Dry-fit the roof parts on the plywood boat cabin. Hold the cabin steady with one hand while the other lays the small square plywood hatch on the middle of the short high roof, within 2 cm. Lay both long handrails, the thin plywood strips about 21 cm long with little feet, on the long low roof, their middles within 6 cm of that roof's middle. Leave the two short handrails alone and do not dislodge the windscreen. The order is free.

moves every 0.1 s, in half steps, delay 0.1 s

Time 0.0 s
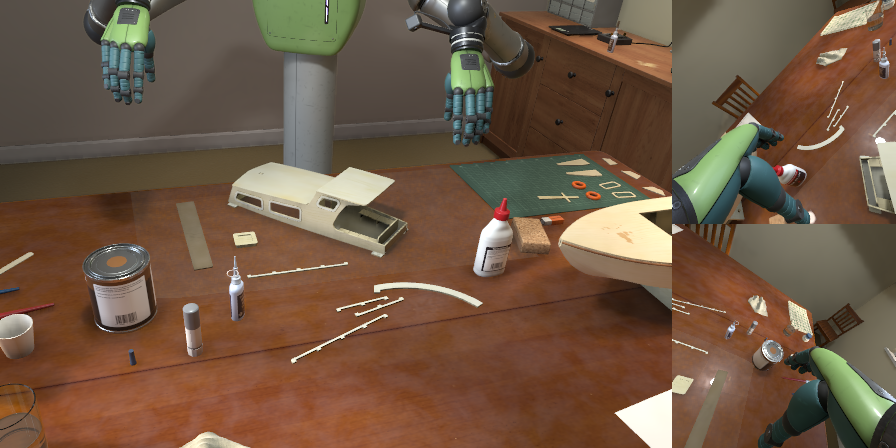C532 R416588503500600501503501400096t515488623i521606624m504606625r487607622l472604602e371582588 L561601504499600500498500600096t515512623i521394624m504394625r487393622l472396602e610589588

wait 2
Ri501500500r500489501l500498501
Ri502500500m501500500r500458494l502476507
Rm502500500r502436467l506446496
Rm502500500r503448447l507438468
Ri501500500r502476454l504461454
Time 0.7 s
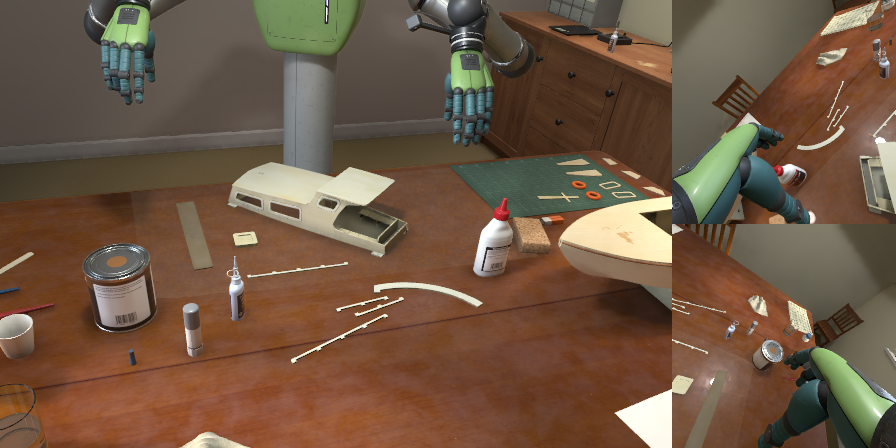C532 R416588503500600501503501400096t515488623i523605624m505606625r488551604l476565606e371582588 L561601504499600500498500600096t515512623i521394624m504394625r487393622l472396602e610589588

Rr501496475l502487462
Rr500500493l500501483
hold
Rr500500498l501500498 Lt500501499i500498499
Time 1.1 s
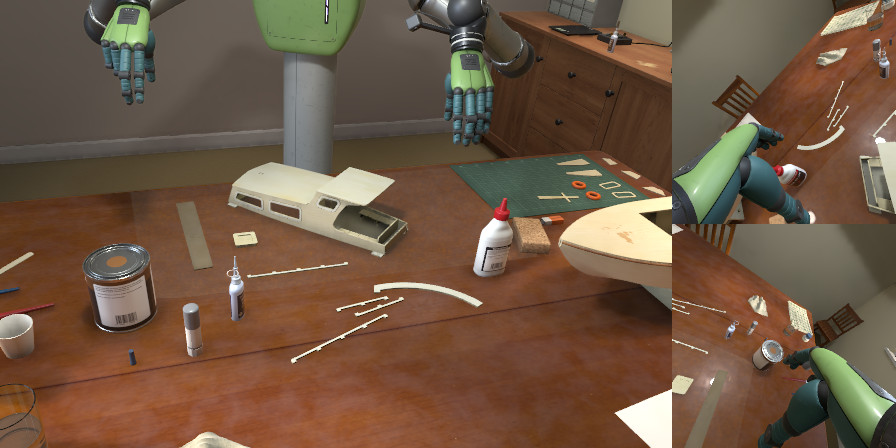C532 R416588503500600501503501400096t515488623i524605624m506606625r490540568l478539561e371582588 L561601504499600500498500600096t515512623i521394624m504394625r487393622l472396602e610589588

Lt500508497i500491496m500495498r500498499
Lt499515492i500484491m500490494r500492495l499495497
Lt501520487i500478485m500481487r500485490l499489492
Lt502518486m500481486r500483488l498482484
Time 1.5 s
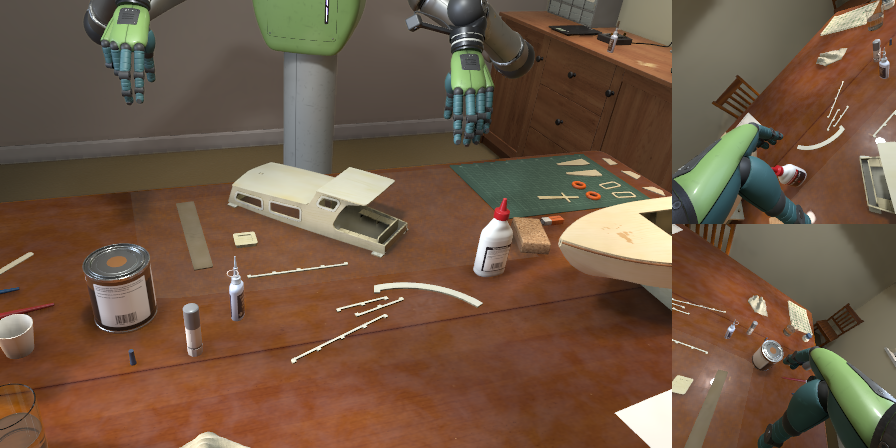C532 R416588503500600501503501400096t515488623i524605624m506606625r490540566l479539560e371582588 L561601504499600500498500600096t515519620i521389622m504389623r487391620l472395602e610589588

Lt500511490i500489489l499486487
Lt499506494m500493494r500492494
Lr500494495l499496495
Ri500498501 Ll499497496
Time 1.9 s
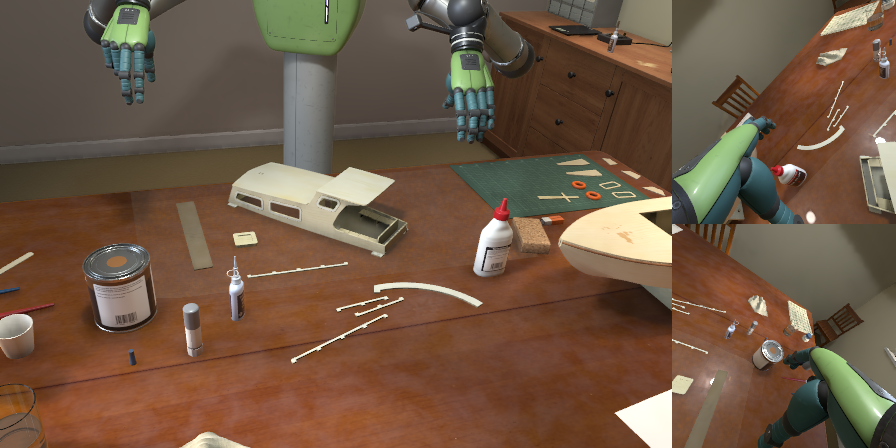C532 R416588503500600501503501400096t515488623i524605624m506606625r490540566l479539560e371582588 L561601504499600500498500600096t515536607i521371608m504371609r487374608l470378587e610589588

R506510500t500506501i500491501m500494500 L496510501501504502500
R520524501500496500500t500511501i500486501m500488500 L490528502501510502500
R533542502500494500500t500512501i500488500m500488500 L482546503501516504500
R541556501500492500500t500513500i500491499m500488500 L474562504502522506500
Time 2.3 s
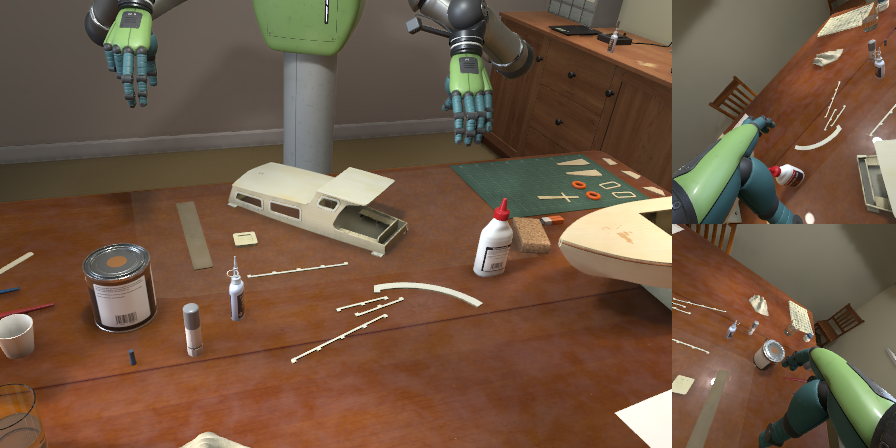C532 R419592503500600501505501400085t515496624i524594626m506598625r490540566l479539560e372584588 L559605504498600501503500600096t515536607i521370607m504370608r487370605l470376585e610591590

R550568502500492500500t500506500i500496500m500495500 L470574505501526508500
R558576501500490500500t500505500i500497500m500495500 L465586505502530510500
R563580501500490500500t500504500i500498500m500498500 L464592506502532510500
R561582502500490500500t500509500i500496500m500496500r500501498l500500498 L464590506502532510500
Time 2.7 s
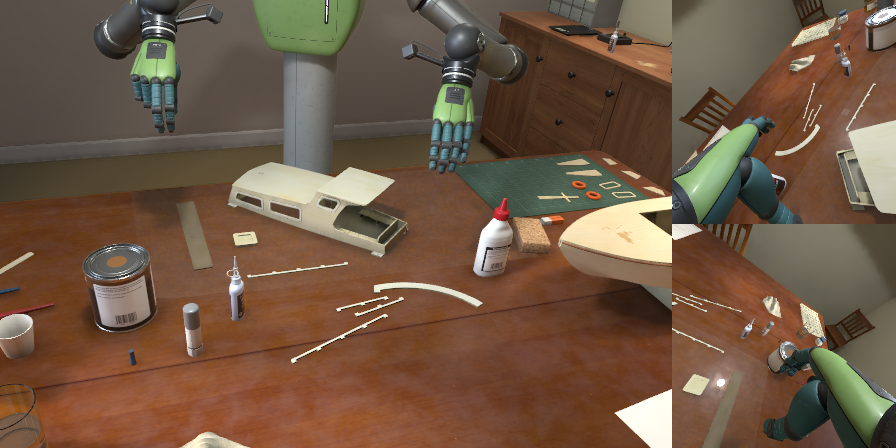C532 R430607504500600501511501401069t515505624i524588625m506590625r490540566l479539560e378592588 L552622505492600503523499597096t515536607i521370607m504370608r487370605l470376585e608597595

R564584503497490499500t500502500i500499500m500499500r500501500l500500499 L462592508504532509500
R561582502497490499500t500498500i500501500m500499500 L464590506502532510500
R563584501500488500500t500496500r500500501l500500501 L469586504501528508500
R563584501500488500500 L480578504502520506500
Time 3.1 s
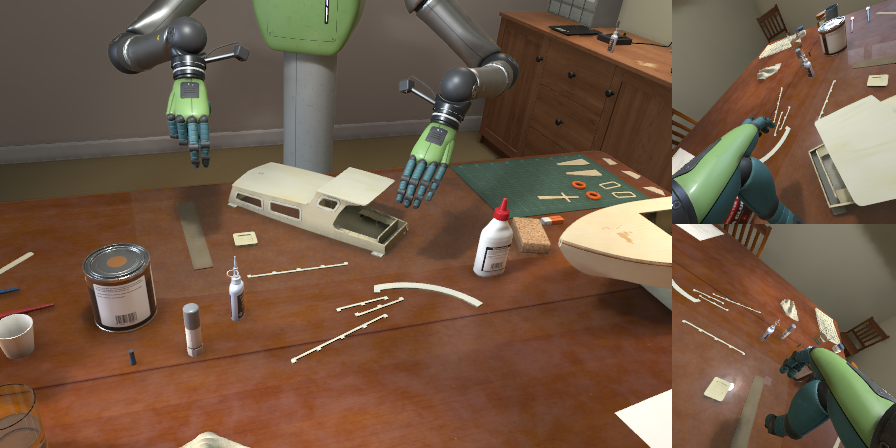C532 R442622504500600500518500402063t515509624i524586625m506588625r490540566l479539559e383599589 L545639507487599507543499590096t515536607i521370607m504370608r487370605l470376585e605602597

R561584502500490500500e533530502 L488564503501510504500
R557584503500492500500 L492548501499504503500
R546578501497492499500 L498530501
R533576502
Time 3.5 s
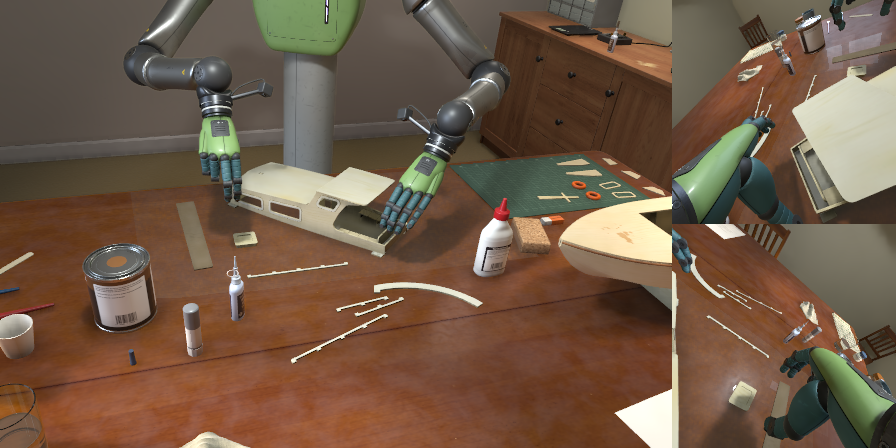C532 R457643505500600501526501403066t515506624i524587625m506588625r490540566l479539560e393607590 L542654507485598509552500586096t515536607i521370607m504370608r487370605l470376585e601607598

R517564500500498500500 L500502500500500500500
R509552501500498500500
R503532501
R498514501 L500498500
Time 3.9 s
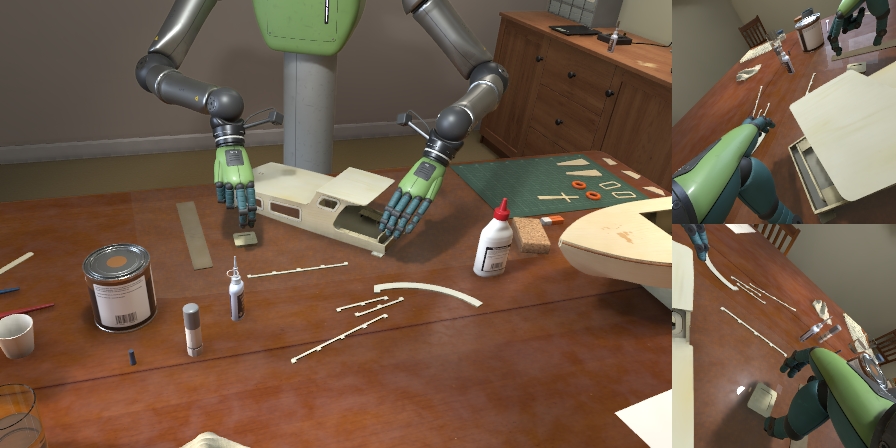C532 R460656505500600500528500404066t515506624i524587625m506588625r490540566l479539560e396611592 L542655508485598509552500585096t515536607i521370607m504370608r487370605l470376585e601607598

hold
hold
hold
hold
R499518498 L491514504
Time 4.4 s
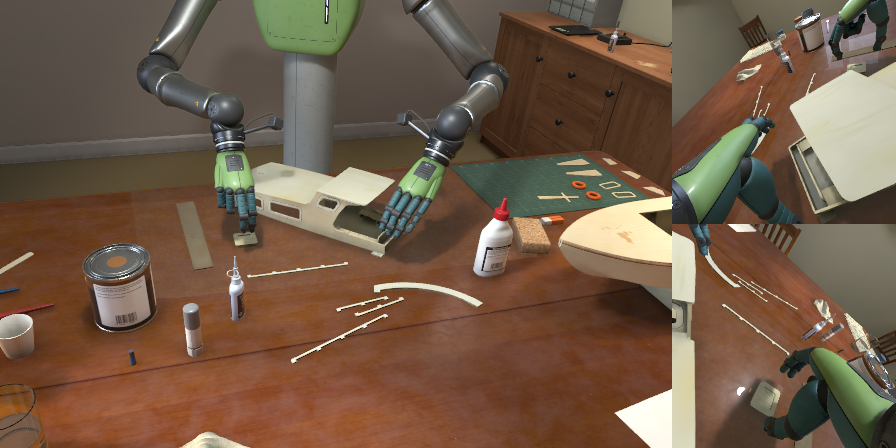C532 R460656505500600500528500404066t515506624i524587625m506588625r490540566l479539560e396611592 L542655507485598509552500585096t515536607i521370607m504370608r487370605l470376585e601607598

R497538499 L480528508
R497550499 L475538512
R497548499 L478540511
R500540500 L486534508
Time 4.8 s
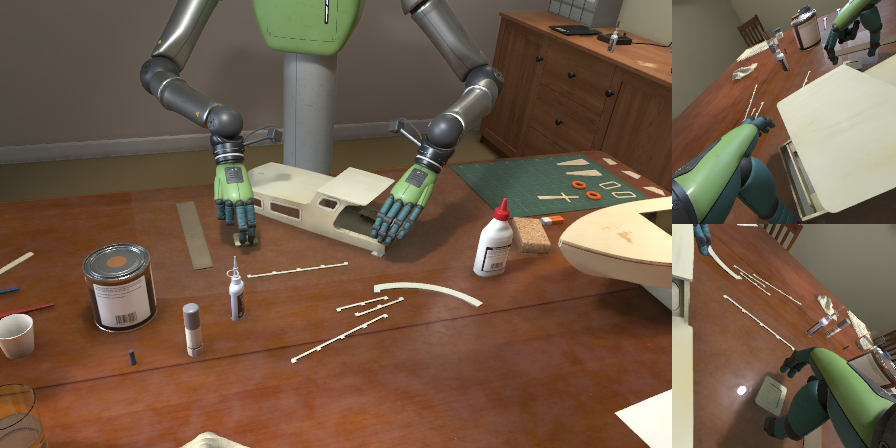C532 R459664504500600500528500404066t515506624i524587625m506588625r490540566l479539560e397613593 L538661509485598509552500585096t515536607i521370607m504370608r487370605l470376585e599610599

R500530500 L491526506
R500516500 L497514503
L500504500
hold
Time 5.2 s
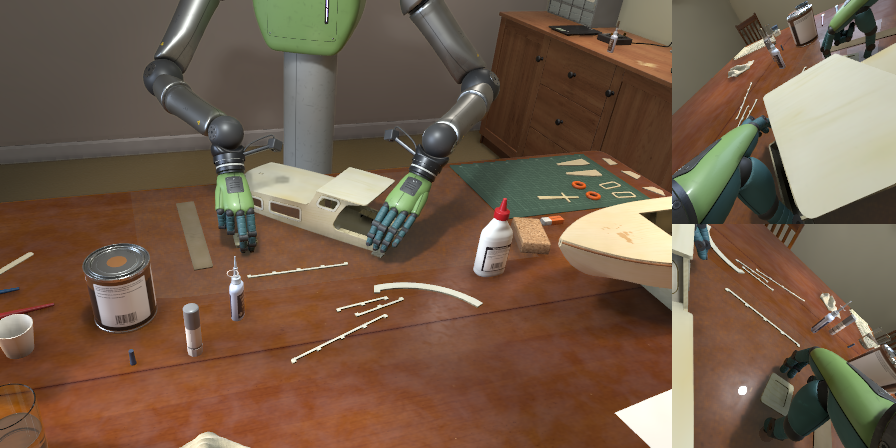C532 R460668504500600500528500404066t515505624i524587625m506587625r490540566l479539560e399614594 L536665510485598509552500586096t515536607i521370607m504370608r487370605l470376585e597612600

Rm501501500
Rt500502500
Rm501502500
R499506503500498500500t500507500i500494500m500495500 Lt500495505i500506505m500505505r500505504l502505506
R499504503
R498502501 Li500506505m500505505r500505504l502505506
Rt500506500i500495500m500495500 Lt500497502i500505504m500506504r500504504l501505505
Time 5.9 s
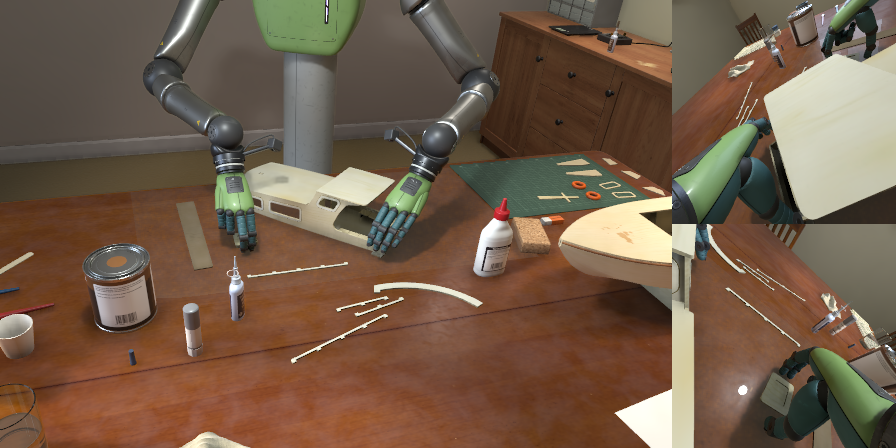C532 R460668504500600500529500404060t515508624i523582625m506584625r490540566l479539560e399614594 L536665510485598509552500586096t515532611i521376612m504374613r487374608l471382591e597612600

Rt500506500i500495500m500495500 Lt500497502i500505504m500506504r500504504l500505504
Ri500495500m500495500 Lt500497502i500505504m500506504r500504504l500505504
Rt500506500i500495500m500495500 Lt500497502i500506504m500505504r500506504l500505504
Ri500495500m500495500 Lt500497502i500506504m500505504r500506504l500504504
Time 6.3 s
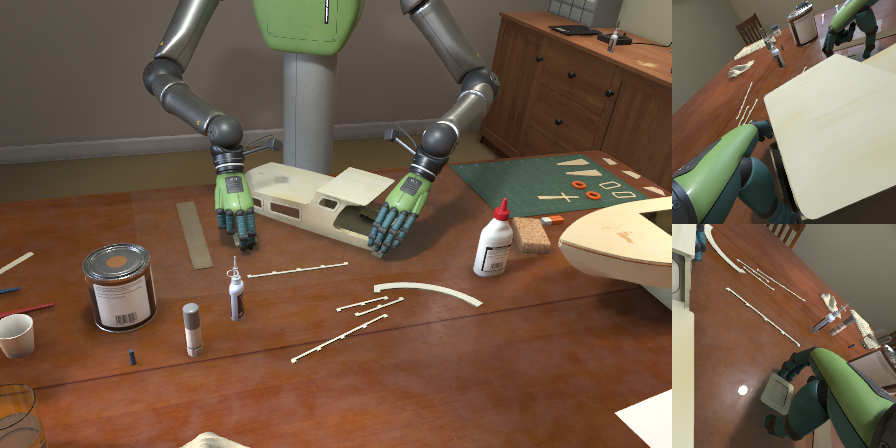C532 R459668504500600500529500404053t515509624i523576625m506579625r490540566l479539560e399614594 L536665510485598509552500586096t515528614i521382617m504381618r487379613l472388596e597612600

Rt500506500i500495500m500495500 Lt500497502i500506504m500505504r500506504l500506504
Ri500495500m500495500 Lt500496502i500505503m500506503r500505503
Rt500506500i500495500m500495500 Lt500495502i500506503m500506503r500505503l500506504
Rt500506500i500495500m500496500 Lt500495503i500506503m500506503r500505503l500505503
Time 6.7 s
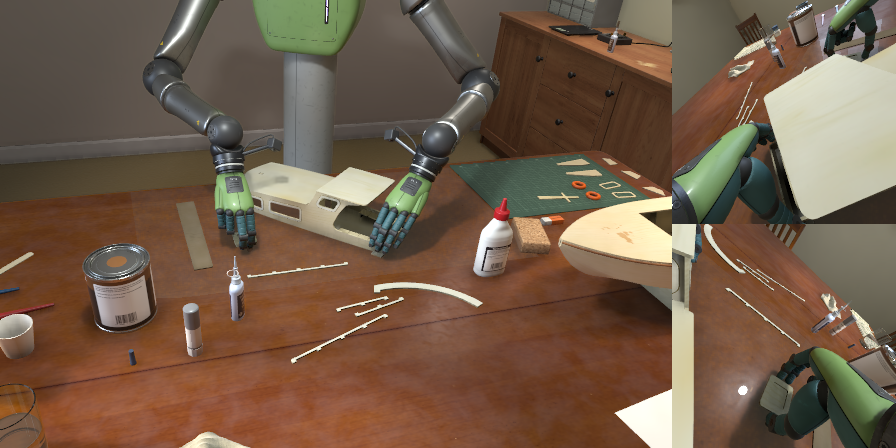C532 R459668504500600500529500404046t515512624i524573626m506574625r490540566l479539560e399614594 L536665510485598509552500586096t515524616i521388621m504387622r488385617l472396602e597612600

Rt500501500i500499500m500496500 Lt500496503m500505503r500505503l500505503
Rt500504500i500497499m500499500 Lt500497502i500504502m500505502r500505503
Rt500510499i499495499m500497499r500500497l500501498 Lt500502499i500499499m500505501r500505502l500504502
Rl501500497 Lt500498501i500501500m500501500r500506501l500497499
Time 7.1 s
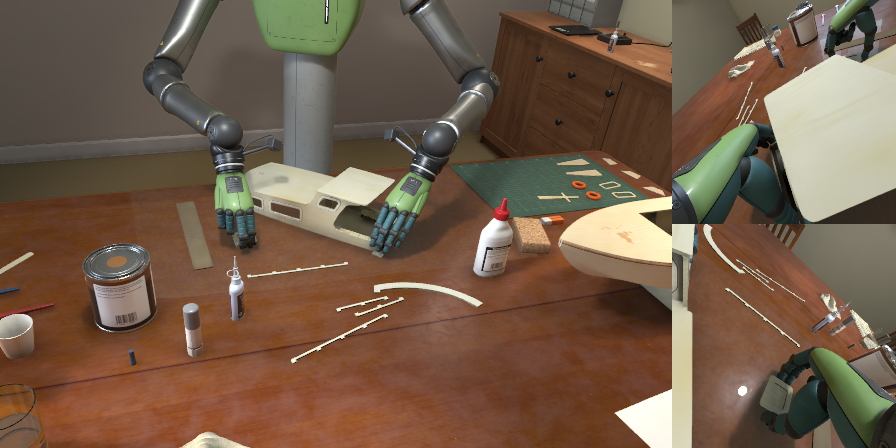C532 R459668504500600500529500404044t515513624i524571625m506572625r490540566l479539559e399614594 L536665510485598509552500586096t515521619i521391622m504393625r488392621l472402605e597612600

Rr500500497 Lt500493503i500503501
Ri500495499r500500497l501501498 Lt500489504i500504502
Rr500500497l500500498 Lt500492503m500502501
Lt500494501i500506502m500504501
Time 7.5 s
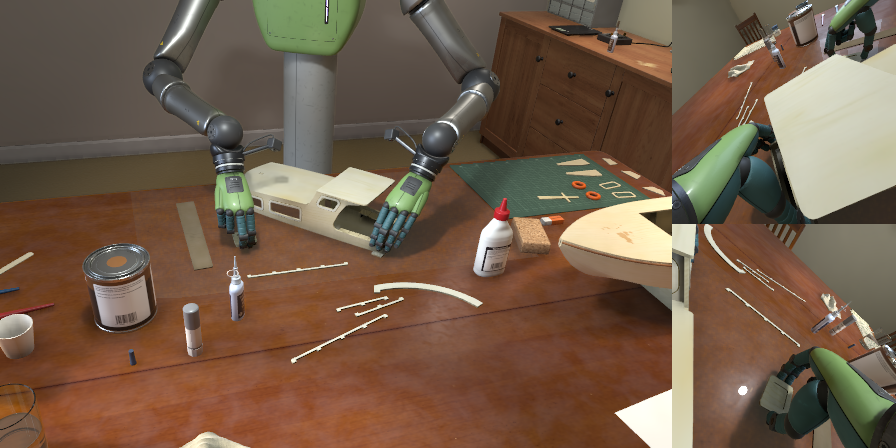C532 R459668504500600500529500404043t515513624i524571625m506572625r490540562l479540556e399614594 L536665510485598509552500585096t515517620i521389622m504390624r488397621l473400605e597612600

R500494500m500496499r500500497l500500498 Lt500496501
R500480500
R505458502e487486490
R512442504500496500500r500501498l500501498
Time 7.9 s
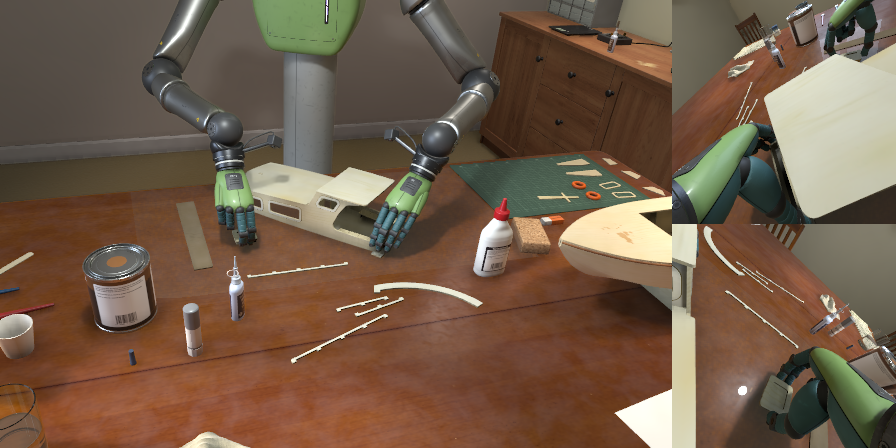C532 R460664504500600500529500404043t515513624i524571625m506572625r490540559l479540554e397613593 L536665510485598509552500585096t515518620i521390622m504391625r488397621l473400604e597612600

R532432509500488500500
R551428514500482500500
R566424519500476500500r499502499
R573426521502474499500
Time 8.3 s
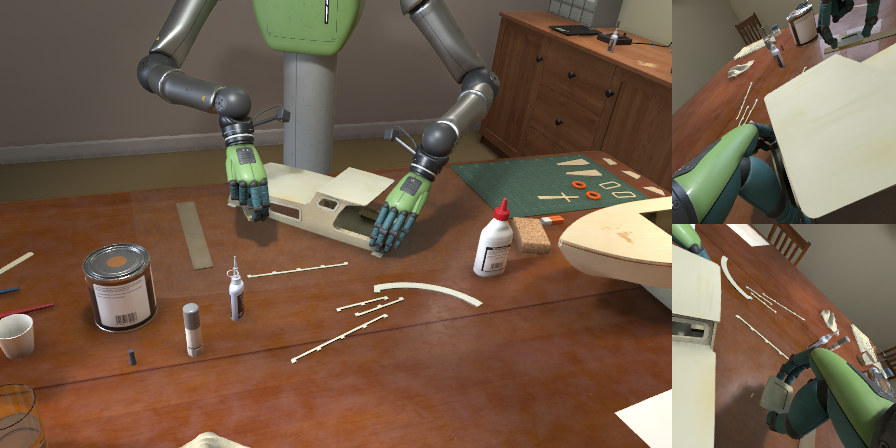C532 R468651507500600499538499408043t515513624i524571625m506572625r490541558l478541552e397610590 L536665510485598509552500585096t515518620i521390622m504391625r488397621l473399604e597612600

R576430524502474499500
R581434524500472500500
R585444524500470500500
R593454528500466500500
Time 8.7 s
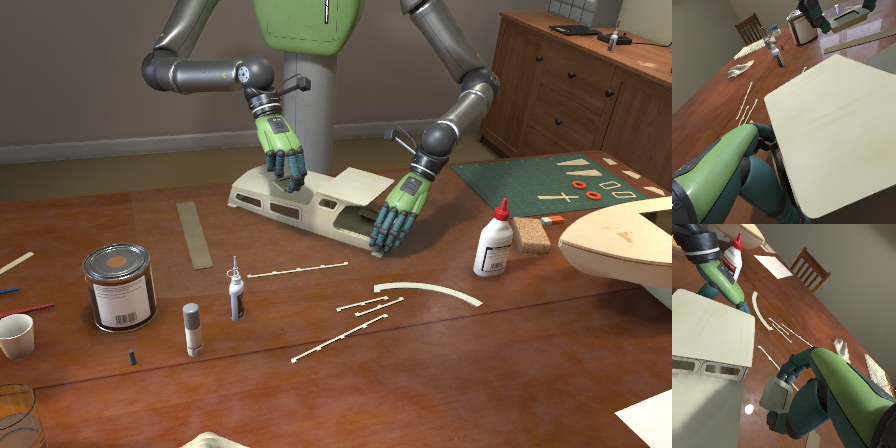C532 R487635513500600500559500419043t515513624i524571625m506572625r490543557l478541552e404604581 L536665510485598509552500585096t515518620i521390622m504391625r488397621l473399604e597612600

R597470528500464500500 Lt499496501m500505501
R600484529500464500500
R593494528500468500500
R584498527502470499500e552486479
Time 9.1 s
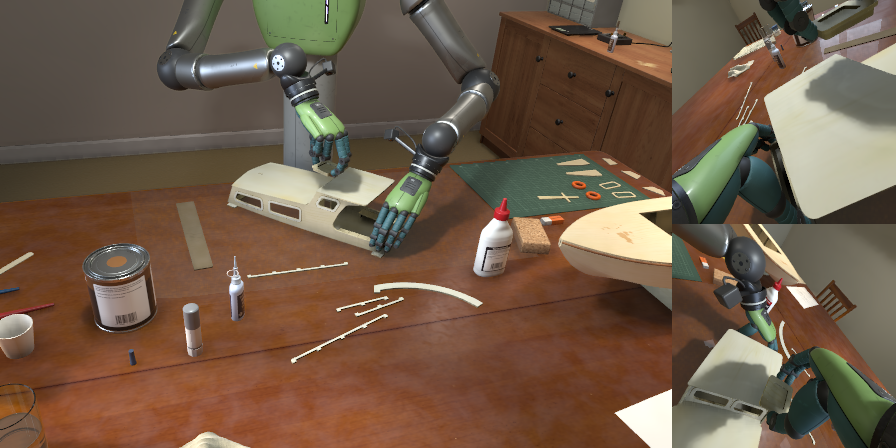C532 R505630518500600500576500435043t515513624i524571625m506572625r490543557l478541552e413602576 L536665510485598509552500585096t515518620i521391622m504392625r488397621l473399604e597612600

R564506520502476499500
R544514513499484498500
R522516506
hold
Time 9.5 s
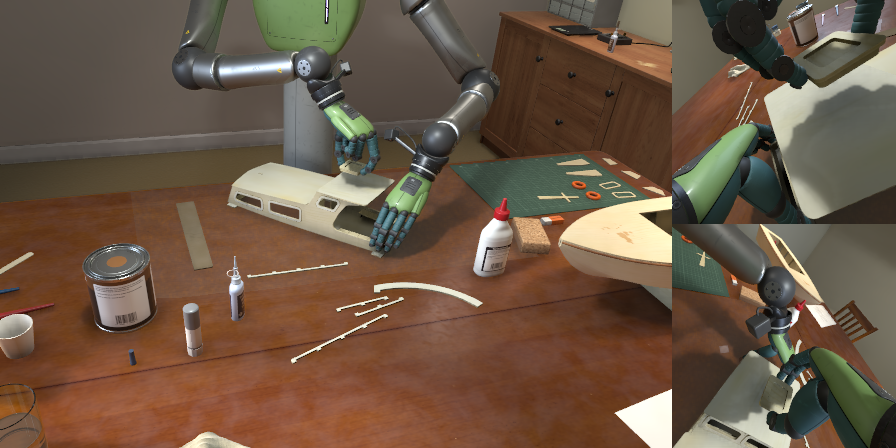C532 R518632522500600500585500448043t515513624i524571625m506572625r490543557l478541552e423601573 L536665510485598509552500585096t515518620i521391622m504392625r488397621l473399604e597612600

R502502499
hold
hold
R500508500
R504520499
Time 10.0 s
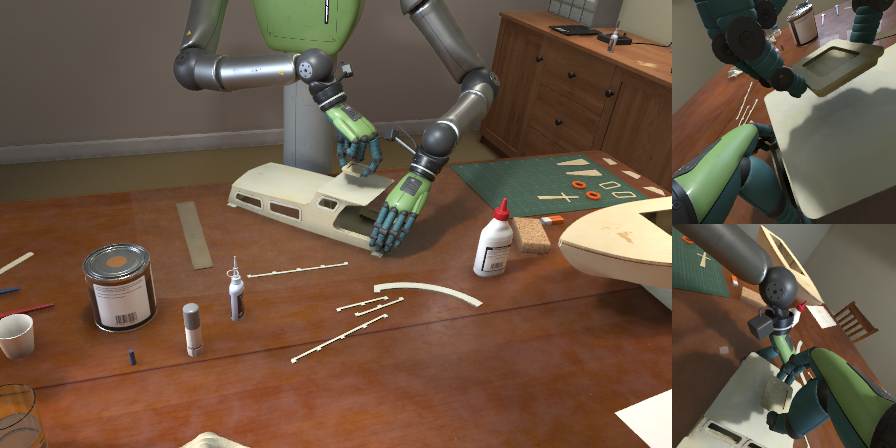C532 R518633522500600500585500448043t515513624i524571625m506572625r490543557l478541552e424601573 L536665510485598509552500586096t515518620i521391622m504392625r488397621l473399604e597612600

R506528498
R504530499500498500500e500500500
R502526499e493492494
R499520498e493490494
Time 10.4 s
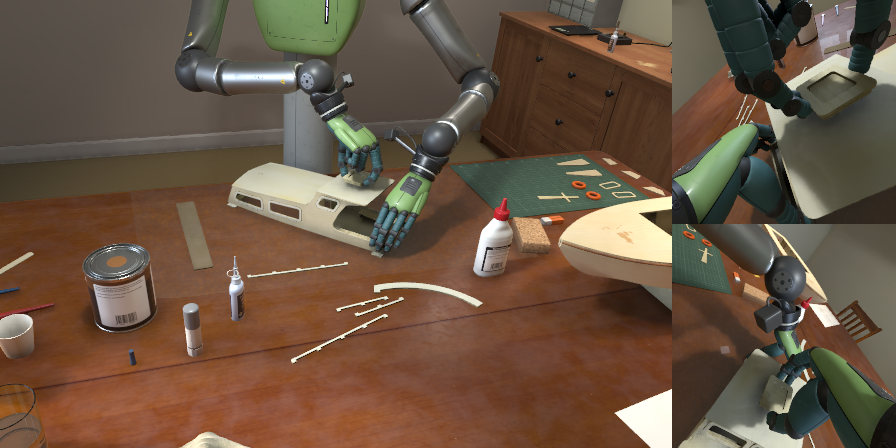C532 R519639522500600500586500448043t515513624i524571625m506572625r490543557l478541552e424601574 L536665510485598509552500586096t515518620i521391622m504392625r488397621l473399604e597612600

R500512500e496494495
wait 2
R500502500t501506500i500497500m500498500
R500500500t500502500i500499500m500499500
Rt500499500i500501500m500501500
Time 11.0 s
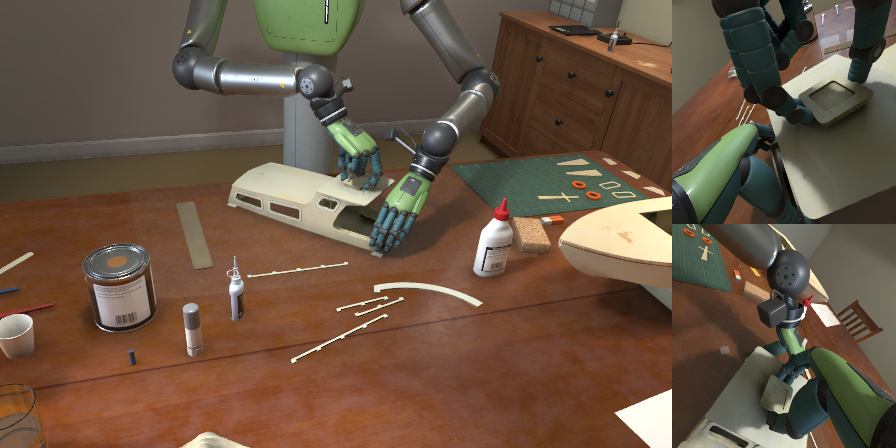C532 R519640522501600500586499448044t515513624i524571625m507572625r490543557l478541552e423600573 L536665510485598509552500586096t515518620i521391622m504392625r488397621l473399604e597612600

Rt500499500i500502500m500502500
R500500500t500498500i500503500m500503500 Li500507503
R500498500t500498500i500503500m500503500
R500486500t500495500i500509500m500509500r500499502l500500501
R499474498t500494500i500513500m500511500r500500503l500499504
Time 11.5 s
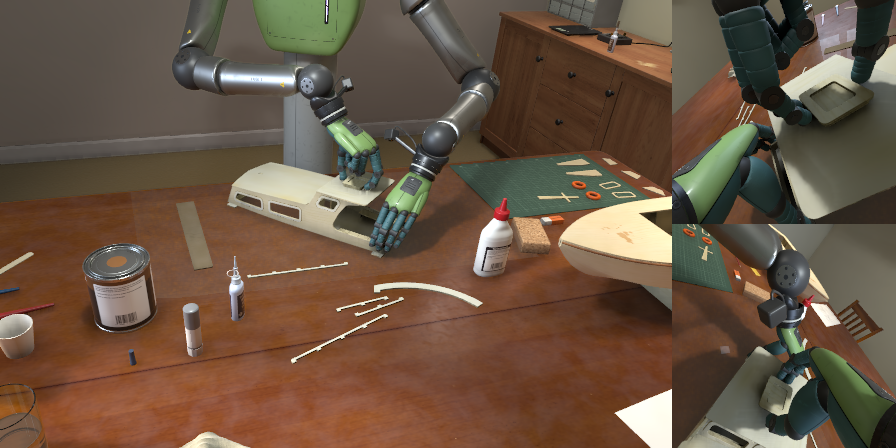C532 R519639522500600500586500448052t515509624i524575625m507577625r490542557l478541552e423600573 L536665510485598509552500586096t515518620i521391623m504392625r488397621l473399604e597612600

R499460498t500497500i500510500r500500504l500499503
R500458500t500501500r500500504
R501472502r500500503l501500502
hold
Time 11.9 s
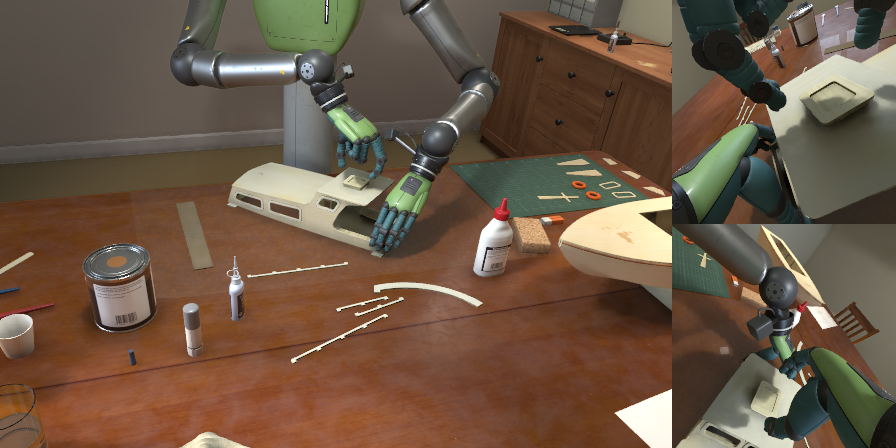C532 R519632522500600500586500448063t515507624i524585625m507585625r490542562l478540556e423597571 L536665510485598509552500586096t515518620i521391623m504392625r488397621l473399604e597612600

Rr500500502
Rl500500502
R499500498500502500500 Lt499497501i500505502m500503501
R493494488500506500500r500499501 Lt500499500i500502500m500501500l500499500
R485486478500510500500l501500501 L500500500t500501500i500499500m500499500
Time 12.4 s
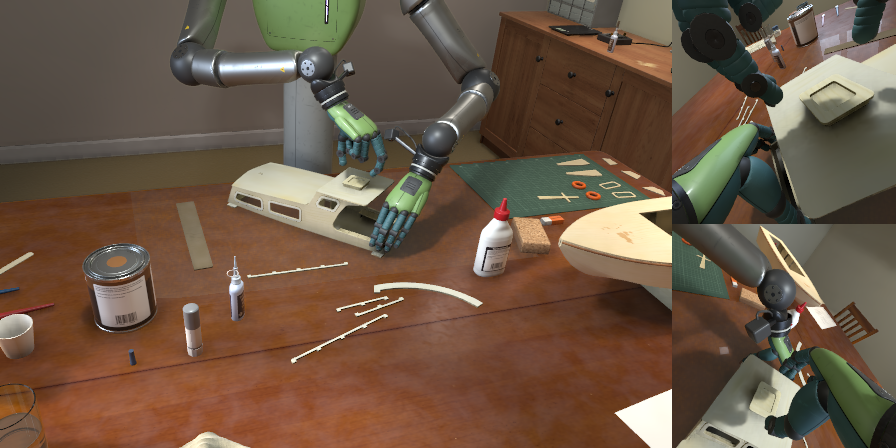C532 R518631521500600500585500447062t515508624i524585625m507585625r490542564l478540558e423597571 L536665510485598509552500586096t515519620i521390623m504391625r488397621l473399604e597612600

R474484467500516500500r500499501 Lt500501499i500499499m500499499r500498500
R469486461500520500500r500499501 L500498500t500502499i500498499m500498499r500497500l500498499
R467490455499524498500l500499501 L500488500t500502498i500498498m500497498r500496500l500498499
R467494455497524499500 L504476499t500504497i500493495m500493495r500493497l500494496
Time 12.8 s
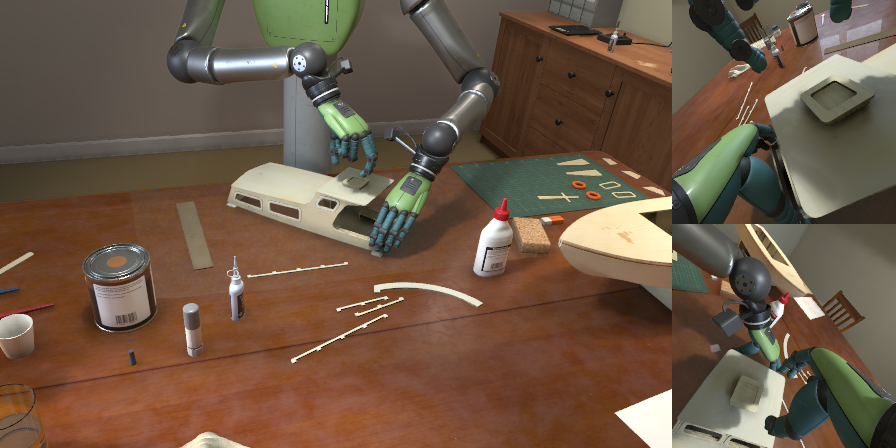C532 R512628513501600500576499435062t515508624i524585625m507585625r490541565l479539559e421595570 L536664510485598509552500586096t515521618i521388621m504389624r488394621l472397603e597612600

R469500461498520501500 L510464494t500509494i500489492m500490492r500483490l500489492
R476500467500516500500 L517456489t499514489i500485489m500488490r500481486l498481484
R486500480500510500500 L522456485t499511491i500487489m500487489r500486489
L523462487t500506495m500489492r500492493
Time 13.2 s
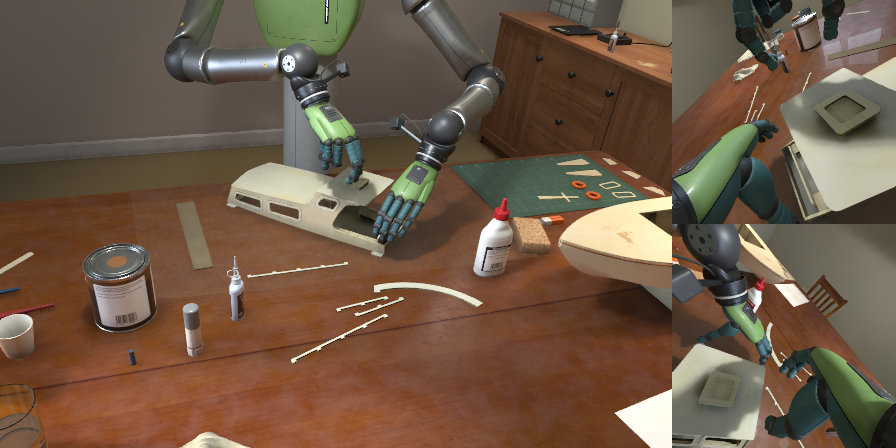C532 R507628506501600499568499427062t515508624i524585625m507586625r490540566l478539560e420595570 L539657508485599509552500586096t515533611i521376612m504378615r488377611l472384593e600609599

R500500500 L513478490t500502497m500493495r500494495l499495495
L505492496i500499499l499497496
hold
hold
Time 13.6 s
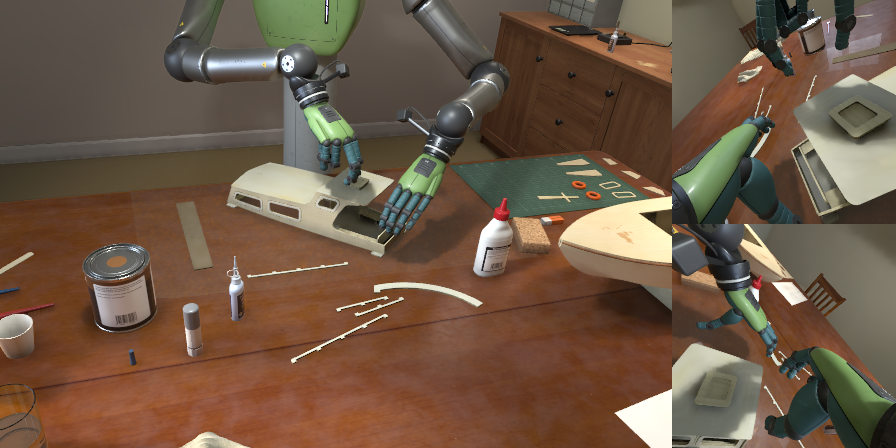C532 R507628506501600499567499426062t515508624i524585625m507585625r490540566l478539560e420595570 L541653507485598509552500586096t515536606i521370607m504369608r487369604l470377586e601606597

Lt500499501i499501502m500501501
Lt501495506i498506507m500519507r500509505l499499499
Lt503489511i496515513m500559501r499542511l501519514
Lt499481514i495517513m501578478r501580489l505560516
Lt499481512i496519511m502564462r502577465l509580489
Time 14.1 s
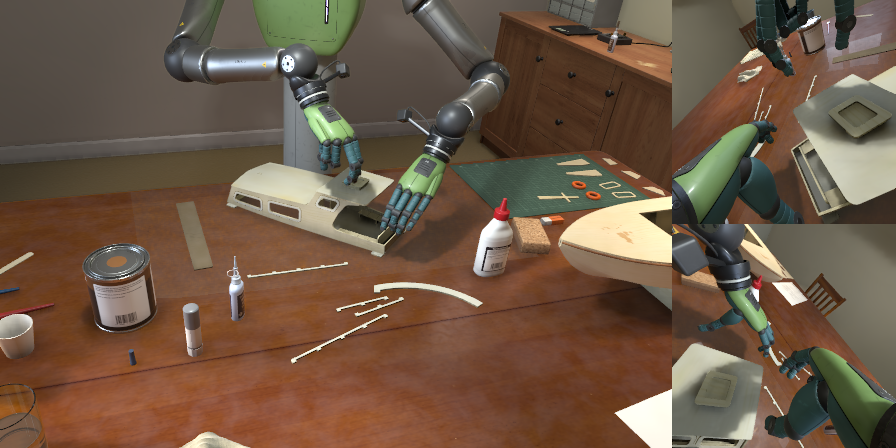C532 R507628506501600499568499426062t515508624i524585625m507586625r490540566l478539560e420595570 L541653507485598509552500585096t516526616i517382618m504425610r487413614l471399601e601606597

Lt499486507m502531467r503547456l507562461
Lt500493503
Lm501502494l501504481
Lm500501496r500501494l501500494
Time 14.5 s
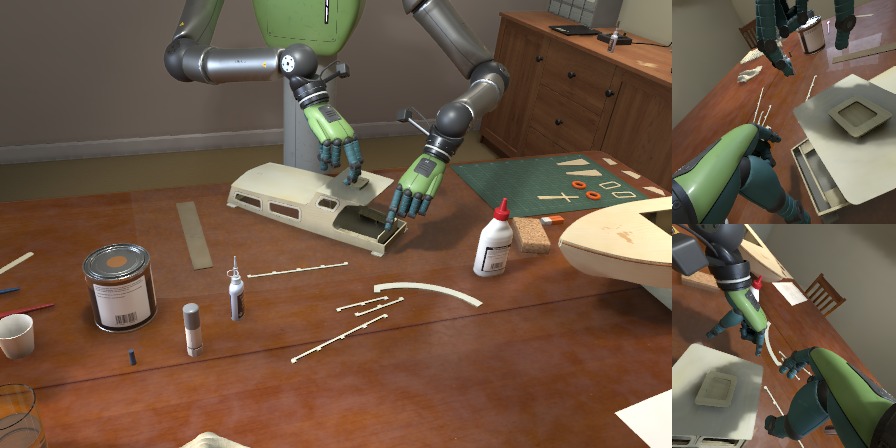C532 R507628506501600499568499426062t515508624i524585625m507585625r490540566l478539560e420595570 L541653507485598509552500586073t515513623i515394624m506456577r490459571l478461564e601606597

Ri499501500m500499500 Ll501500496
Rt500495501i497506501m499489498 Lr500500498l500500498
Rt501488500i495514500m498467479 Lr500500499l500500498
Rt500483499i494516499m499461461
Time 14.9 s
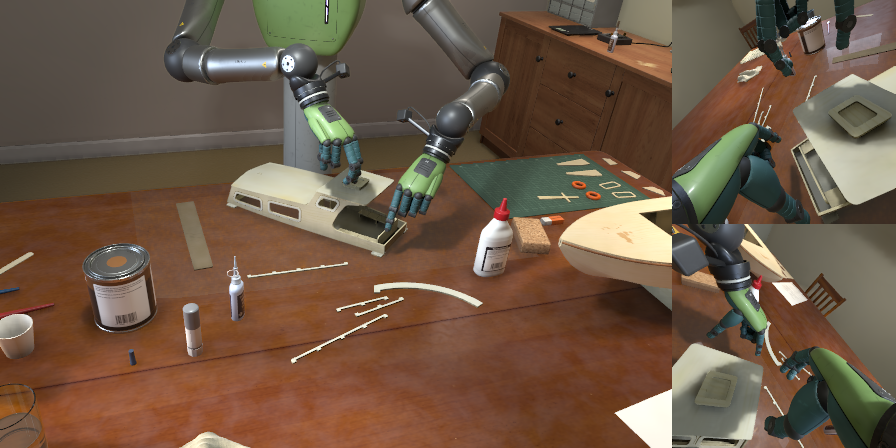C532 R507628506501600499568499426064t515503625i521592626m505572621r490540566l478539560e420595570 L541653507485598509552500585072t515512623i515394624m506457574r490460567l479461560e601606597

Rt501485498i494514497m501472455 Lr500500499
Rt500490498i496507498
hold
Rm500500495
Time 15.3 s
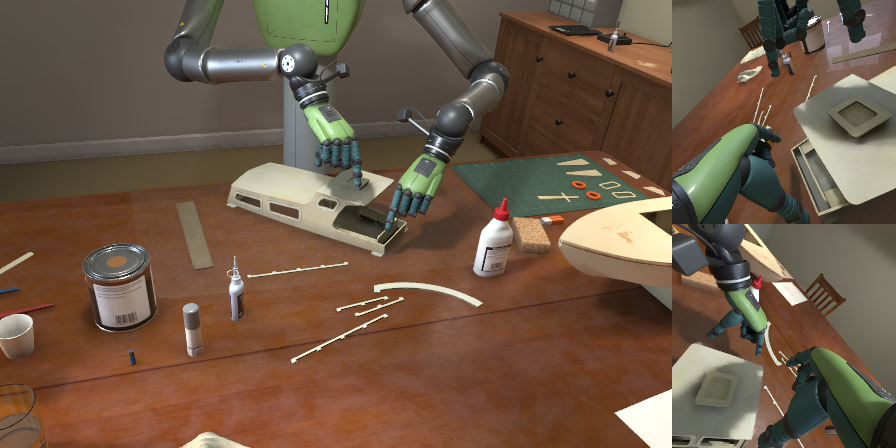C532 R507628506501600499568499426071t515488623i516606624m506544576r490540566l478539560e420595570 L541653507485598509552500585072t515512623i515394624m506457574r490460566l479461559e601606597

Rm500500498
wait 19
R499500496500502500500t500503501i500497501 L499500498i500503501
R490502485500508500500t500512502i500489502 L498494490500494500500t500494502i500511502
R478506472500514500500t500516501i499484499 L497488477499486498500t500489502i500516500
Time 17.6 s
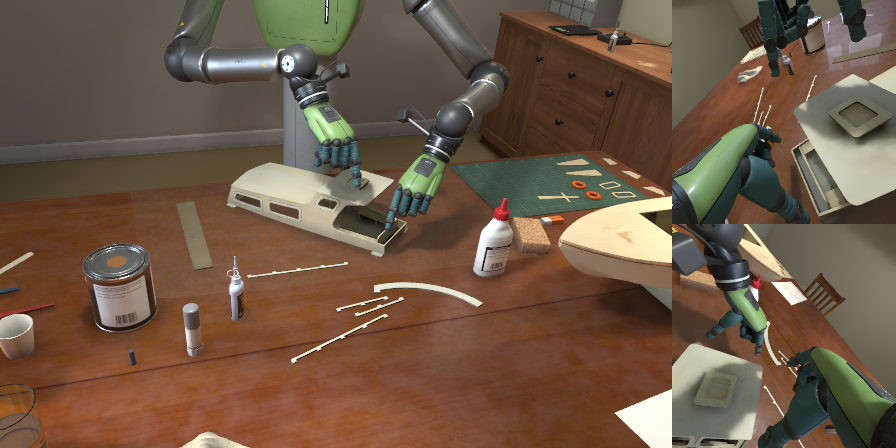C532 R506628504501600499566499425067t515491624i515602625m506544575r490540566l478539560e420595570 L541652506485598509550500586069t515511623i515398625m506457574r490460566l479461559e601607597

R469520459497522499500t500514498i500486497 L495482465499480496500t500489501i500514496
R462538448497526499500t500511492i500489490 L491480456499474496500t500489500i500511490
R458558443499528498500t500511486i501489484e504508505 L491486450499470496500t500492496i500511484
R457574442499530498500t501510485i501489486 L491492444499466496500t500490491i501511487
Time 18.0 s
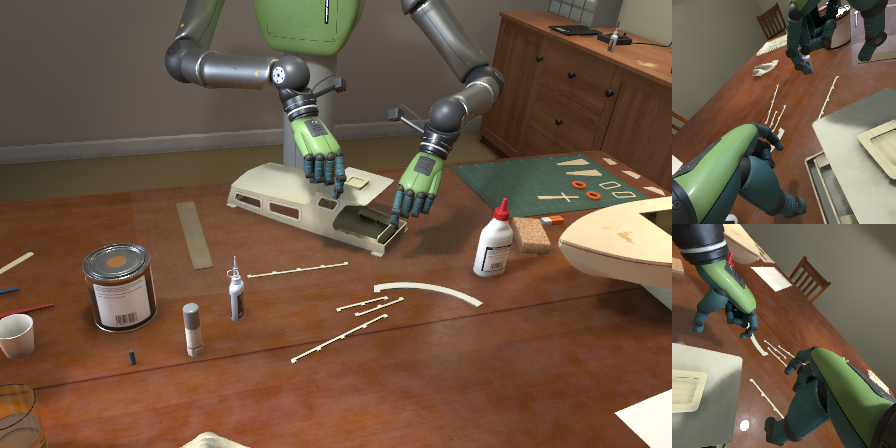C532 R500634495501600498553498415041t515507620i515584619m506544574r490540566l478539560e420596570 L540649498486599506537500593047t515498625i515416619m506457574r490460566l479461559e598608593

R459582445498530501500t501510489i501490492 L489500440499464496500t501488483i501510492
R462584448498528501500t501512494i501490498e524506501 L489506440499464496500t500490485i501510498
R468578457497522499500t501510498i501495500e519490493 L489516440496464495500t501489490i501506499
R476572467497516499500t501504499i501495500e519484488 L489522440496464495500t501490497i501505500
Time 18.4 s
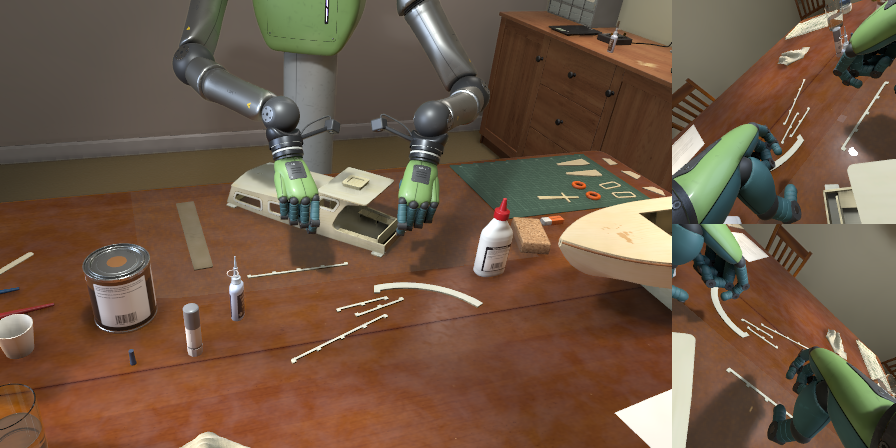C532 R491653483501600497533497406019t517523606i517570608m506544574r490540566l478539560e425596570 L538650484488599501508500600025t516483607i517430608m506457574r490460566l479461559e584614583

R486560482498510501500i500497500e518488491 L487524441498466494500t501489499i500503500
R494546491t500499500i500497500e515492494 L489524440498466494500t500501499i500502499
R499524496t500502500e509496496 L489524440496464495500t500503500i500502500
Rt500504500 L489524440497464497500t500501500i500501500
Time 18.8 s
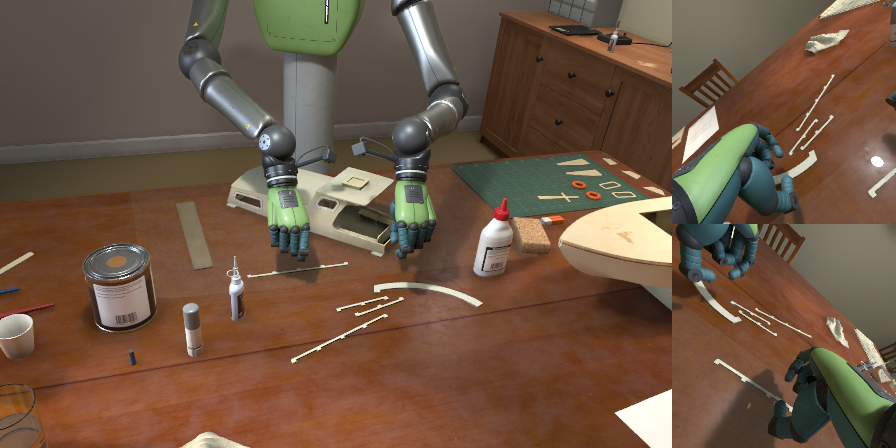C532 R489663480501600497529497404016t517524606i517567608m506544574r490540566l478539560e428594569 L535656471491600497482501598018t517478606i517433607m506457574r490460566l479461559e570616574

Rt500501500i501498499m500500499l501500499 L489520440499464496500
Rt500502499i501496498m500500497r500500497l501501498 L489514440498464494500t500495500
Rt500499500i500499500m501500500r500500501l501500500 L490500442498464494500t500499500i500501500
Rt500502500i500498500m500500499r500500499l500500499 L490488442498466494500t500497499i500504499m500500499r500499498l500500499
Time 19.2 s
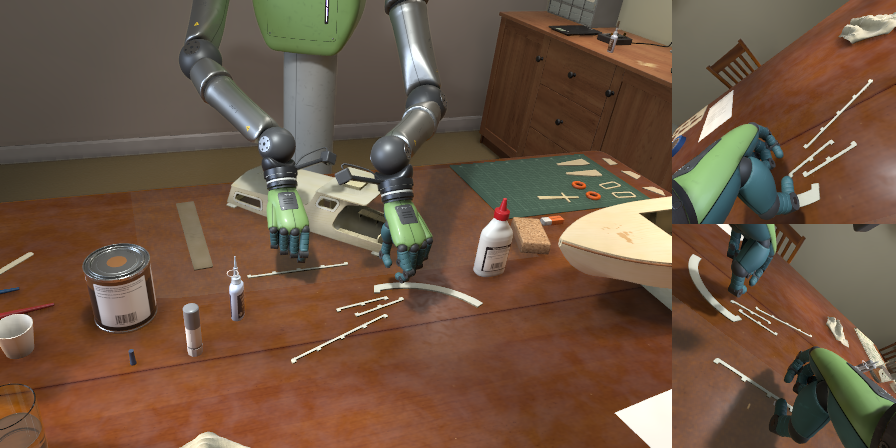C532 R489663480500600496529496404012t517526606i518564607m506544572r490540564l479539558e428594569 L533658458495600494456503590015t517475607i517433608m506457574r490460566l479461559e554612563

Rt500501501i499502501m500500502r500500502l500500501 L492490447499470496500t500500499i500501500m500500501r500499500l501500500
L491502456497474497500t500497499i500502499m500500499r500500499
L494520474499484496500t501499500i500498500m500500501r500500501l500500501
L497530488499492498500
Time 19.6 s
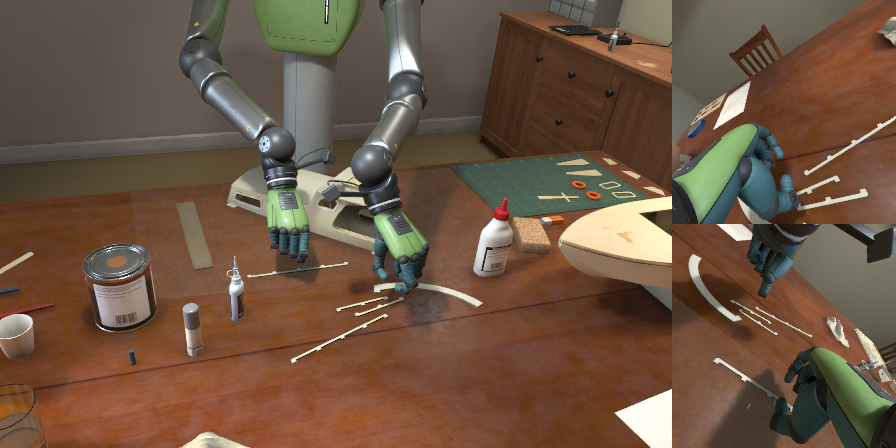C532 R489663480500600496529496404012t517528607i517566608m506544574r490540566l479539559e428594569 L531659448499600493441505580012t517473606i518435607m506457573r490460565l479461559e543603554

L501522497
hold
hold
hold
R503516501e507498497 L499518496496502506500
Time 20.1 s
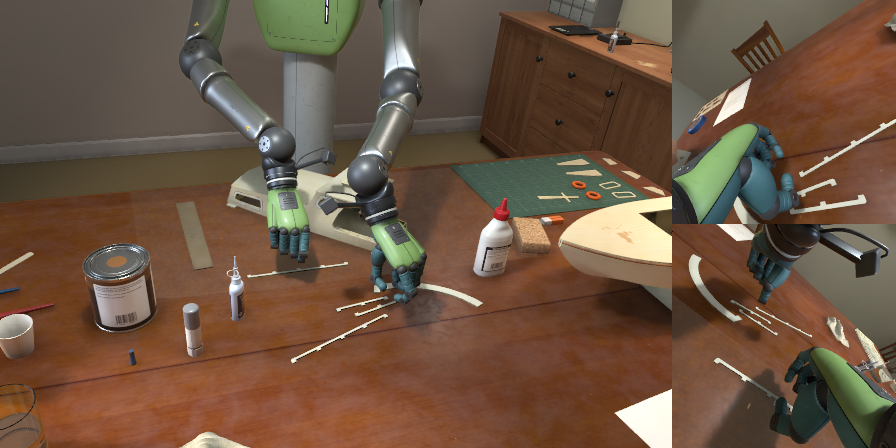C532 R489663480501600496529496404012t517528607i517566608m506544574r490540566l479539559e428594569 L531662448499600493440505580013t518473606i518433607m506457574r490460566l478461560e541602553

R504530500e516496498 L497534493494502511500
R504538500e524500501 L498544494494502513500
R504536499 L498542494496502510500
R500532500 L499536496496500506500
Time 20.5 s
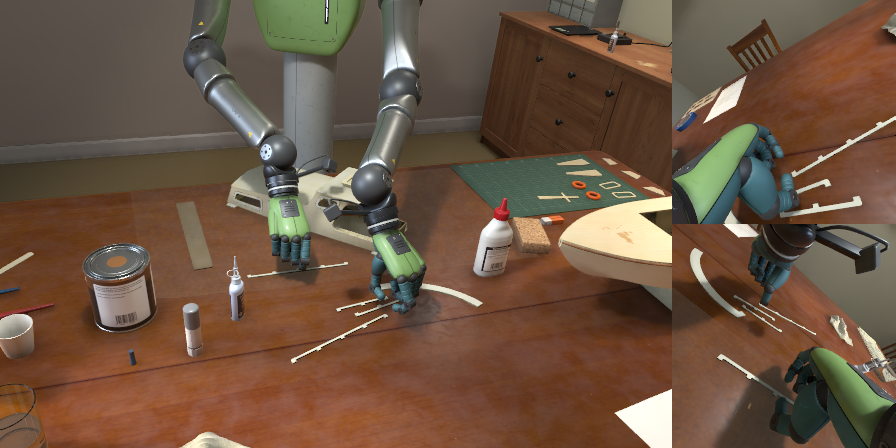C532 R489668480501600497529497404012t517528607i517566608m506544574r490540566l479539559e431594569 L530668447493599490440504580013t518473606i518433607m506457574r490460566l478461560e541602553

R502522499 L499524496
R500512500 L499512498
hold
L500502500
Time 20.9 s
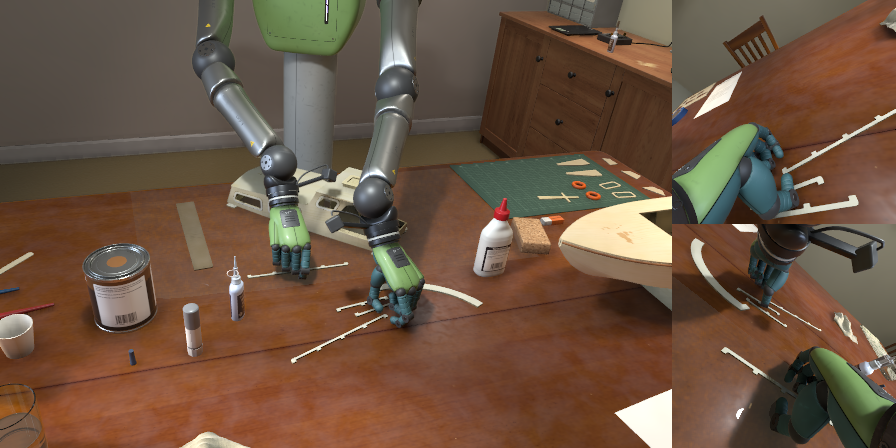C532 R489673480501600497529497404012t517528606i517566608m506544574r490540566l479539559e435595569 L530673446490599488440504580013t518473606i518433607m506457574r490460566l478461560e538600552

Rt501499501
hold
Lt499500501
hold
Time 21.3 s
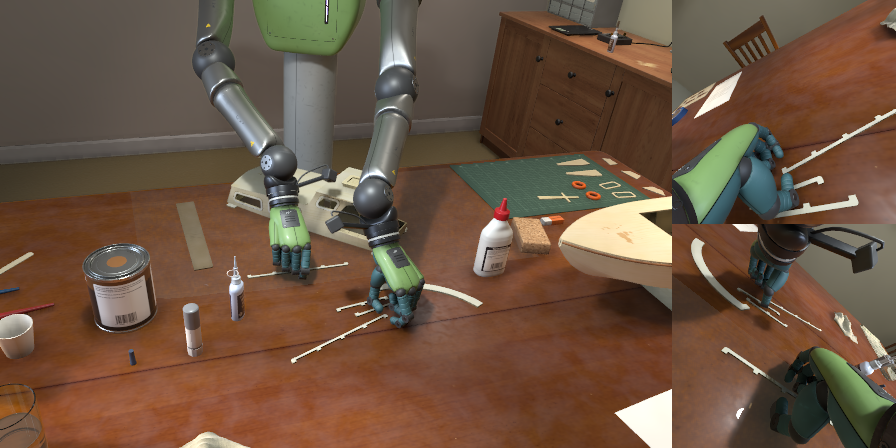C532 R489673480501600497529497404012t517528606i517566608m506544574r490540566l479539559e436595569 L530673446490599488440504580013t518473606i518433607m506457574r490460566l478461560e538600552

Rt502499501
L502504499
hold
hold
R500502500t502498502 L501502502
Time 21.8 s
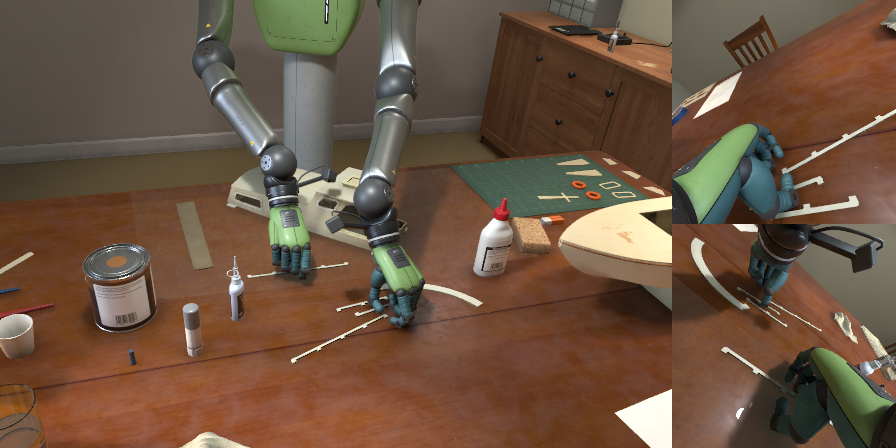C532 R489673480500600497529497404012t517528606i517566608m506544574r490540566l479539559e436595569 L530673446490599488440504580013t517473606i518433607m506457574r490460566l478461560e538600551

R500498500 L501500502
L500498500
hold
hold
L500500500
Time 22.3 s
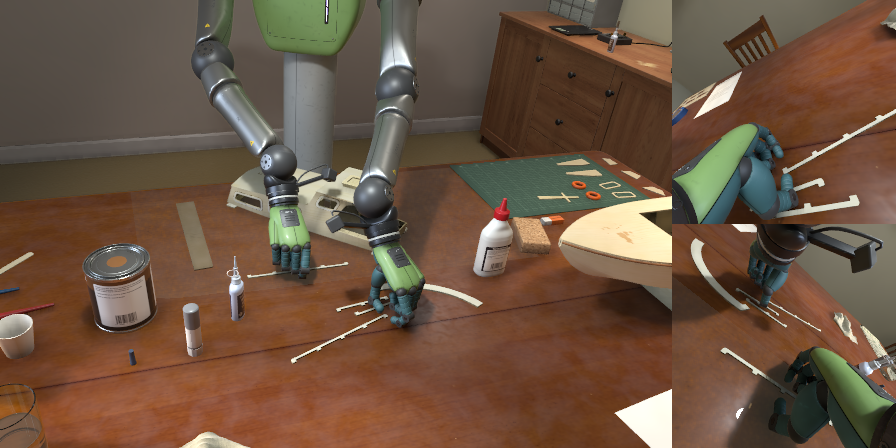C532 R489673480501600497529497404013t518527607i517566608m506544574r490540566l479539559e435595569 L530673446490599488440504580013t517473607i518433607m506457574r490460566l478461560e538600552

Rt500503500i501497500 Lt501497499i500502500
Rt499505499i500495500 Lt500495500i500505501
Rt499505499
Ri500495500 Lt500497500i500505500
Rt500502500i501495500 Li501506500
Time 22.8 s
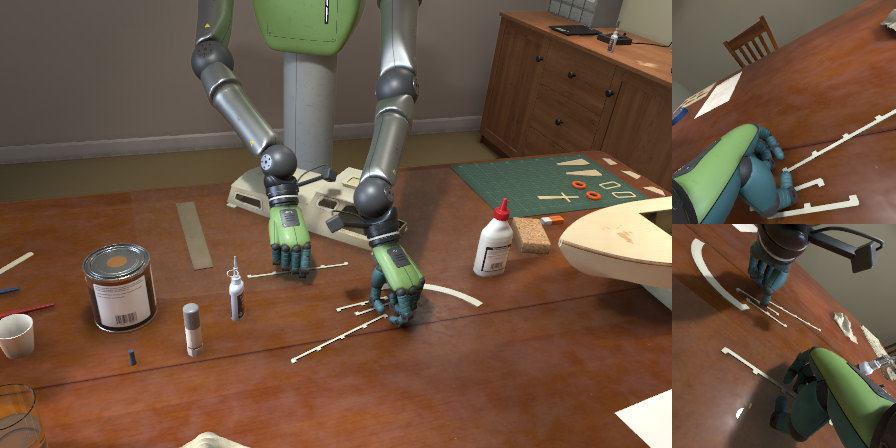C532 R489673480500600497529497404007t518530606i518563608m506544574r490540566l479539559e435595569 L530673446490599488440504580007t517469607i518437608m506457574r490460566l478461560e539600552

Ri501495500 Lt501499500i501506500
Rt500502500i500495500 Lt500498500i501505500
Rt500503500i500495500 Lt500497500i501506500
Rt500504500i500495500 Lt500497500i501506500
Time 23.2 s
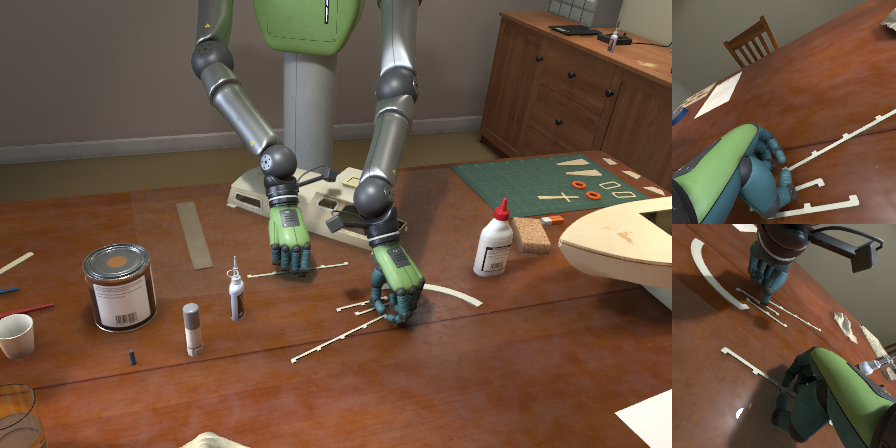C532 R489673480501600496529496404002t517533606i518556608m506544574r490540566l479539559e435595569 L530673446490599488440504580001t518466607i519444608m506457574r490460566l478461560e539600552

Rt500504500i501495500 Lt500497500i500505499
Rt500501500i500497500 Lt500501499i500501498
Rt501502498i501497498m500500499r500500499 Lt500498498i500503497m500500499r500500499l501500499
Rt501504497i501495496m500500497r500500497l500500497 Lt501496497i501504497m500500497r500500497l501500497
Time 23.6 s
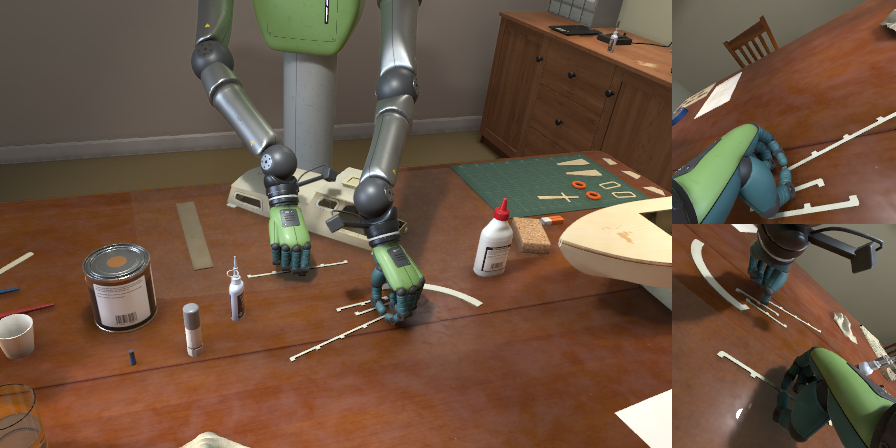C532 R489673480501600496529496404000t517535607i519554609m506544574r490540566l479539559e435595569 L530673446490599488440504580000t517466607i519447609m506457574r490460566l478461560e539600552

Ri501495497l501500497
Rt500505498m500500497r500500497 Lm500500497r500500497
Rm500500497r500500497l501501498 Lm500500497r500500497l500500498
Rm500500497l500500498 Lm500500497l500500498
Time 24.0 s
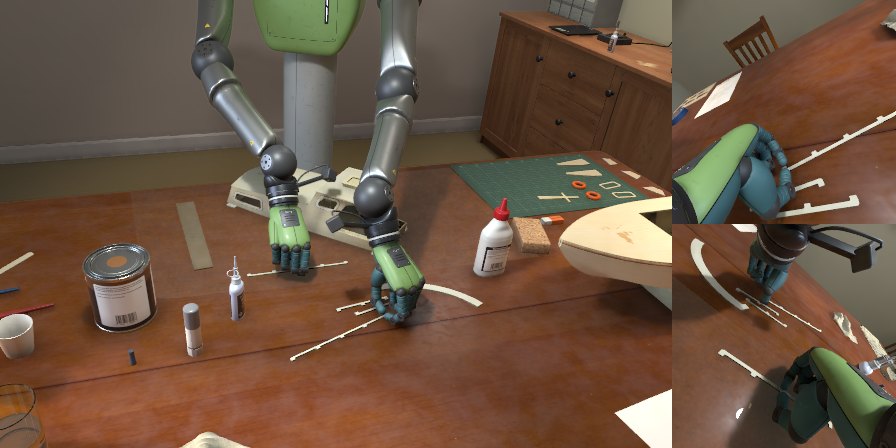C532 R489673480501600496529496404000t518534607i519553608m506544571r490540563l479539557e435595569 L530673446490599488440504580000t518466607i519447608m506457571r490460563l479461557e539600552

Rm500500497r500500497l500500498 Lm500500497r500500497l500499498
Rm500500497r500500497l500500498 Lm500500497r500500497l501499498
hold
Rm500500497r500501498l500501498 L500498500m500500497r500499498l500499498
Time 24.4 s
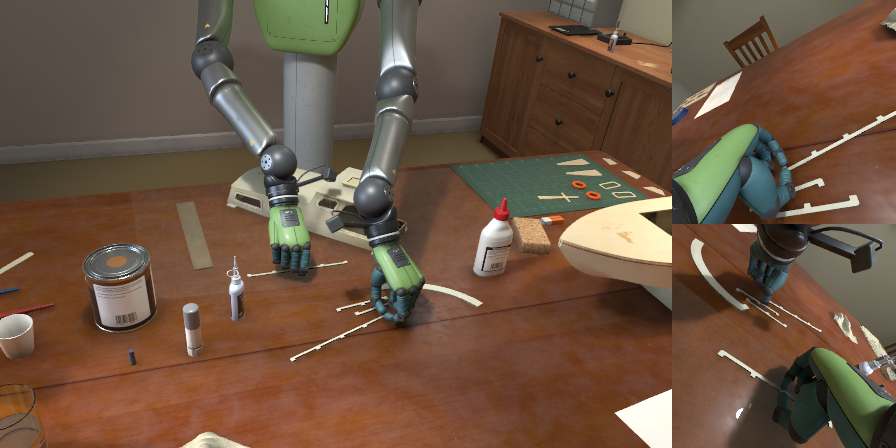C532 R489673480501600496529496404000t518534607i519553608m507544568r490540560l479540554e435595569 L530673446490599488440504580000t518466607i519447608m506457567r490460560l479460554e539600552

hold
L500500500
Rm500501499r500501499l500501499 Li500504499m500499499r500499499
hold
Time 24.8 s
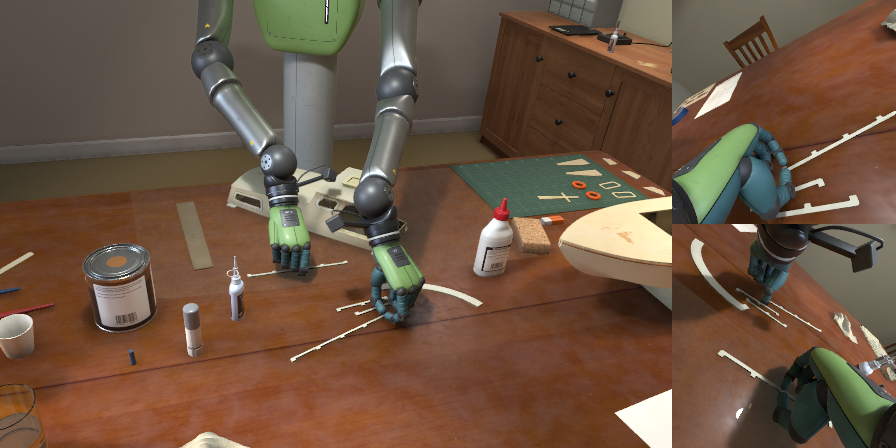C532 R489673480501600496529496404000t518534607i519553608m507544565r490541558l478541552e435595569 L530673446490599488440504580000t518466607i519447608m506457565r490459558l478459553e539600552

R500492500 L500494500
R500480500 L500486500
R497462503499502498500 L500474500
R496446510499504498500 L498464501501502502500
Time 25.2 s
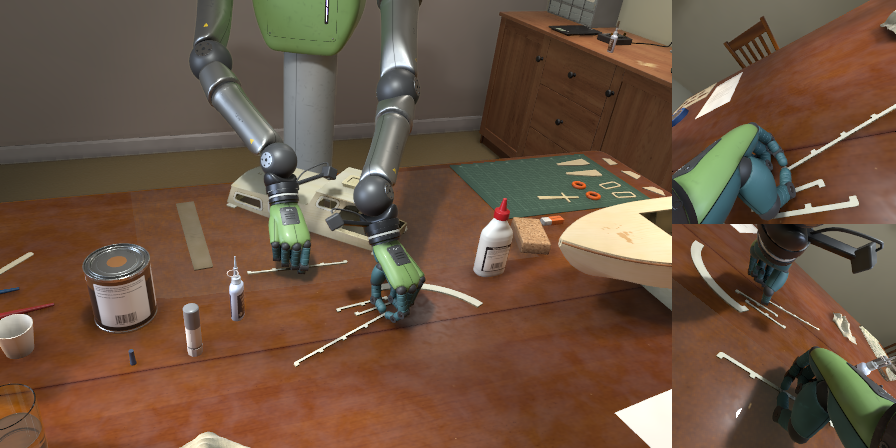C532 R489670480501600496528496404000t518534607i519553609m507545564r490542557l478541552e431595569 L530671446490599488440504580000t518466606i519447609m506456564r490458557l478459552e540602553

R486436525500508500500 L496462506500508500500
R476430544499514498500e415490503 L494468513500514500500
R467426558499520498500 L492478518500520500500
R464428566499524498500 L488490524500524500500
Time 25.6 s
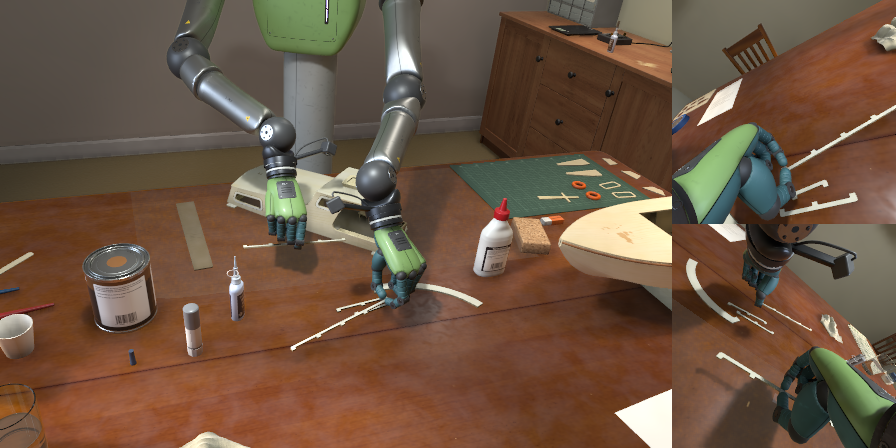C532 R487658485501600495522495403000t518534607i519553609m507545564r490542557l478541552e419593569 L529664448489599488445504583000t518466606i519447609m506456564r490458557l478459552e544605556

R465430570499524498500 L489498526500528500500
R463432570499524498500 L487500527501530502500
R465434574499524498500e446496517 L488500529501530502500
R472442582499528498500e457498517 L488500529500530500500
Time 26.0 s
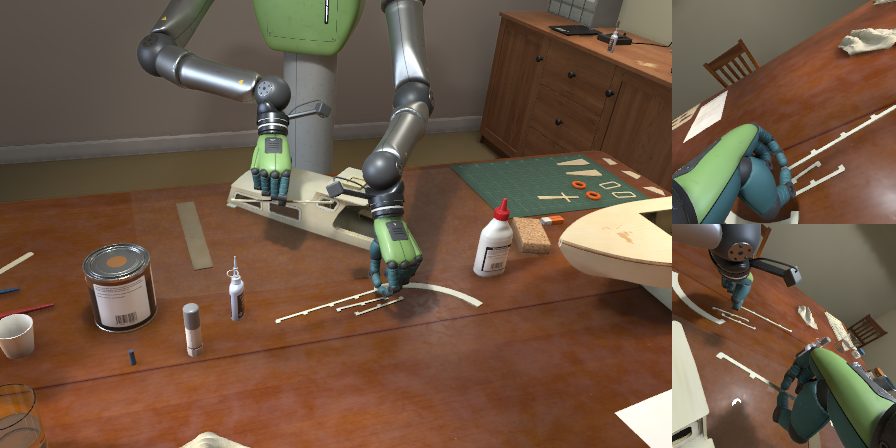C532 R478640502502600493502493400000t518534607i519553609m507545564r490542557l478541552e400593574 L526662454486599491465504594000t518466606i519447609m506456564r490458557l478459552e552612563

R482458589499530498500e475510518 L482500526500530500500
R492476600499532498500e493524520 L472502528500530500500
R505498604497534499500e510534520 L457504528500526500500t499496498i501505497r499499500
R515516604497534499500e527544519 L441508524501520502500
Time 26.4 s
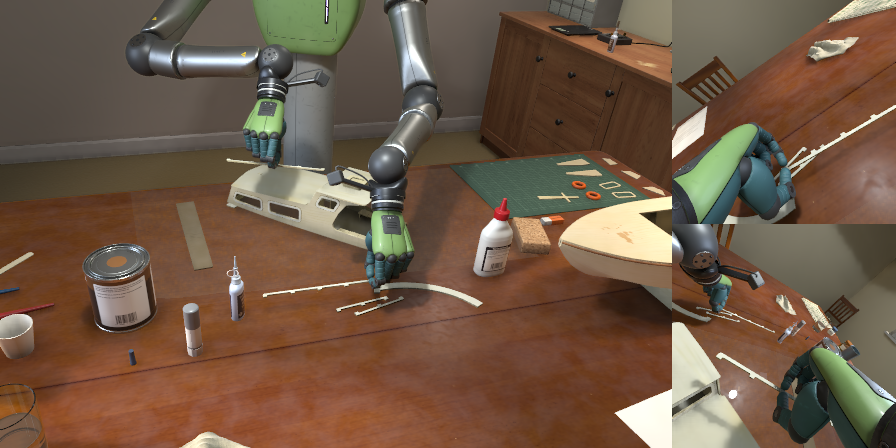C532 R474632519502600490483491402000t517534607i519553609m507545564r490542557l478541552e396595578 L523662459485599494484504599000t518466606i519447609m506456564r490458557l478459552e557614567

R525530600499532498500e541552522 L431508517501514502500
R529538596499530498500e549554526 L436508512502510499500
R528540586499526498500e547550527 L451510507500506500500
R523538568500520500500e538534519 L469514504
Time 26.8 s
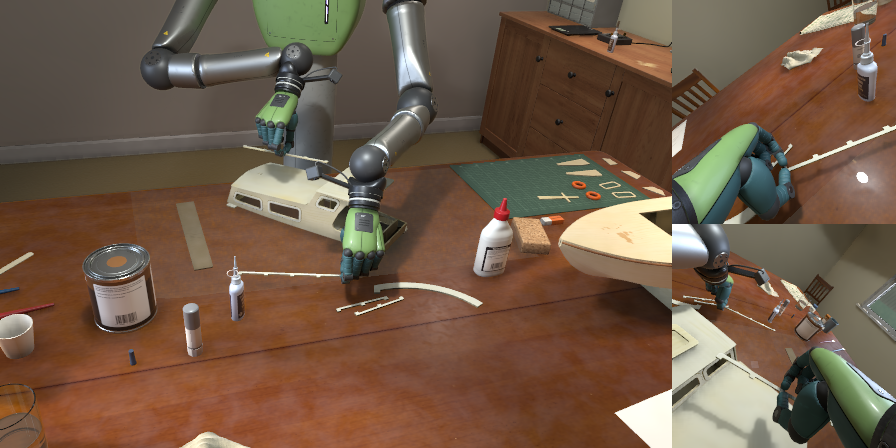C532 R479638542502599487458489410000t517534607i519553609m507545564r490542557l478541552e406608584 L508664464485599496496503600000t517465606i519447609m506456564r490458558l478459552e551616567

R519538553500516500500e523480471 L482514503500502500500
R510540530500510500500e511462461 L492510501
R503538512500506500500e505484485
R500524506 L500498500
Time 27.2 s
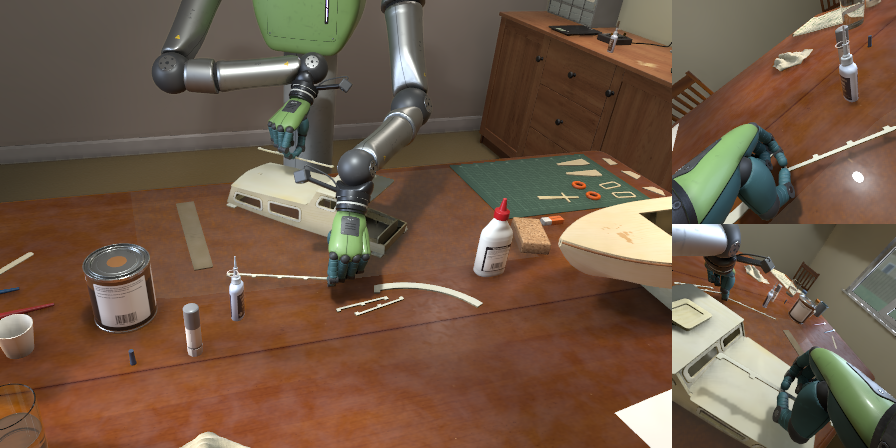C532 R482645551501599485449488415000t517534607i519553609m507545564r490542557l478541552e409605580 L505667464485599496497503600000t517465606i519447609m506456564r490458558l478459552e550616567

R501508502
hold
hold
R499512498 L500516500500492500500
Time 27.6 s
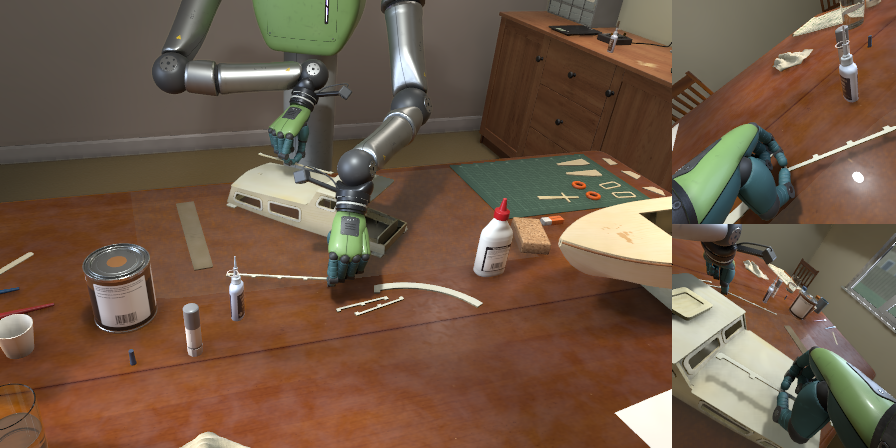C532 R482648552501599486448488415000t517534607i519553609m507545564r490542557l478541552e409606581 L505667464484599496497504600000t517465606i519447609m506456564r490458558l478459552e550616567

R497526497 L500532500500486500500
R495532498 L499534503500488500500
R497530499500498500500 L501526502
R498524501 L500514500500498500500
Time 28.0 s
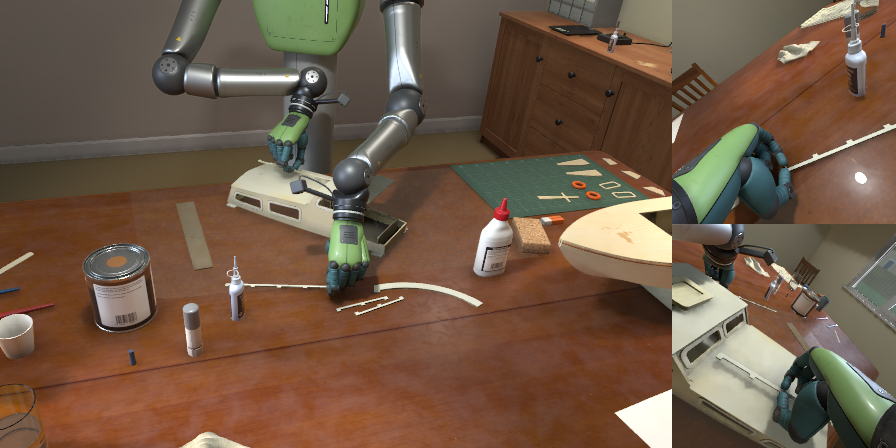C532 R481654552501599486449488415000t517534607i519553609m507545564r490542557l478541552e408608582 L505673464485599495490503599000t517465606i519447609m506456564r490458558l478459552e546617568

R498518501 L500504500
R500510500
hold
hold
hold
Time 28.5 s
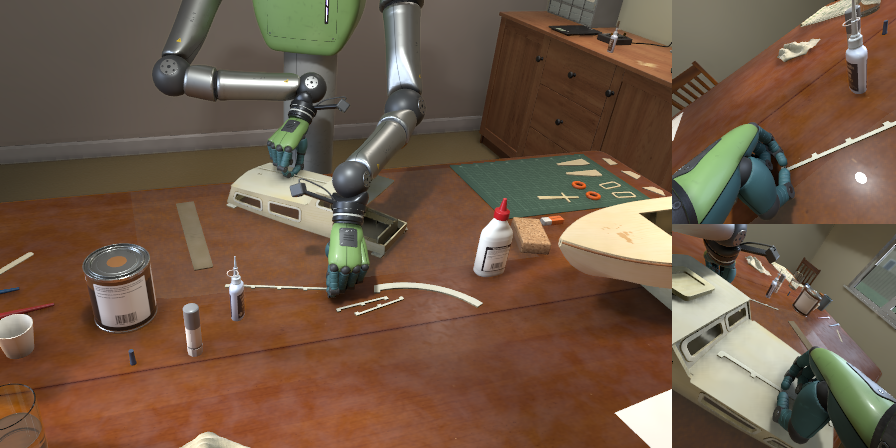C532 R481656552501599486449488415000t517535606i519554608m507545564r490542557l478541552e408608583 L505673464485599495489503599000t517465606i519447609m506456564r490458558l478459552e546617568

hold
L502502499
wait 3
R500502500t500502499i500497499 Lt501498499i501503498
R500500500t500499500i500499500 L500500500t500500501i500501500
R498500501i500501500 L500498500t500501500i500499500
Rt500498500i500502500 Lt500502500i500498500
Rt500497500i500504500 Lt500503500i500497500
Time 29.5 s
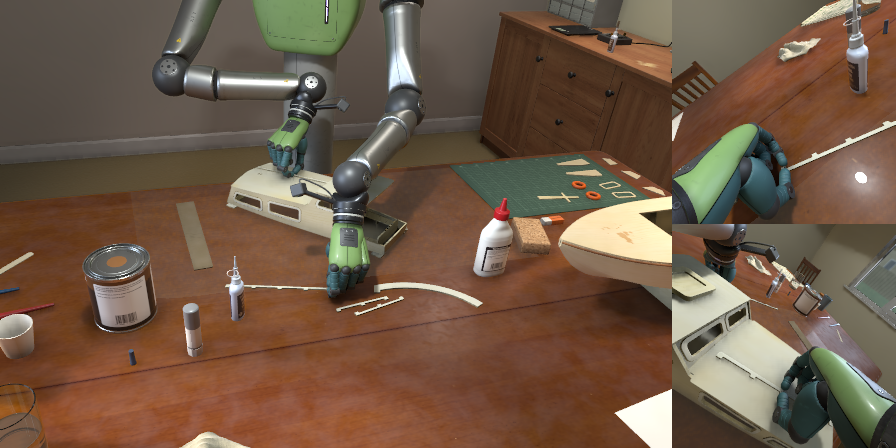C532 R481656552501599486449488415000t517534606i519554608m507545564r490542557l478541552e408608583 L505673464485599495489503599000t517466607i519447609m506456564r490458558l478459552e546617568

R502498499t500493501i499510499m500499504r500499503l501498502 Lt500507500i499490499m500501505r500502503l500502502
R502494499t499489500i498514499m500500506r500497503l501498503 L499494498t500508500i498488499m500501507r500502504l500502503
R500486500t497485500i498517499m500500506r500499506l500498506e501492491 L499488498t500505500m500501507r500501503l500501502
R498476501t498489502i498514500m500500506 L497478499t500501500m500500505r500500502l501500502
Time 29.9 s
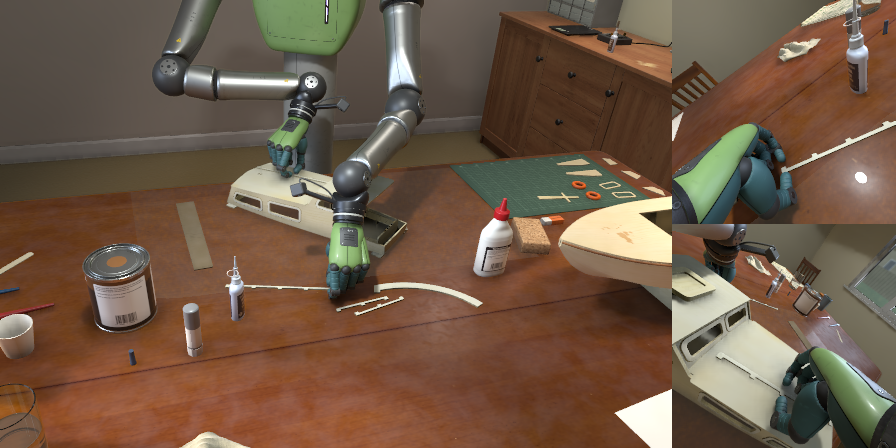C532 R481656552501599486449488415011t517527607i518563608m507544567r490540559l479540553e408608583 L505673464485599495489503599010t517472607i518438608m506457568r490459560l478460554e546617568

R495468498t500494500r500500503l500500503 L494472500m500500503r500500502l501500502
R480458493503496501500m500499503r500500502l501500502 L480470499500502496500m500500502
R463450487503492501500t501500499r500500502l501500502 L462470498501504491500r500500502l500500502
R439450477504488500500e429454494 L439478498500506489500r500500502l500500502
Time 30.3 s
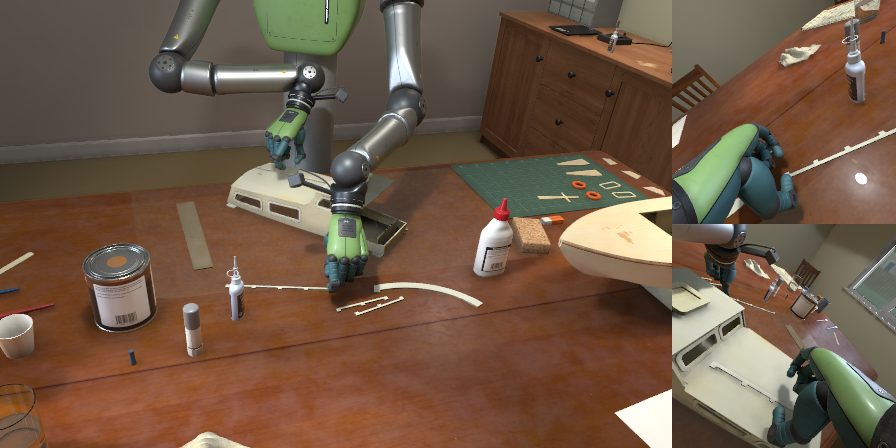C532 R478647551501599487451489414028t516516607i516577608m507544574r490540564l479539558e403603581 L502666464487599495490504599013t517473607i517433608m506457573r490459563l479461557e545616566

R420456472505482502500e406442503 L426488499501508487500m500499501r500500502
R409456467507480502500r500500501e394436516 L426494499501508487500r500500502l501500502
R408456468507480502500e397436528 L436494497500506489500
R407454466505480502500e401432537 L452496498501504491500
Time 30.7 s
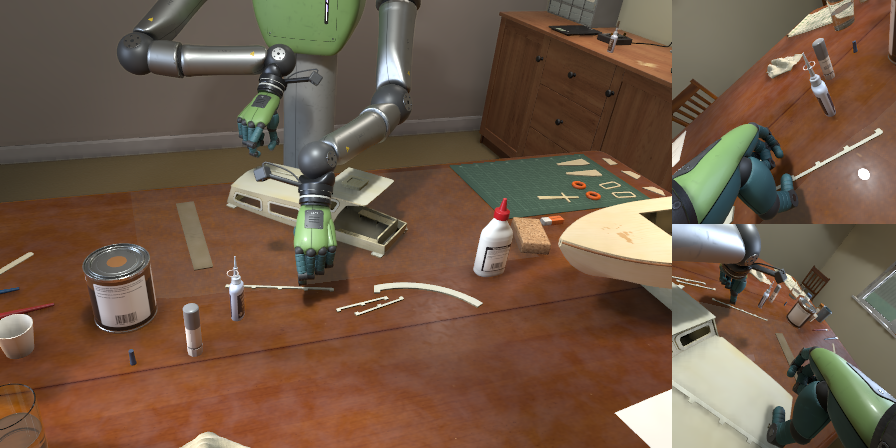C532 R461637544501600491462492408028t516517607i516577608m507543574r490540566l479539560e382590584 L487664464496600496496504600013t517473607i517433608m506456574r490459565l479461559e534612562

R407456466505480502500e406432546 L462496498502504493500
R407456466507482502500e415432551 L478500500500502496500
R409458467506482500500e425436555
R417460470504482500500
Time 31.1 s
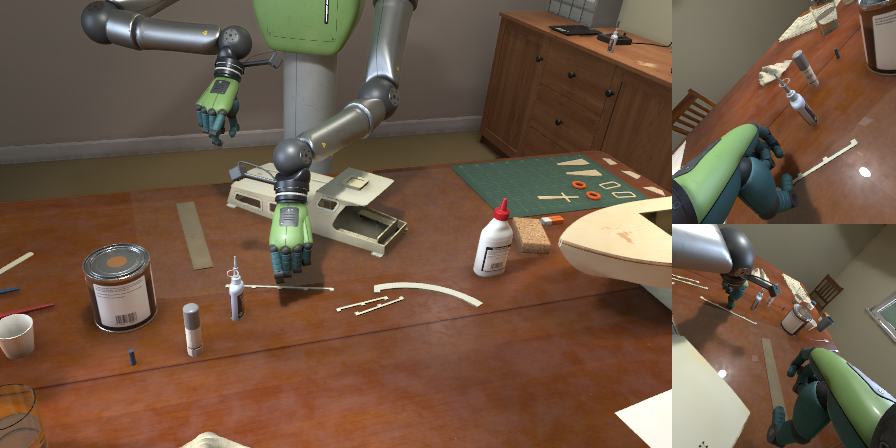C532 R443629538500600496474496403028t516517607i516577608m507543574r490540566l479539560e367579591 L481663463500600497498503600014t517473607i517433608m506456574r490459566l479461560e529609560

R428466475504484500500
R442474480503488501500
R457480485503492501500
R477488492
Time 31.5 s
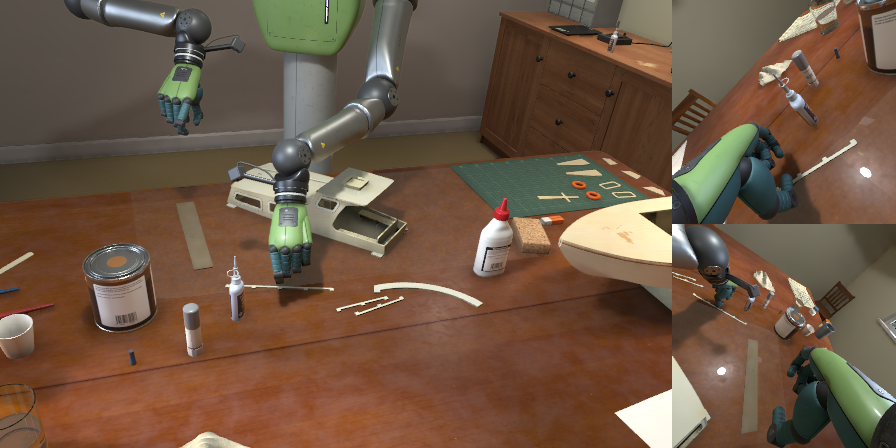C532 R426621532500600499487499401028t516517607i516577608m507543574r490540566l479539560e355568603 L481663463500600496498504600014t517473607i517433608m506456574r490459566l479461560e529609560

hold
hold
hold
hold
L500514504
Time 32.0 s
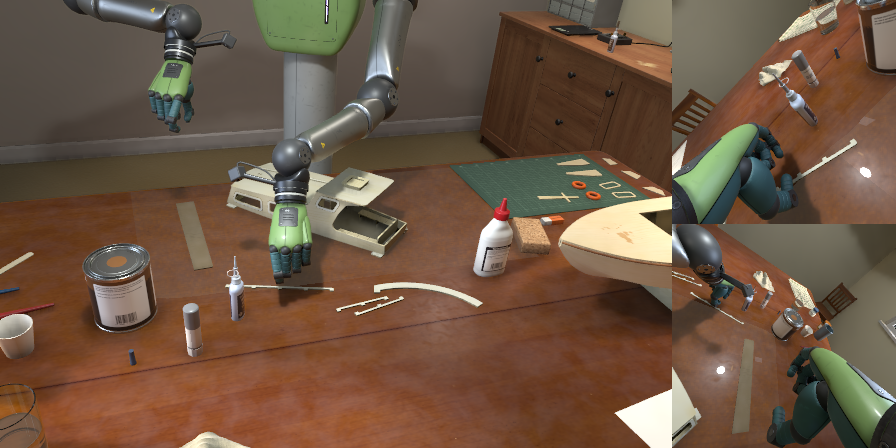C532 R424620532500600500487500401028t516517607i516577608m507543574r490540566l479539560e355568603 L481663463500600496498504600014t517473607i517433608m506456574r490459566l479461560e529609561

L499528509
L500538511500502500500
L499536509
L500530504
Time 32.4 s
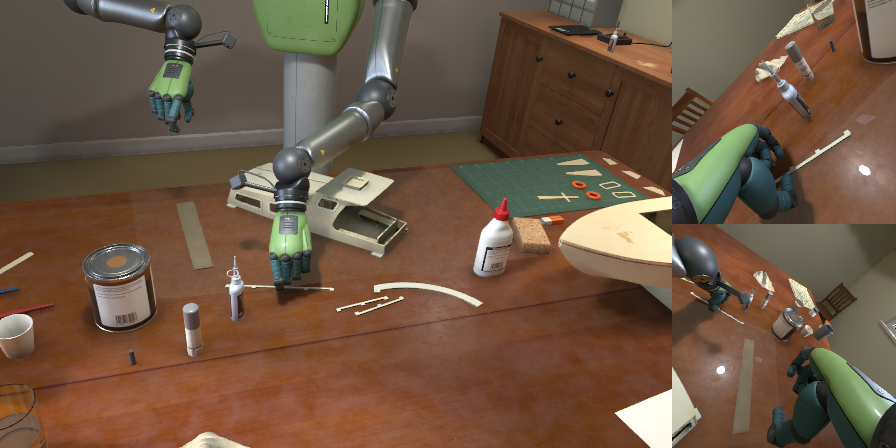C532 R424620532500600500487500401028t516517607i516577608m507543574r490540566l479539560e355568603 L481669465500600497499503600014t517473607i517433608m506456574r490459566l479461560e529610562

L501522502
hold
L500504500
hold
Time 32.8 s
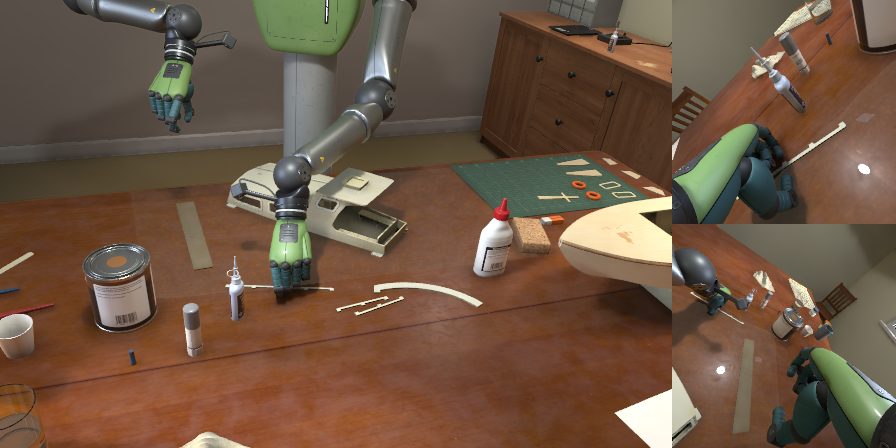C532 R424620532500600500487500401028t516517607i516577608m507543574r490540566l479539560e355568603 L481673466500600496499504600013t517473607i517433608m506456574r490459566l479461560e528611562

Lt501500500
hold
L500502500
L500504500
L500506500t501499500
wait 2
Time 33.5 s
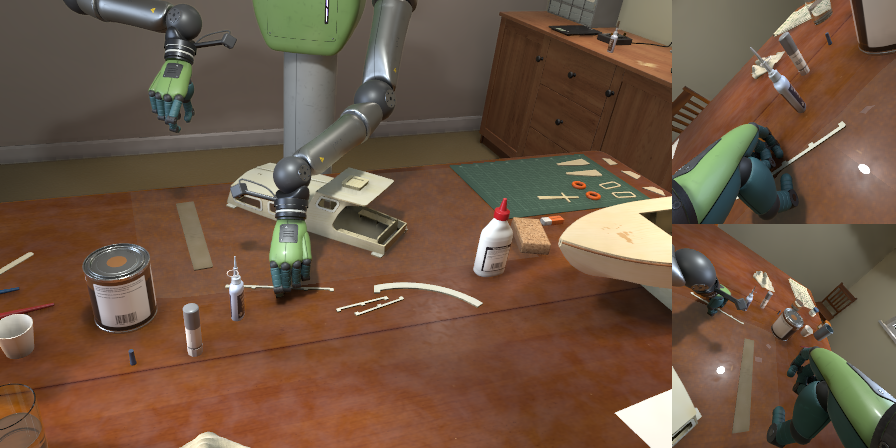C532 R424620532500600500487500401028t516517607i516577608m507543574r490540566l479539560e355568603 L481673466500600496499504600013t517473606i517433608m506456574r490459566l479461560e528611562

L500500500
L500498500
Lt501500501
Lt500500501
Lt499501500
hold
Lt500497500i501503500
Lt500495500i500505500
hold
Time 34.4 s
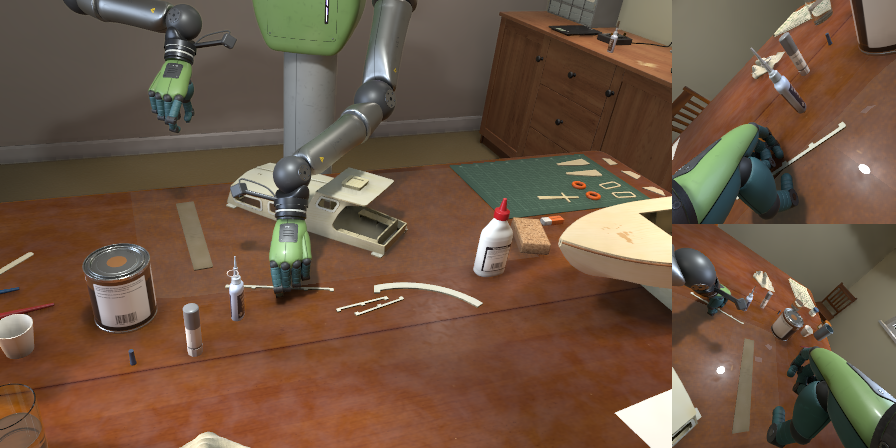C532 R424620532500600500487500401028t516517607i516577608m507543574r490540566l479539560e355568603 L481673466500600496499504600010t517470607i518435608m506456574r490459566l479461560e528611562

Li500505500
Li501505500
Lt500499500i501505500
Lt500498500i501505500
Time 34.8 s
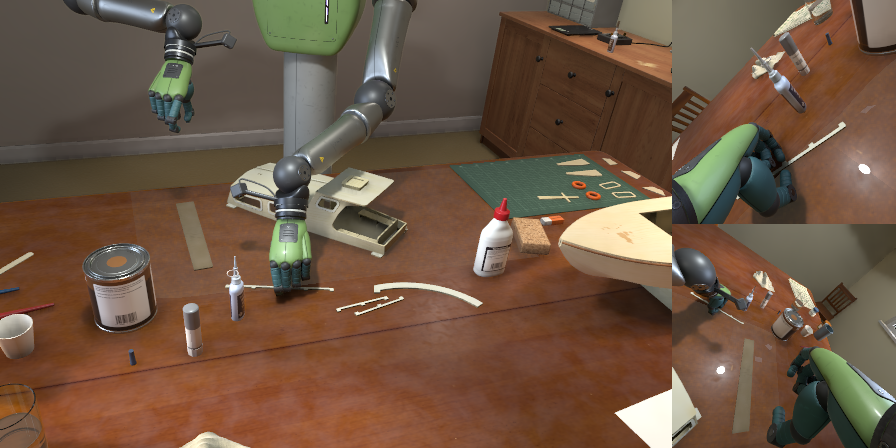C532 R424620532500600500487500401028t516517607i516577608m507543574r490540566l479539560e355568603 L481673466500600496499504600004t517467607i518441608m506456574r490459566l479461560e528611562

Lt500497500i500505500
Lt500497500i500505500
Lt500497500i500505500
Lt500497500
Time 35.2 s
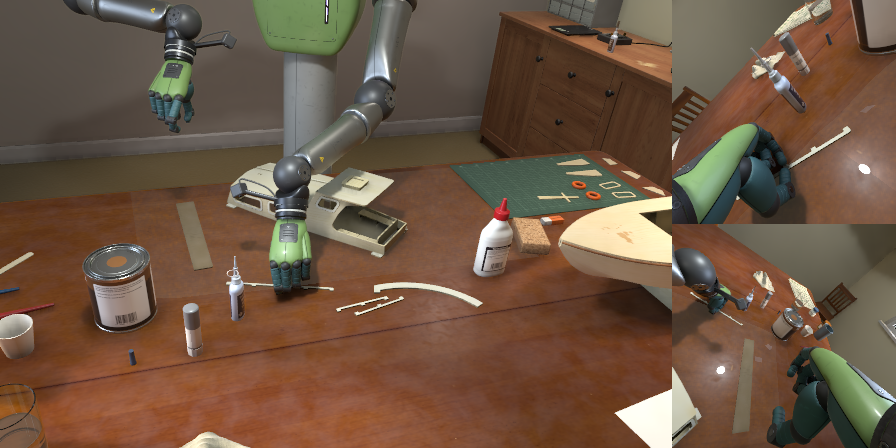C532 R424620532500600500487500401028t516517607i516577608m507543574r490540566l479539560e355568603 L481673466500600496499504600000t517465607i519446609m506456574r490459566l479461560e528611562

Lt500499498i500502498
L500500500t501497497i501504496m500500497r500500498l500500498
Lr500500497
Lt501495498i501505498m500500497l501500497
Lm500500497r500500497
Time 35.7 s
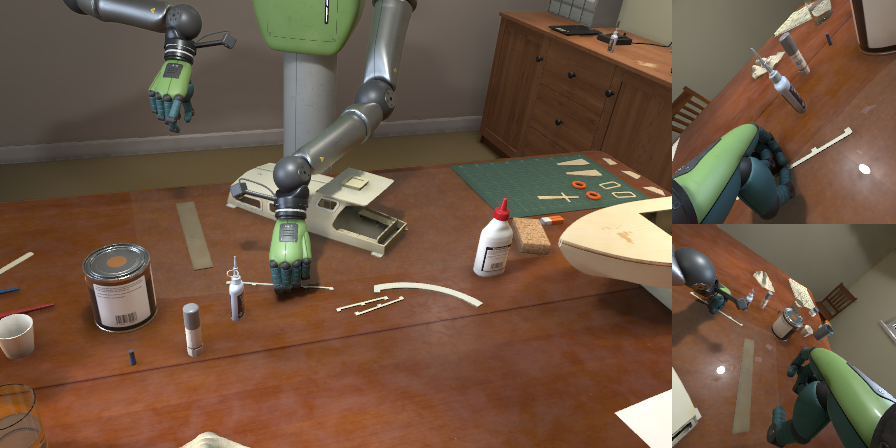C532 R424620532500600500487500401028t516517607i516577608m507543574r490540566l479539560e355568603 L481673466500600496499504600000t518466606i519447608m507456572r490459563l479461558e528611562

Lt500495498m500500497r500500497l501499498
Lm500500497l500500498
Lm500500497r500500497l500500498
Lm500500497l500500498
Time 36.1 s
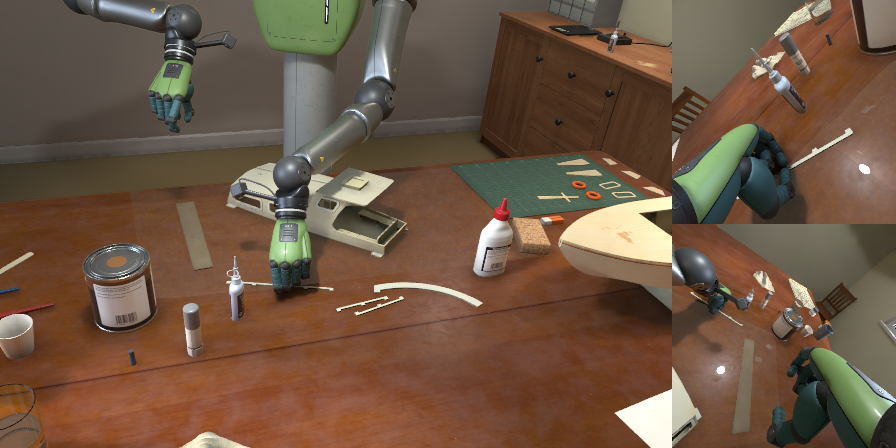C532 R424620532500600500487500401028t516517607i516577608m507543574r490540566l479539560e355568603 L481673466500600496499504600000t517465607i519447609m507456569r490459561l479460555e528611562

hold
Lm500500498r500499498l500499498
hold
hold
L500484500
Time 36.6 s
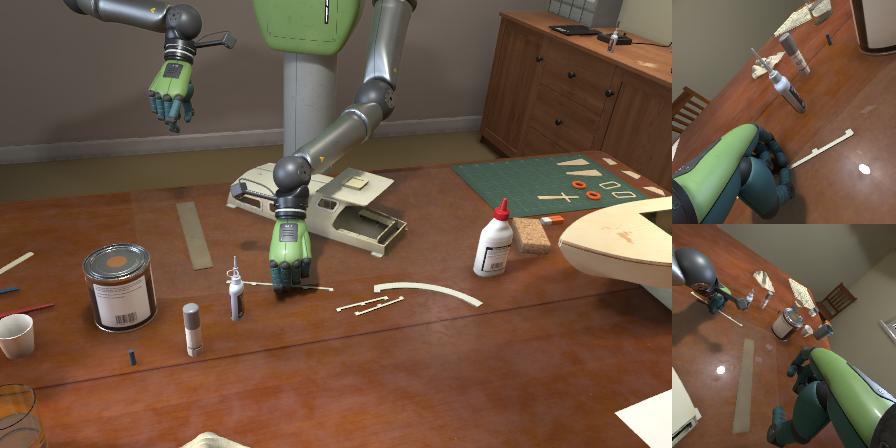C532 R424620532500600500487500401028t516517607i516577608m507543574r490540566l479539560e355568603 L481673466500600496499504600000t517465607i519447609m507456565r490459558l478459552e528611562

L499468503
L499452513500502500500e525508503
L498444529502506499500
L494444554501512497500
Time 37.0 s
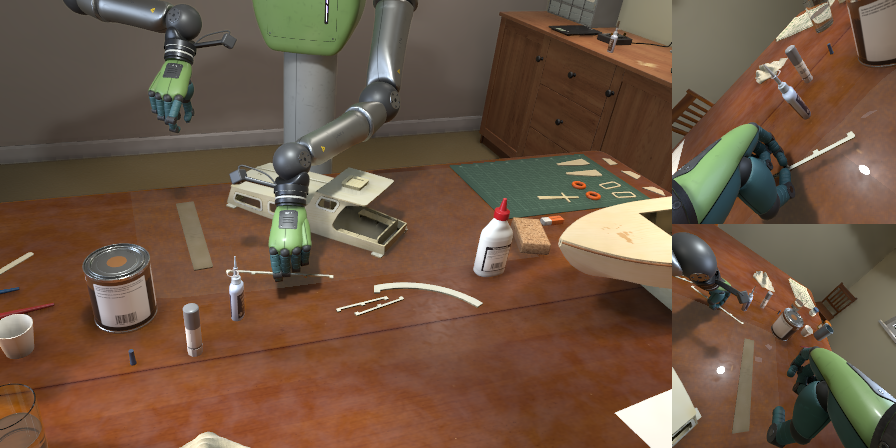C532 R424620532500600500487500401028t516517607i516577608m507543574r490540566l479539560e355568603 L480665468500600496500504600000t517465607i519447609m507456565r490459558l478459552e530612563

L492446576503516497500
L491450592503518497500e562522525
L491452596503520497500e563514518
L492454598505522496500e549514521
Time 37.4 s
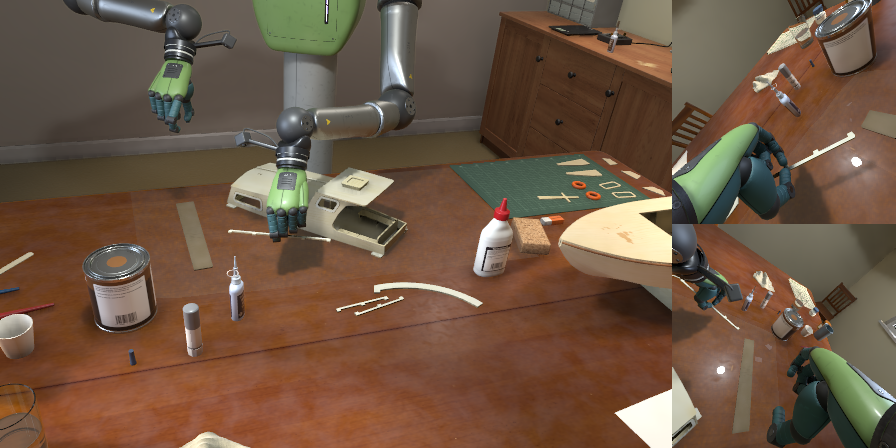C532 R424620532500600500487500401028t516517607i516577608m507543574r490540566l479539560e355568603 L479652487502600497514503599000t517465607i519447609m507456565r490459558l478459552e544618570

L489454597505522496500e532518526
L489454597505520496500e519520531
L491454596505520496500
L492458598503522497500
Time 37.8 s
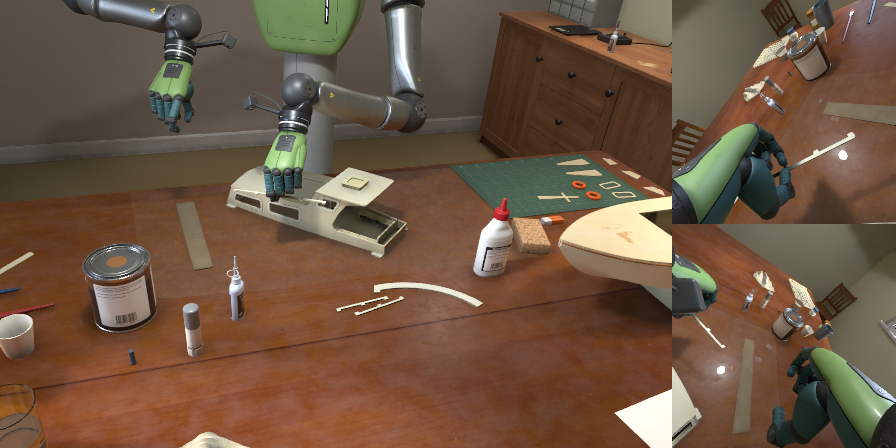C532 R424620532500600500487500401028t516517607i516577608m507543574r490540566l479539560e355568603 L477643505504600498527500596000t517465607i519447609m507456565r490459558l478459552e549621575

L490466601505522496500
L489488603505522496500
L490512601504522494500
L492532589503518497500
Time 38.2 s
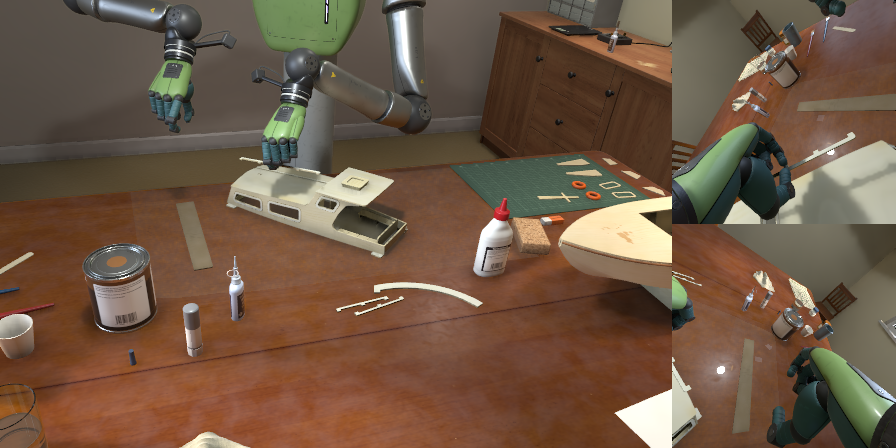C532 R424620532500600500487500401028t516517607i516577608m507543574r490540566l479539560e355568603 L475638527507600499543498590000t517465607i519447609m507456565r490459558l478459552e553625580

L492540568503514497500
L495544543504510499500
L499540520
L500526504
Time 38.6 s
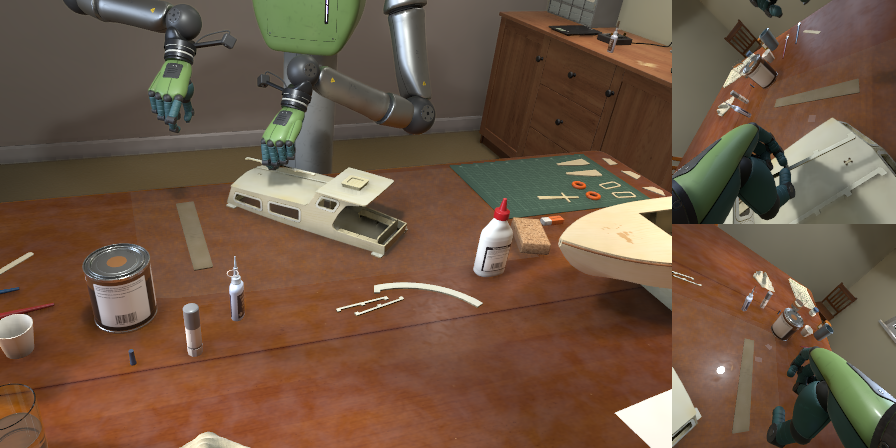C532 R424620532500600500487500401028t516517607i516577608m507543574r490540566l479539560e355568603 L474647540509600500551495586000t517465607i519447609m507456565r490459558l478459552e558628590

L498510501500500500500
hold
hold
L502512499500494500500
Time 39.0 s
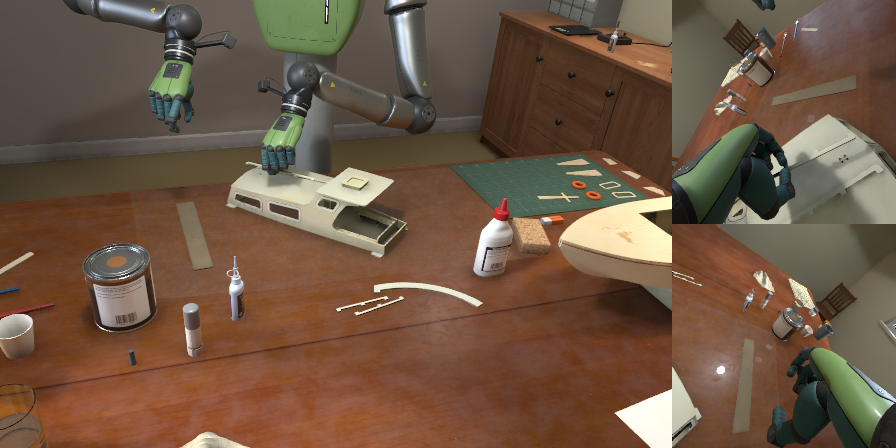C532 R424620532500600500487500401028t516517607i516577608m507543574r490540566l479539560e355568603 L474648541509600500551495586000t517465607i519447609m507456565r490459558l478459552e558628590

L504524499497488499500
L504530499497488499500
L504530499498492501500
L504524499500496500500
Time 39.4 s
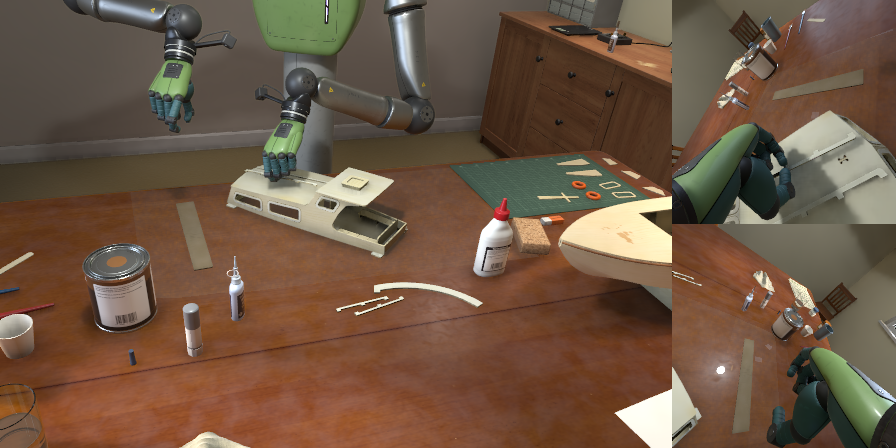C532 R424620532500600500487500401028t516517607i516577608m507543574r490540566l479539560e355568603 L475654540509600500544496590000t517465607i519447609m507456565r490459558l478459552e558630594

L502516499500498500500
L500510500
hold
hold
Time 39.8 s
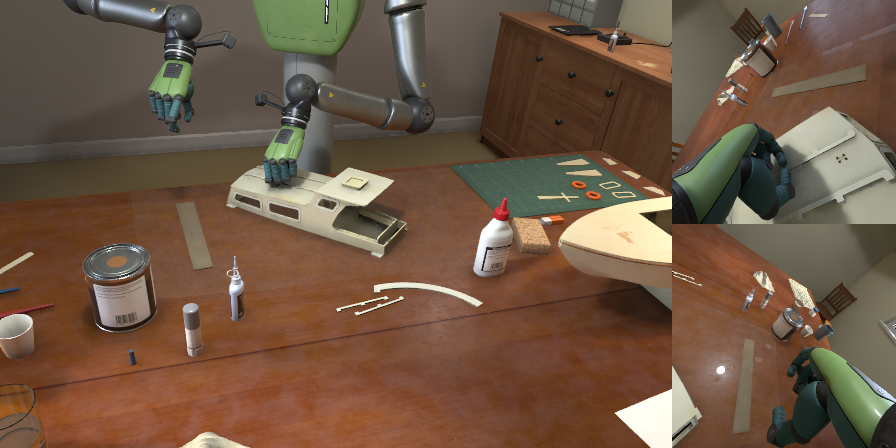C532 R424620532500600500487500401028t516517607i516577608m507543574r490540566l479539560e355568603 L475656540509600500544497590000t517466607i519447608m507456565r490459558l478459552e558630594

L501504502
Rt499495505i499505505 L501502502t500498499i500502499
Rt499491511i499511513 L501500502t500501500i500501500
Rt499488515i499512516 L501498502i500499500
Rt500488512i500512511 Lt500502500i500498500
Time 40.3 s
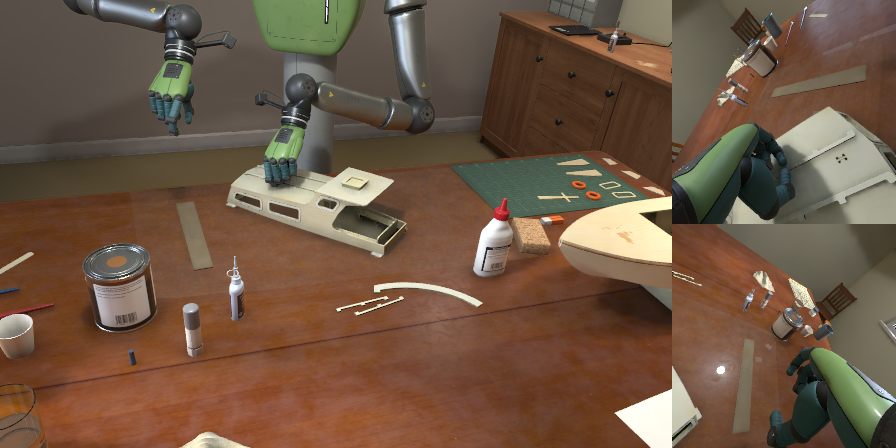C532 R424620532500600500487500401042t515508618i515588620m507543574r490540566l479539560e355568603 L475656540509600500544496590000t517466607i519447608m507456565r490459558l478459552e558630594

Rt501493507i500506505 Lt500503500i499495500m500500501r500500501l500500501
Rt502496503 Lt500508500i499489500m500501505r500501504l500500503
Rt501498501i500501501 L499496498t499511501i498485500m500500506l500501503
L499490498t498515501i498482499m500500506
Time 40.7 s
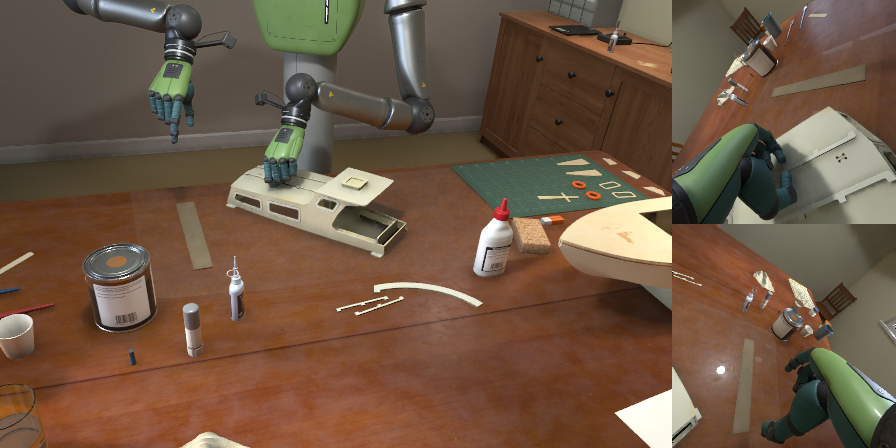C532 R424620532500600500487500401053t517500625i515594625m507543574r490540566l479539560e355568603 L475655540509600500544496590012t517474607i518437608m507457569r490460561l478460555e558630594

Rt498499499 L500484500t497514508i497482504m500500505r500500502l500500502e500496489
L499476498t498515513i498482512r500500502l500500502
Rt499500500 L498468490t501518515i499482516r500500502
L496460478t503515510i500489512r500500502l501500502
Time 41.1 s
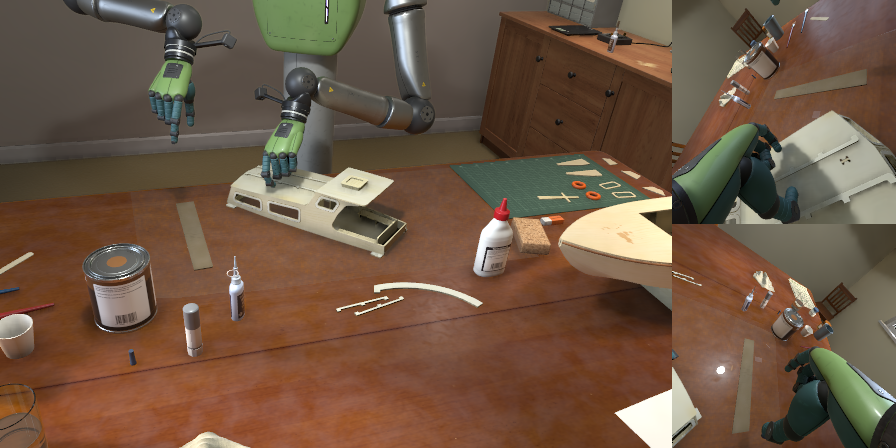C532 R424620532500600500487500401054t515499624i515595626m507543574r490540566l479539560e355568603 L475650539509600500544496590043t515493620i515412620m507457574r490460563l478460557e557629592

L494460457501502502500t501508504r500500502
L489466433500504504500t500502501i500498501r500500502
L484474416500504506500r500500502l500500501
L483476408500504506500l500501501
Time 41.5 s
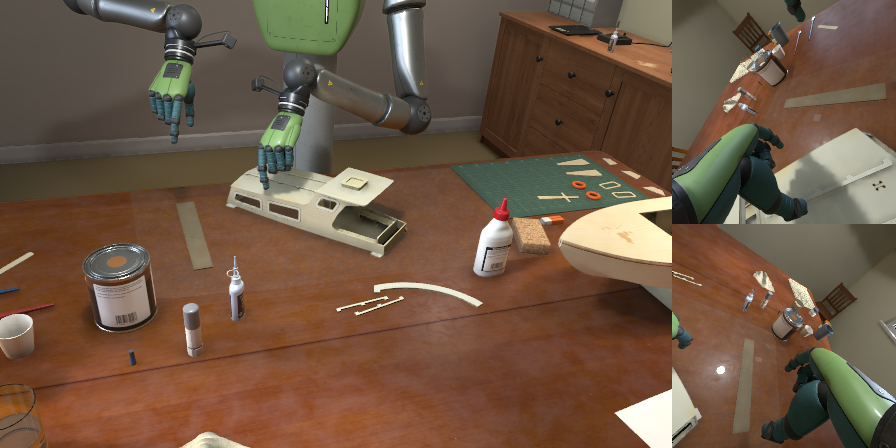C532 R424620532500600500487500401054t515500625i515595626m507543574r490540566l479539560e355568603 L472643526506600500546497589054t516501624i515406625m507457574r490460565l479460559e552626583

L485476407500504506500t499500500
L485474407500504506500
L485476413500504504500
L486480426498504505500e482470455
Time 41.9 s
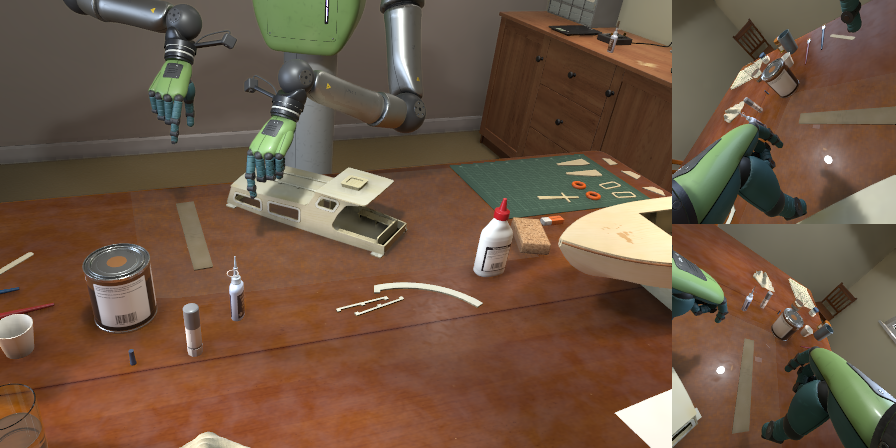C532 R424620532500600500487500401054t515500625i515595626m507543574r490540566l479539560e355568603 L469638507503600500549498587055t515501624i515406625m507457574r490460566l478461559e546620571

L490484442e493470462
L494488453500502504500e504468462
L496492469e508474471
L499496486
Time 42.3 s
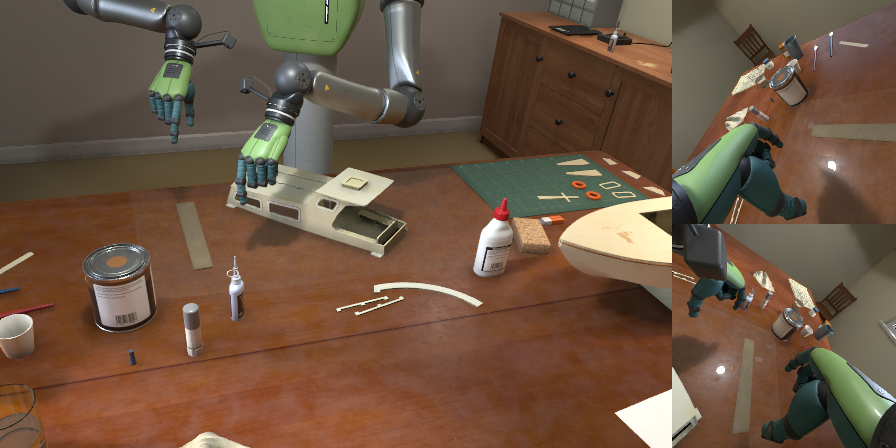C532 R424620532500600500487500401054t515500625i515595626m507543574r490540566l479539560e355568603 L467635497500600500550500587055t515501624i515406625m507457574r490460566l478461559e546614565

hold
hold
hold
hold
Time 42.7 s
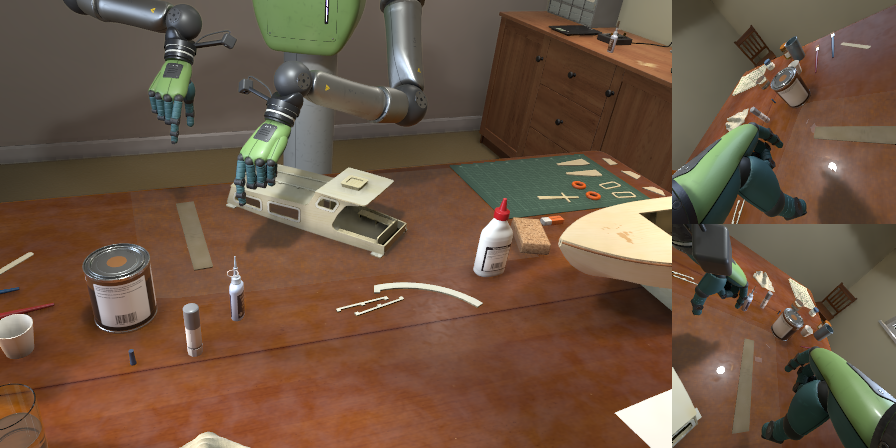C532 R424620532500600500487500401054t515500625i515595626m507543574r490540566l479539560e355568603 L467635496500600500550500587055t515501624i515406625m507457574r490460566l478461559e546613563

hold
hold
hold
hold
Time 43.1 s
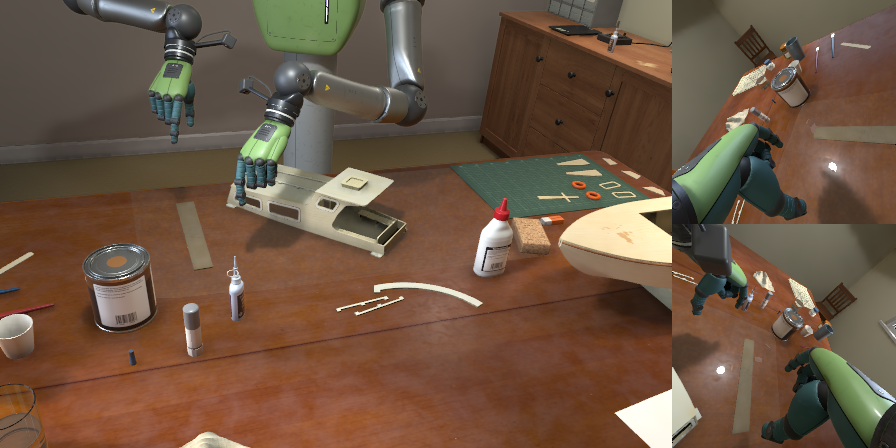C532 R424620532500600500487500401054t515500625i515595626m507543574r490540566l479539560e355568603 L467635496500600500550500587055t515501624i515406625m507457574r490460566l478461559e546613563

done
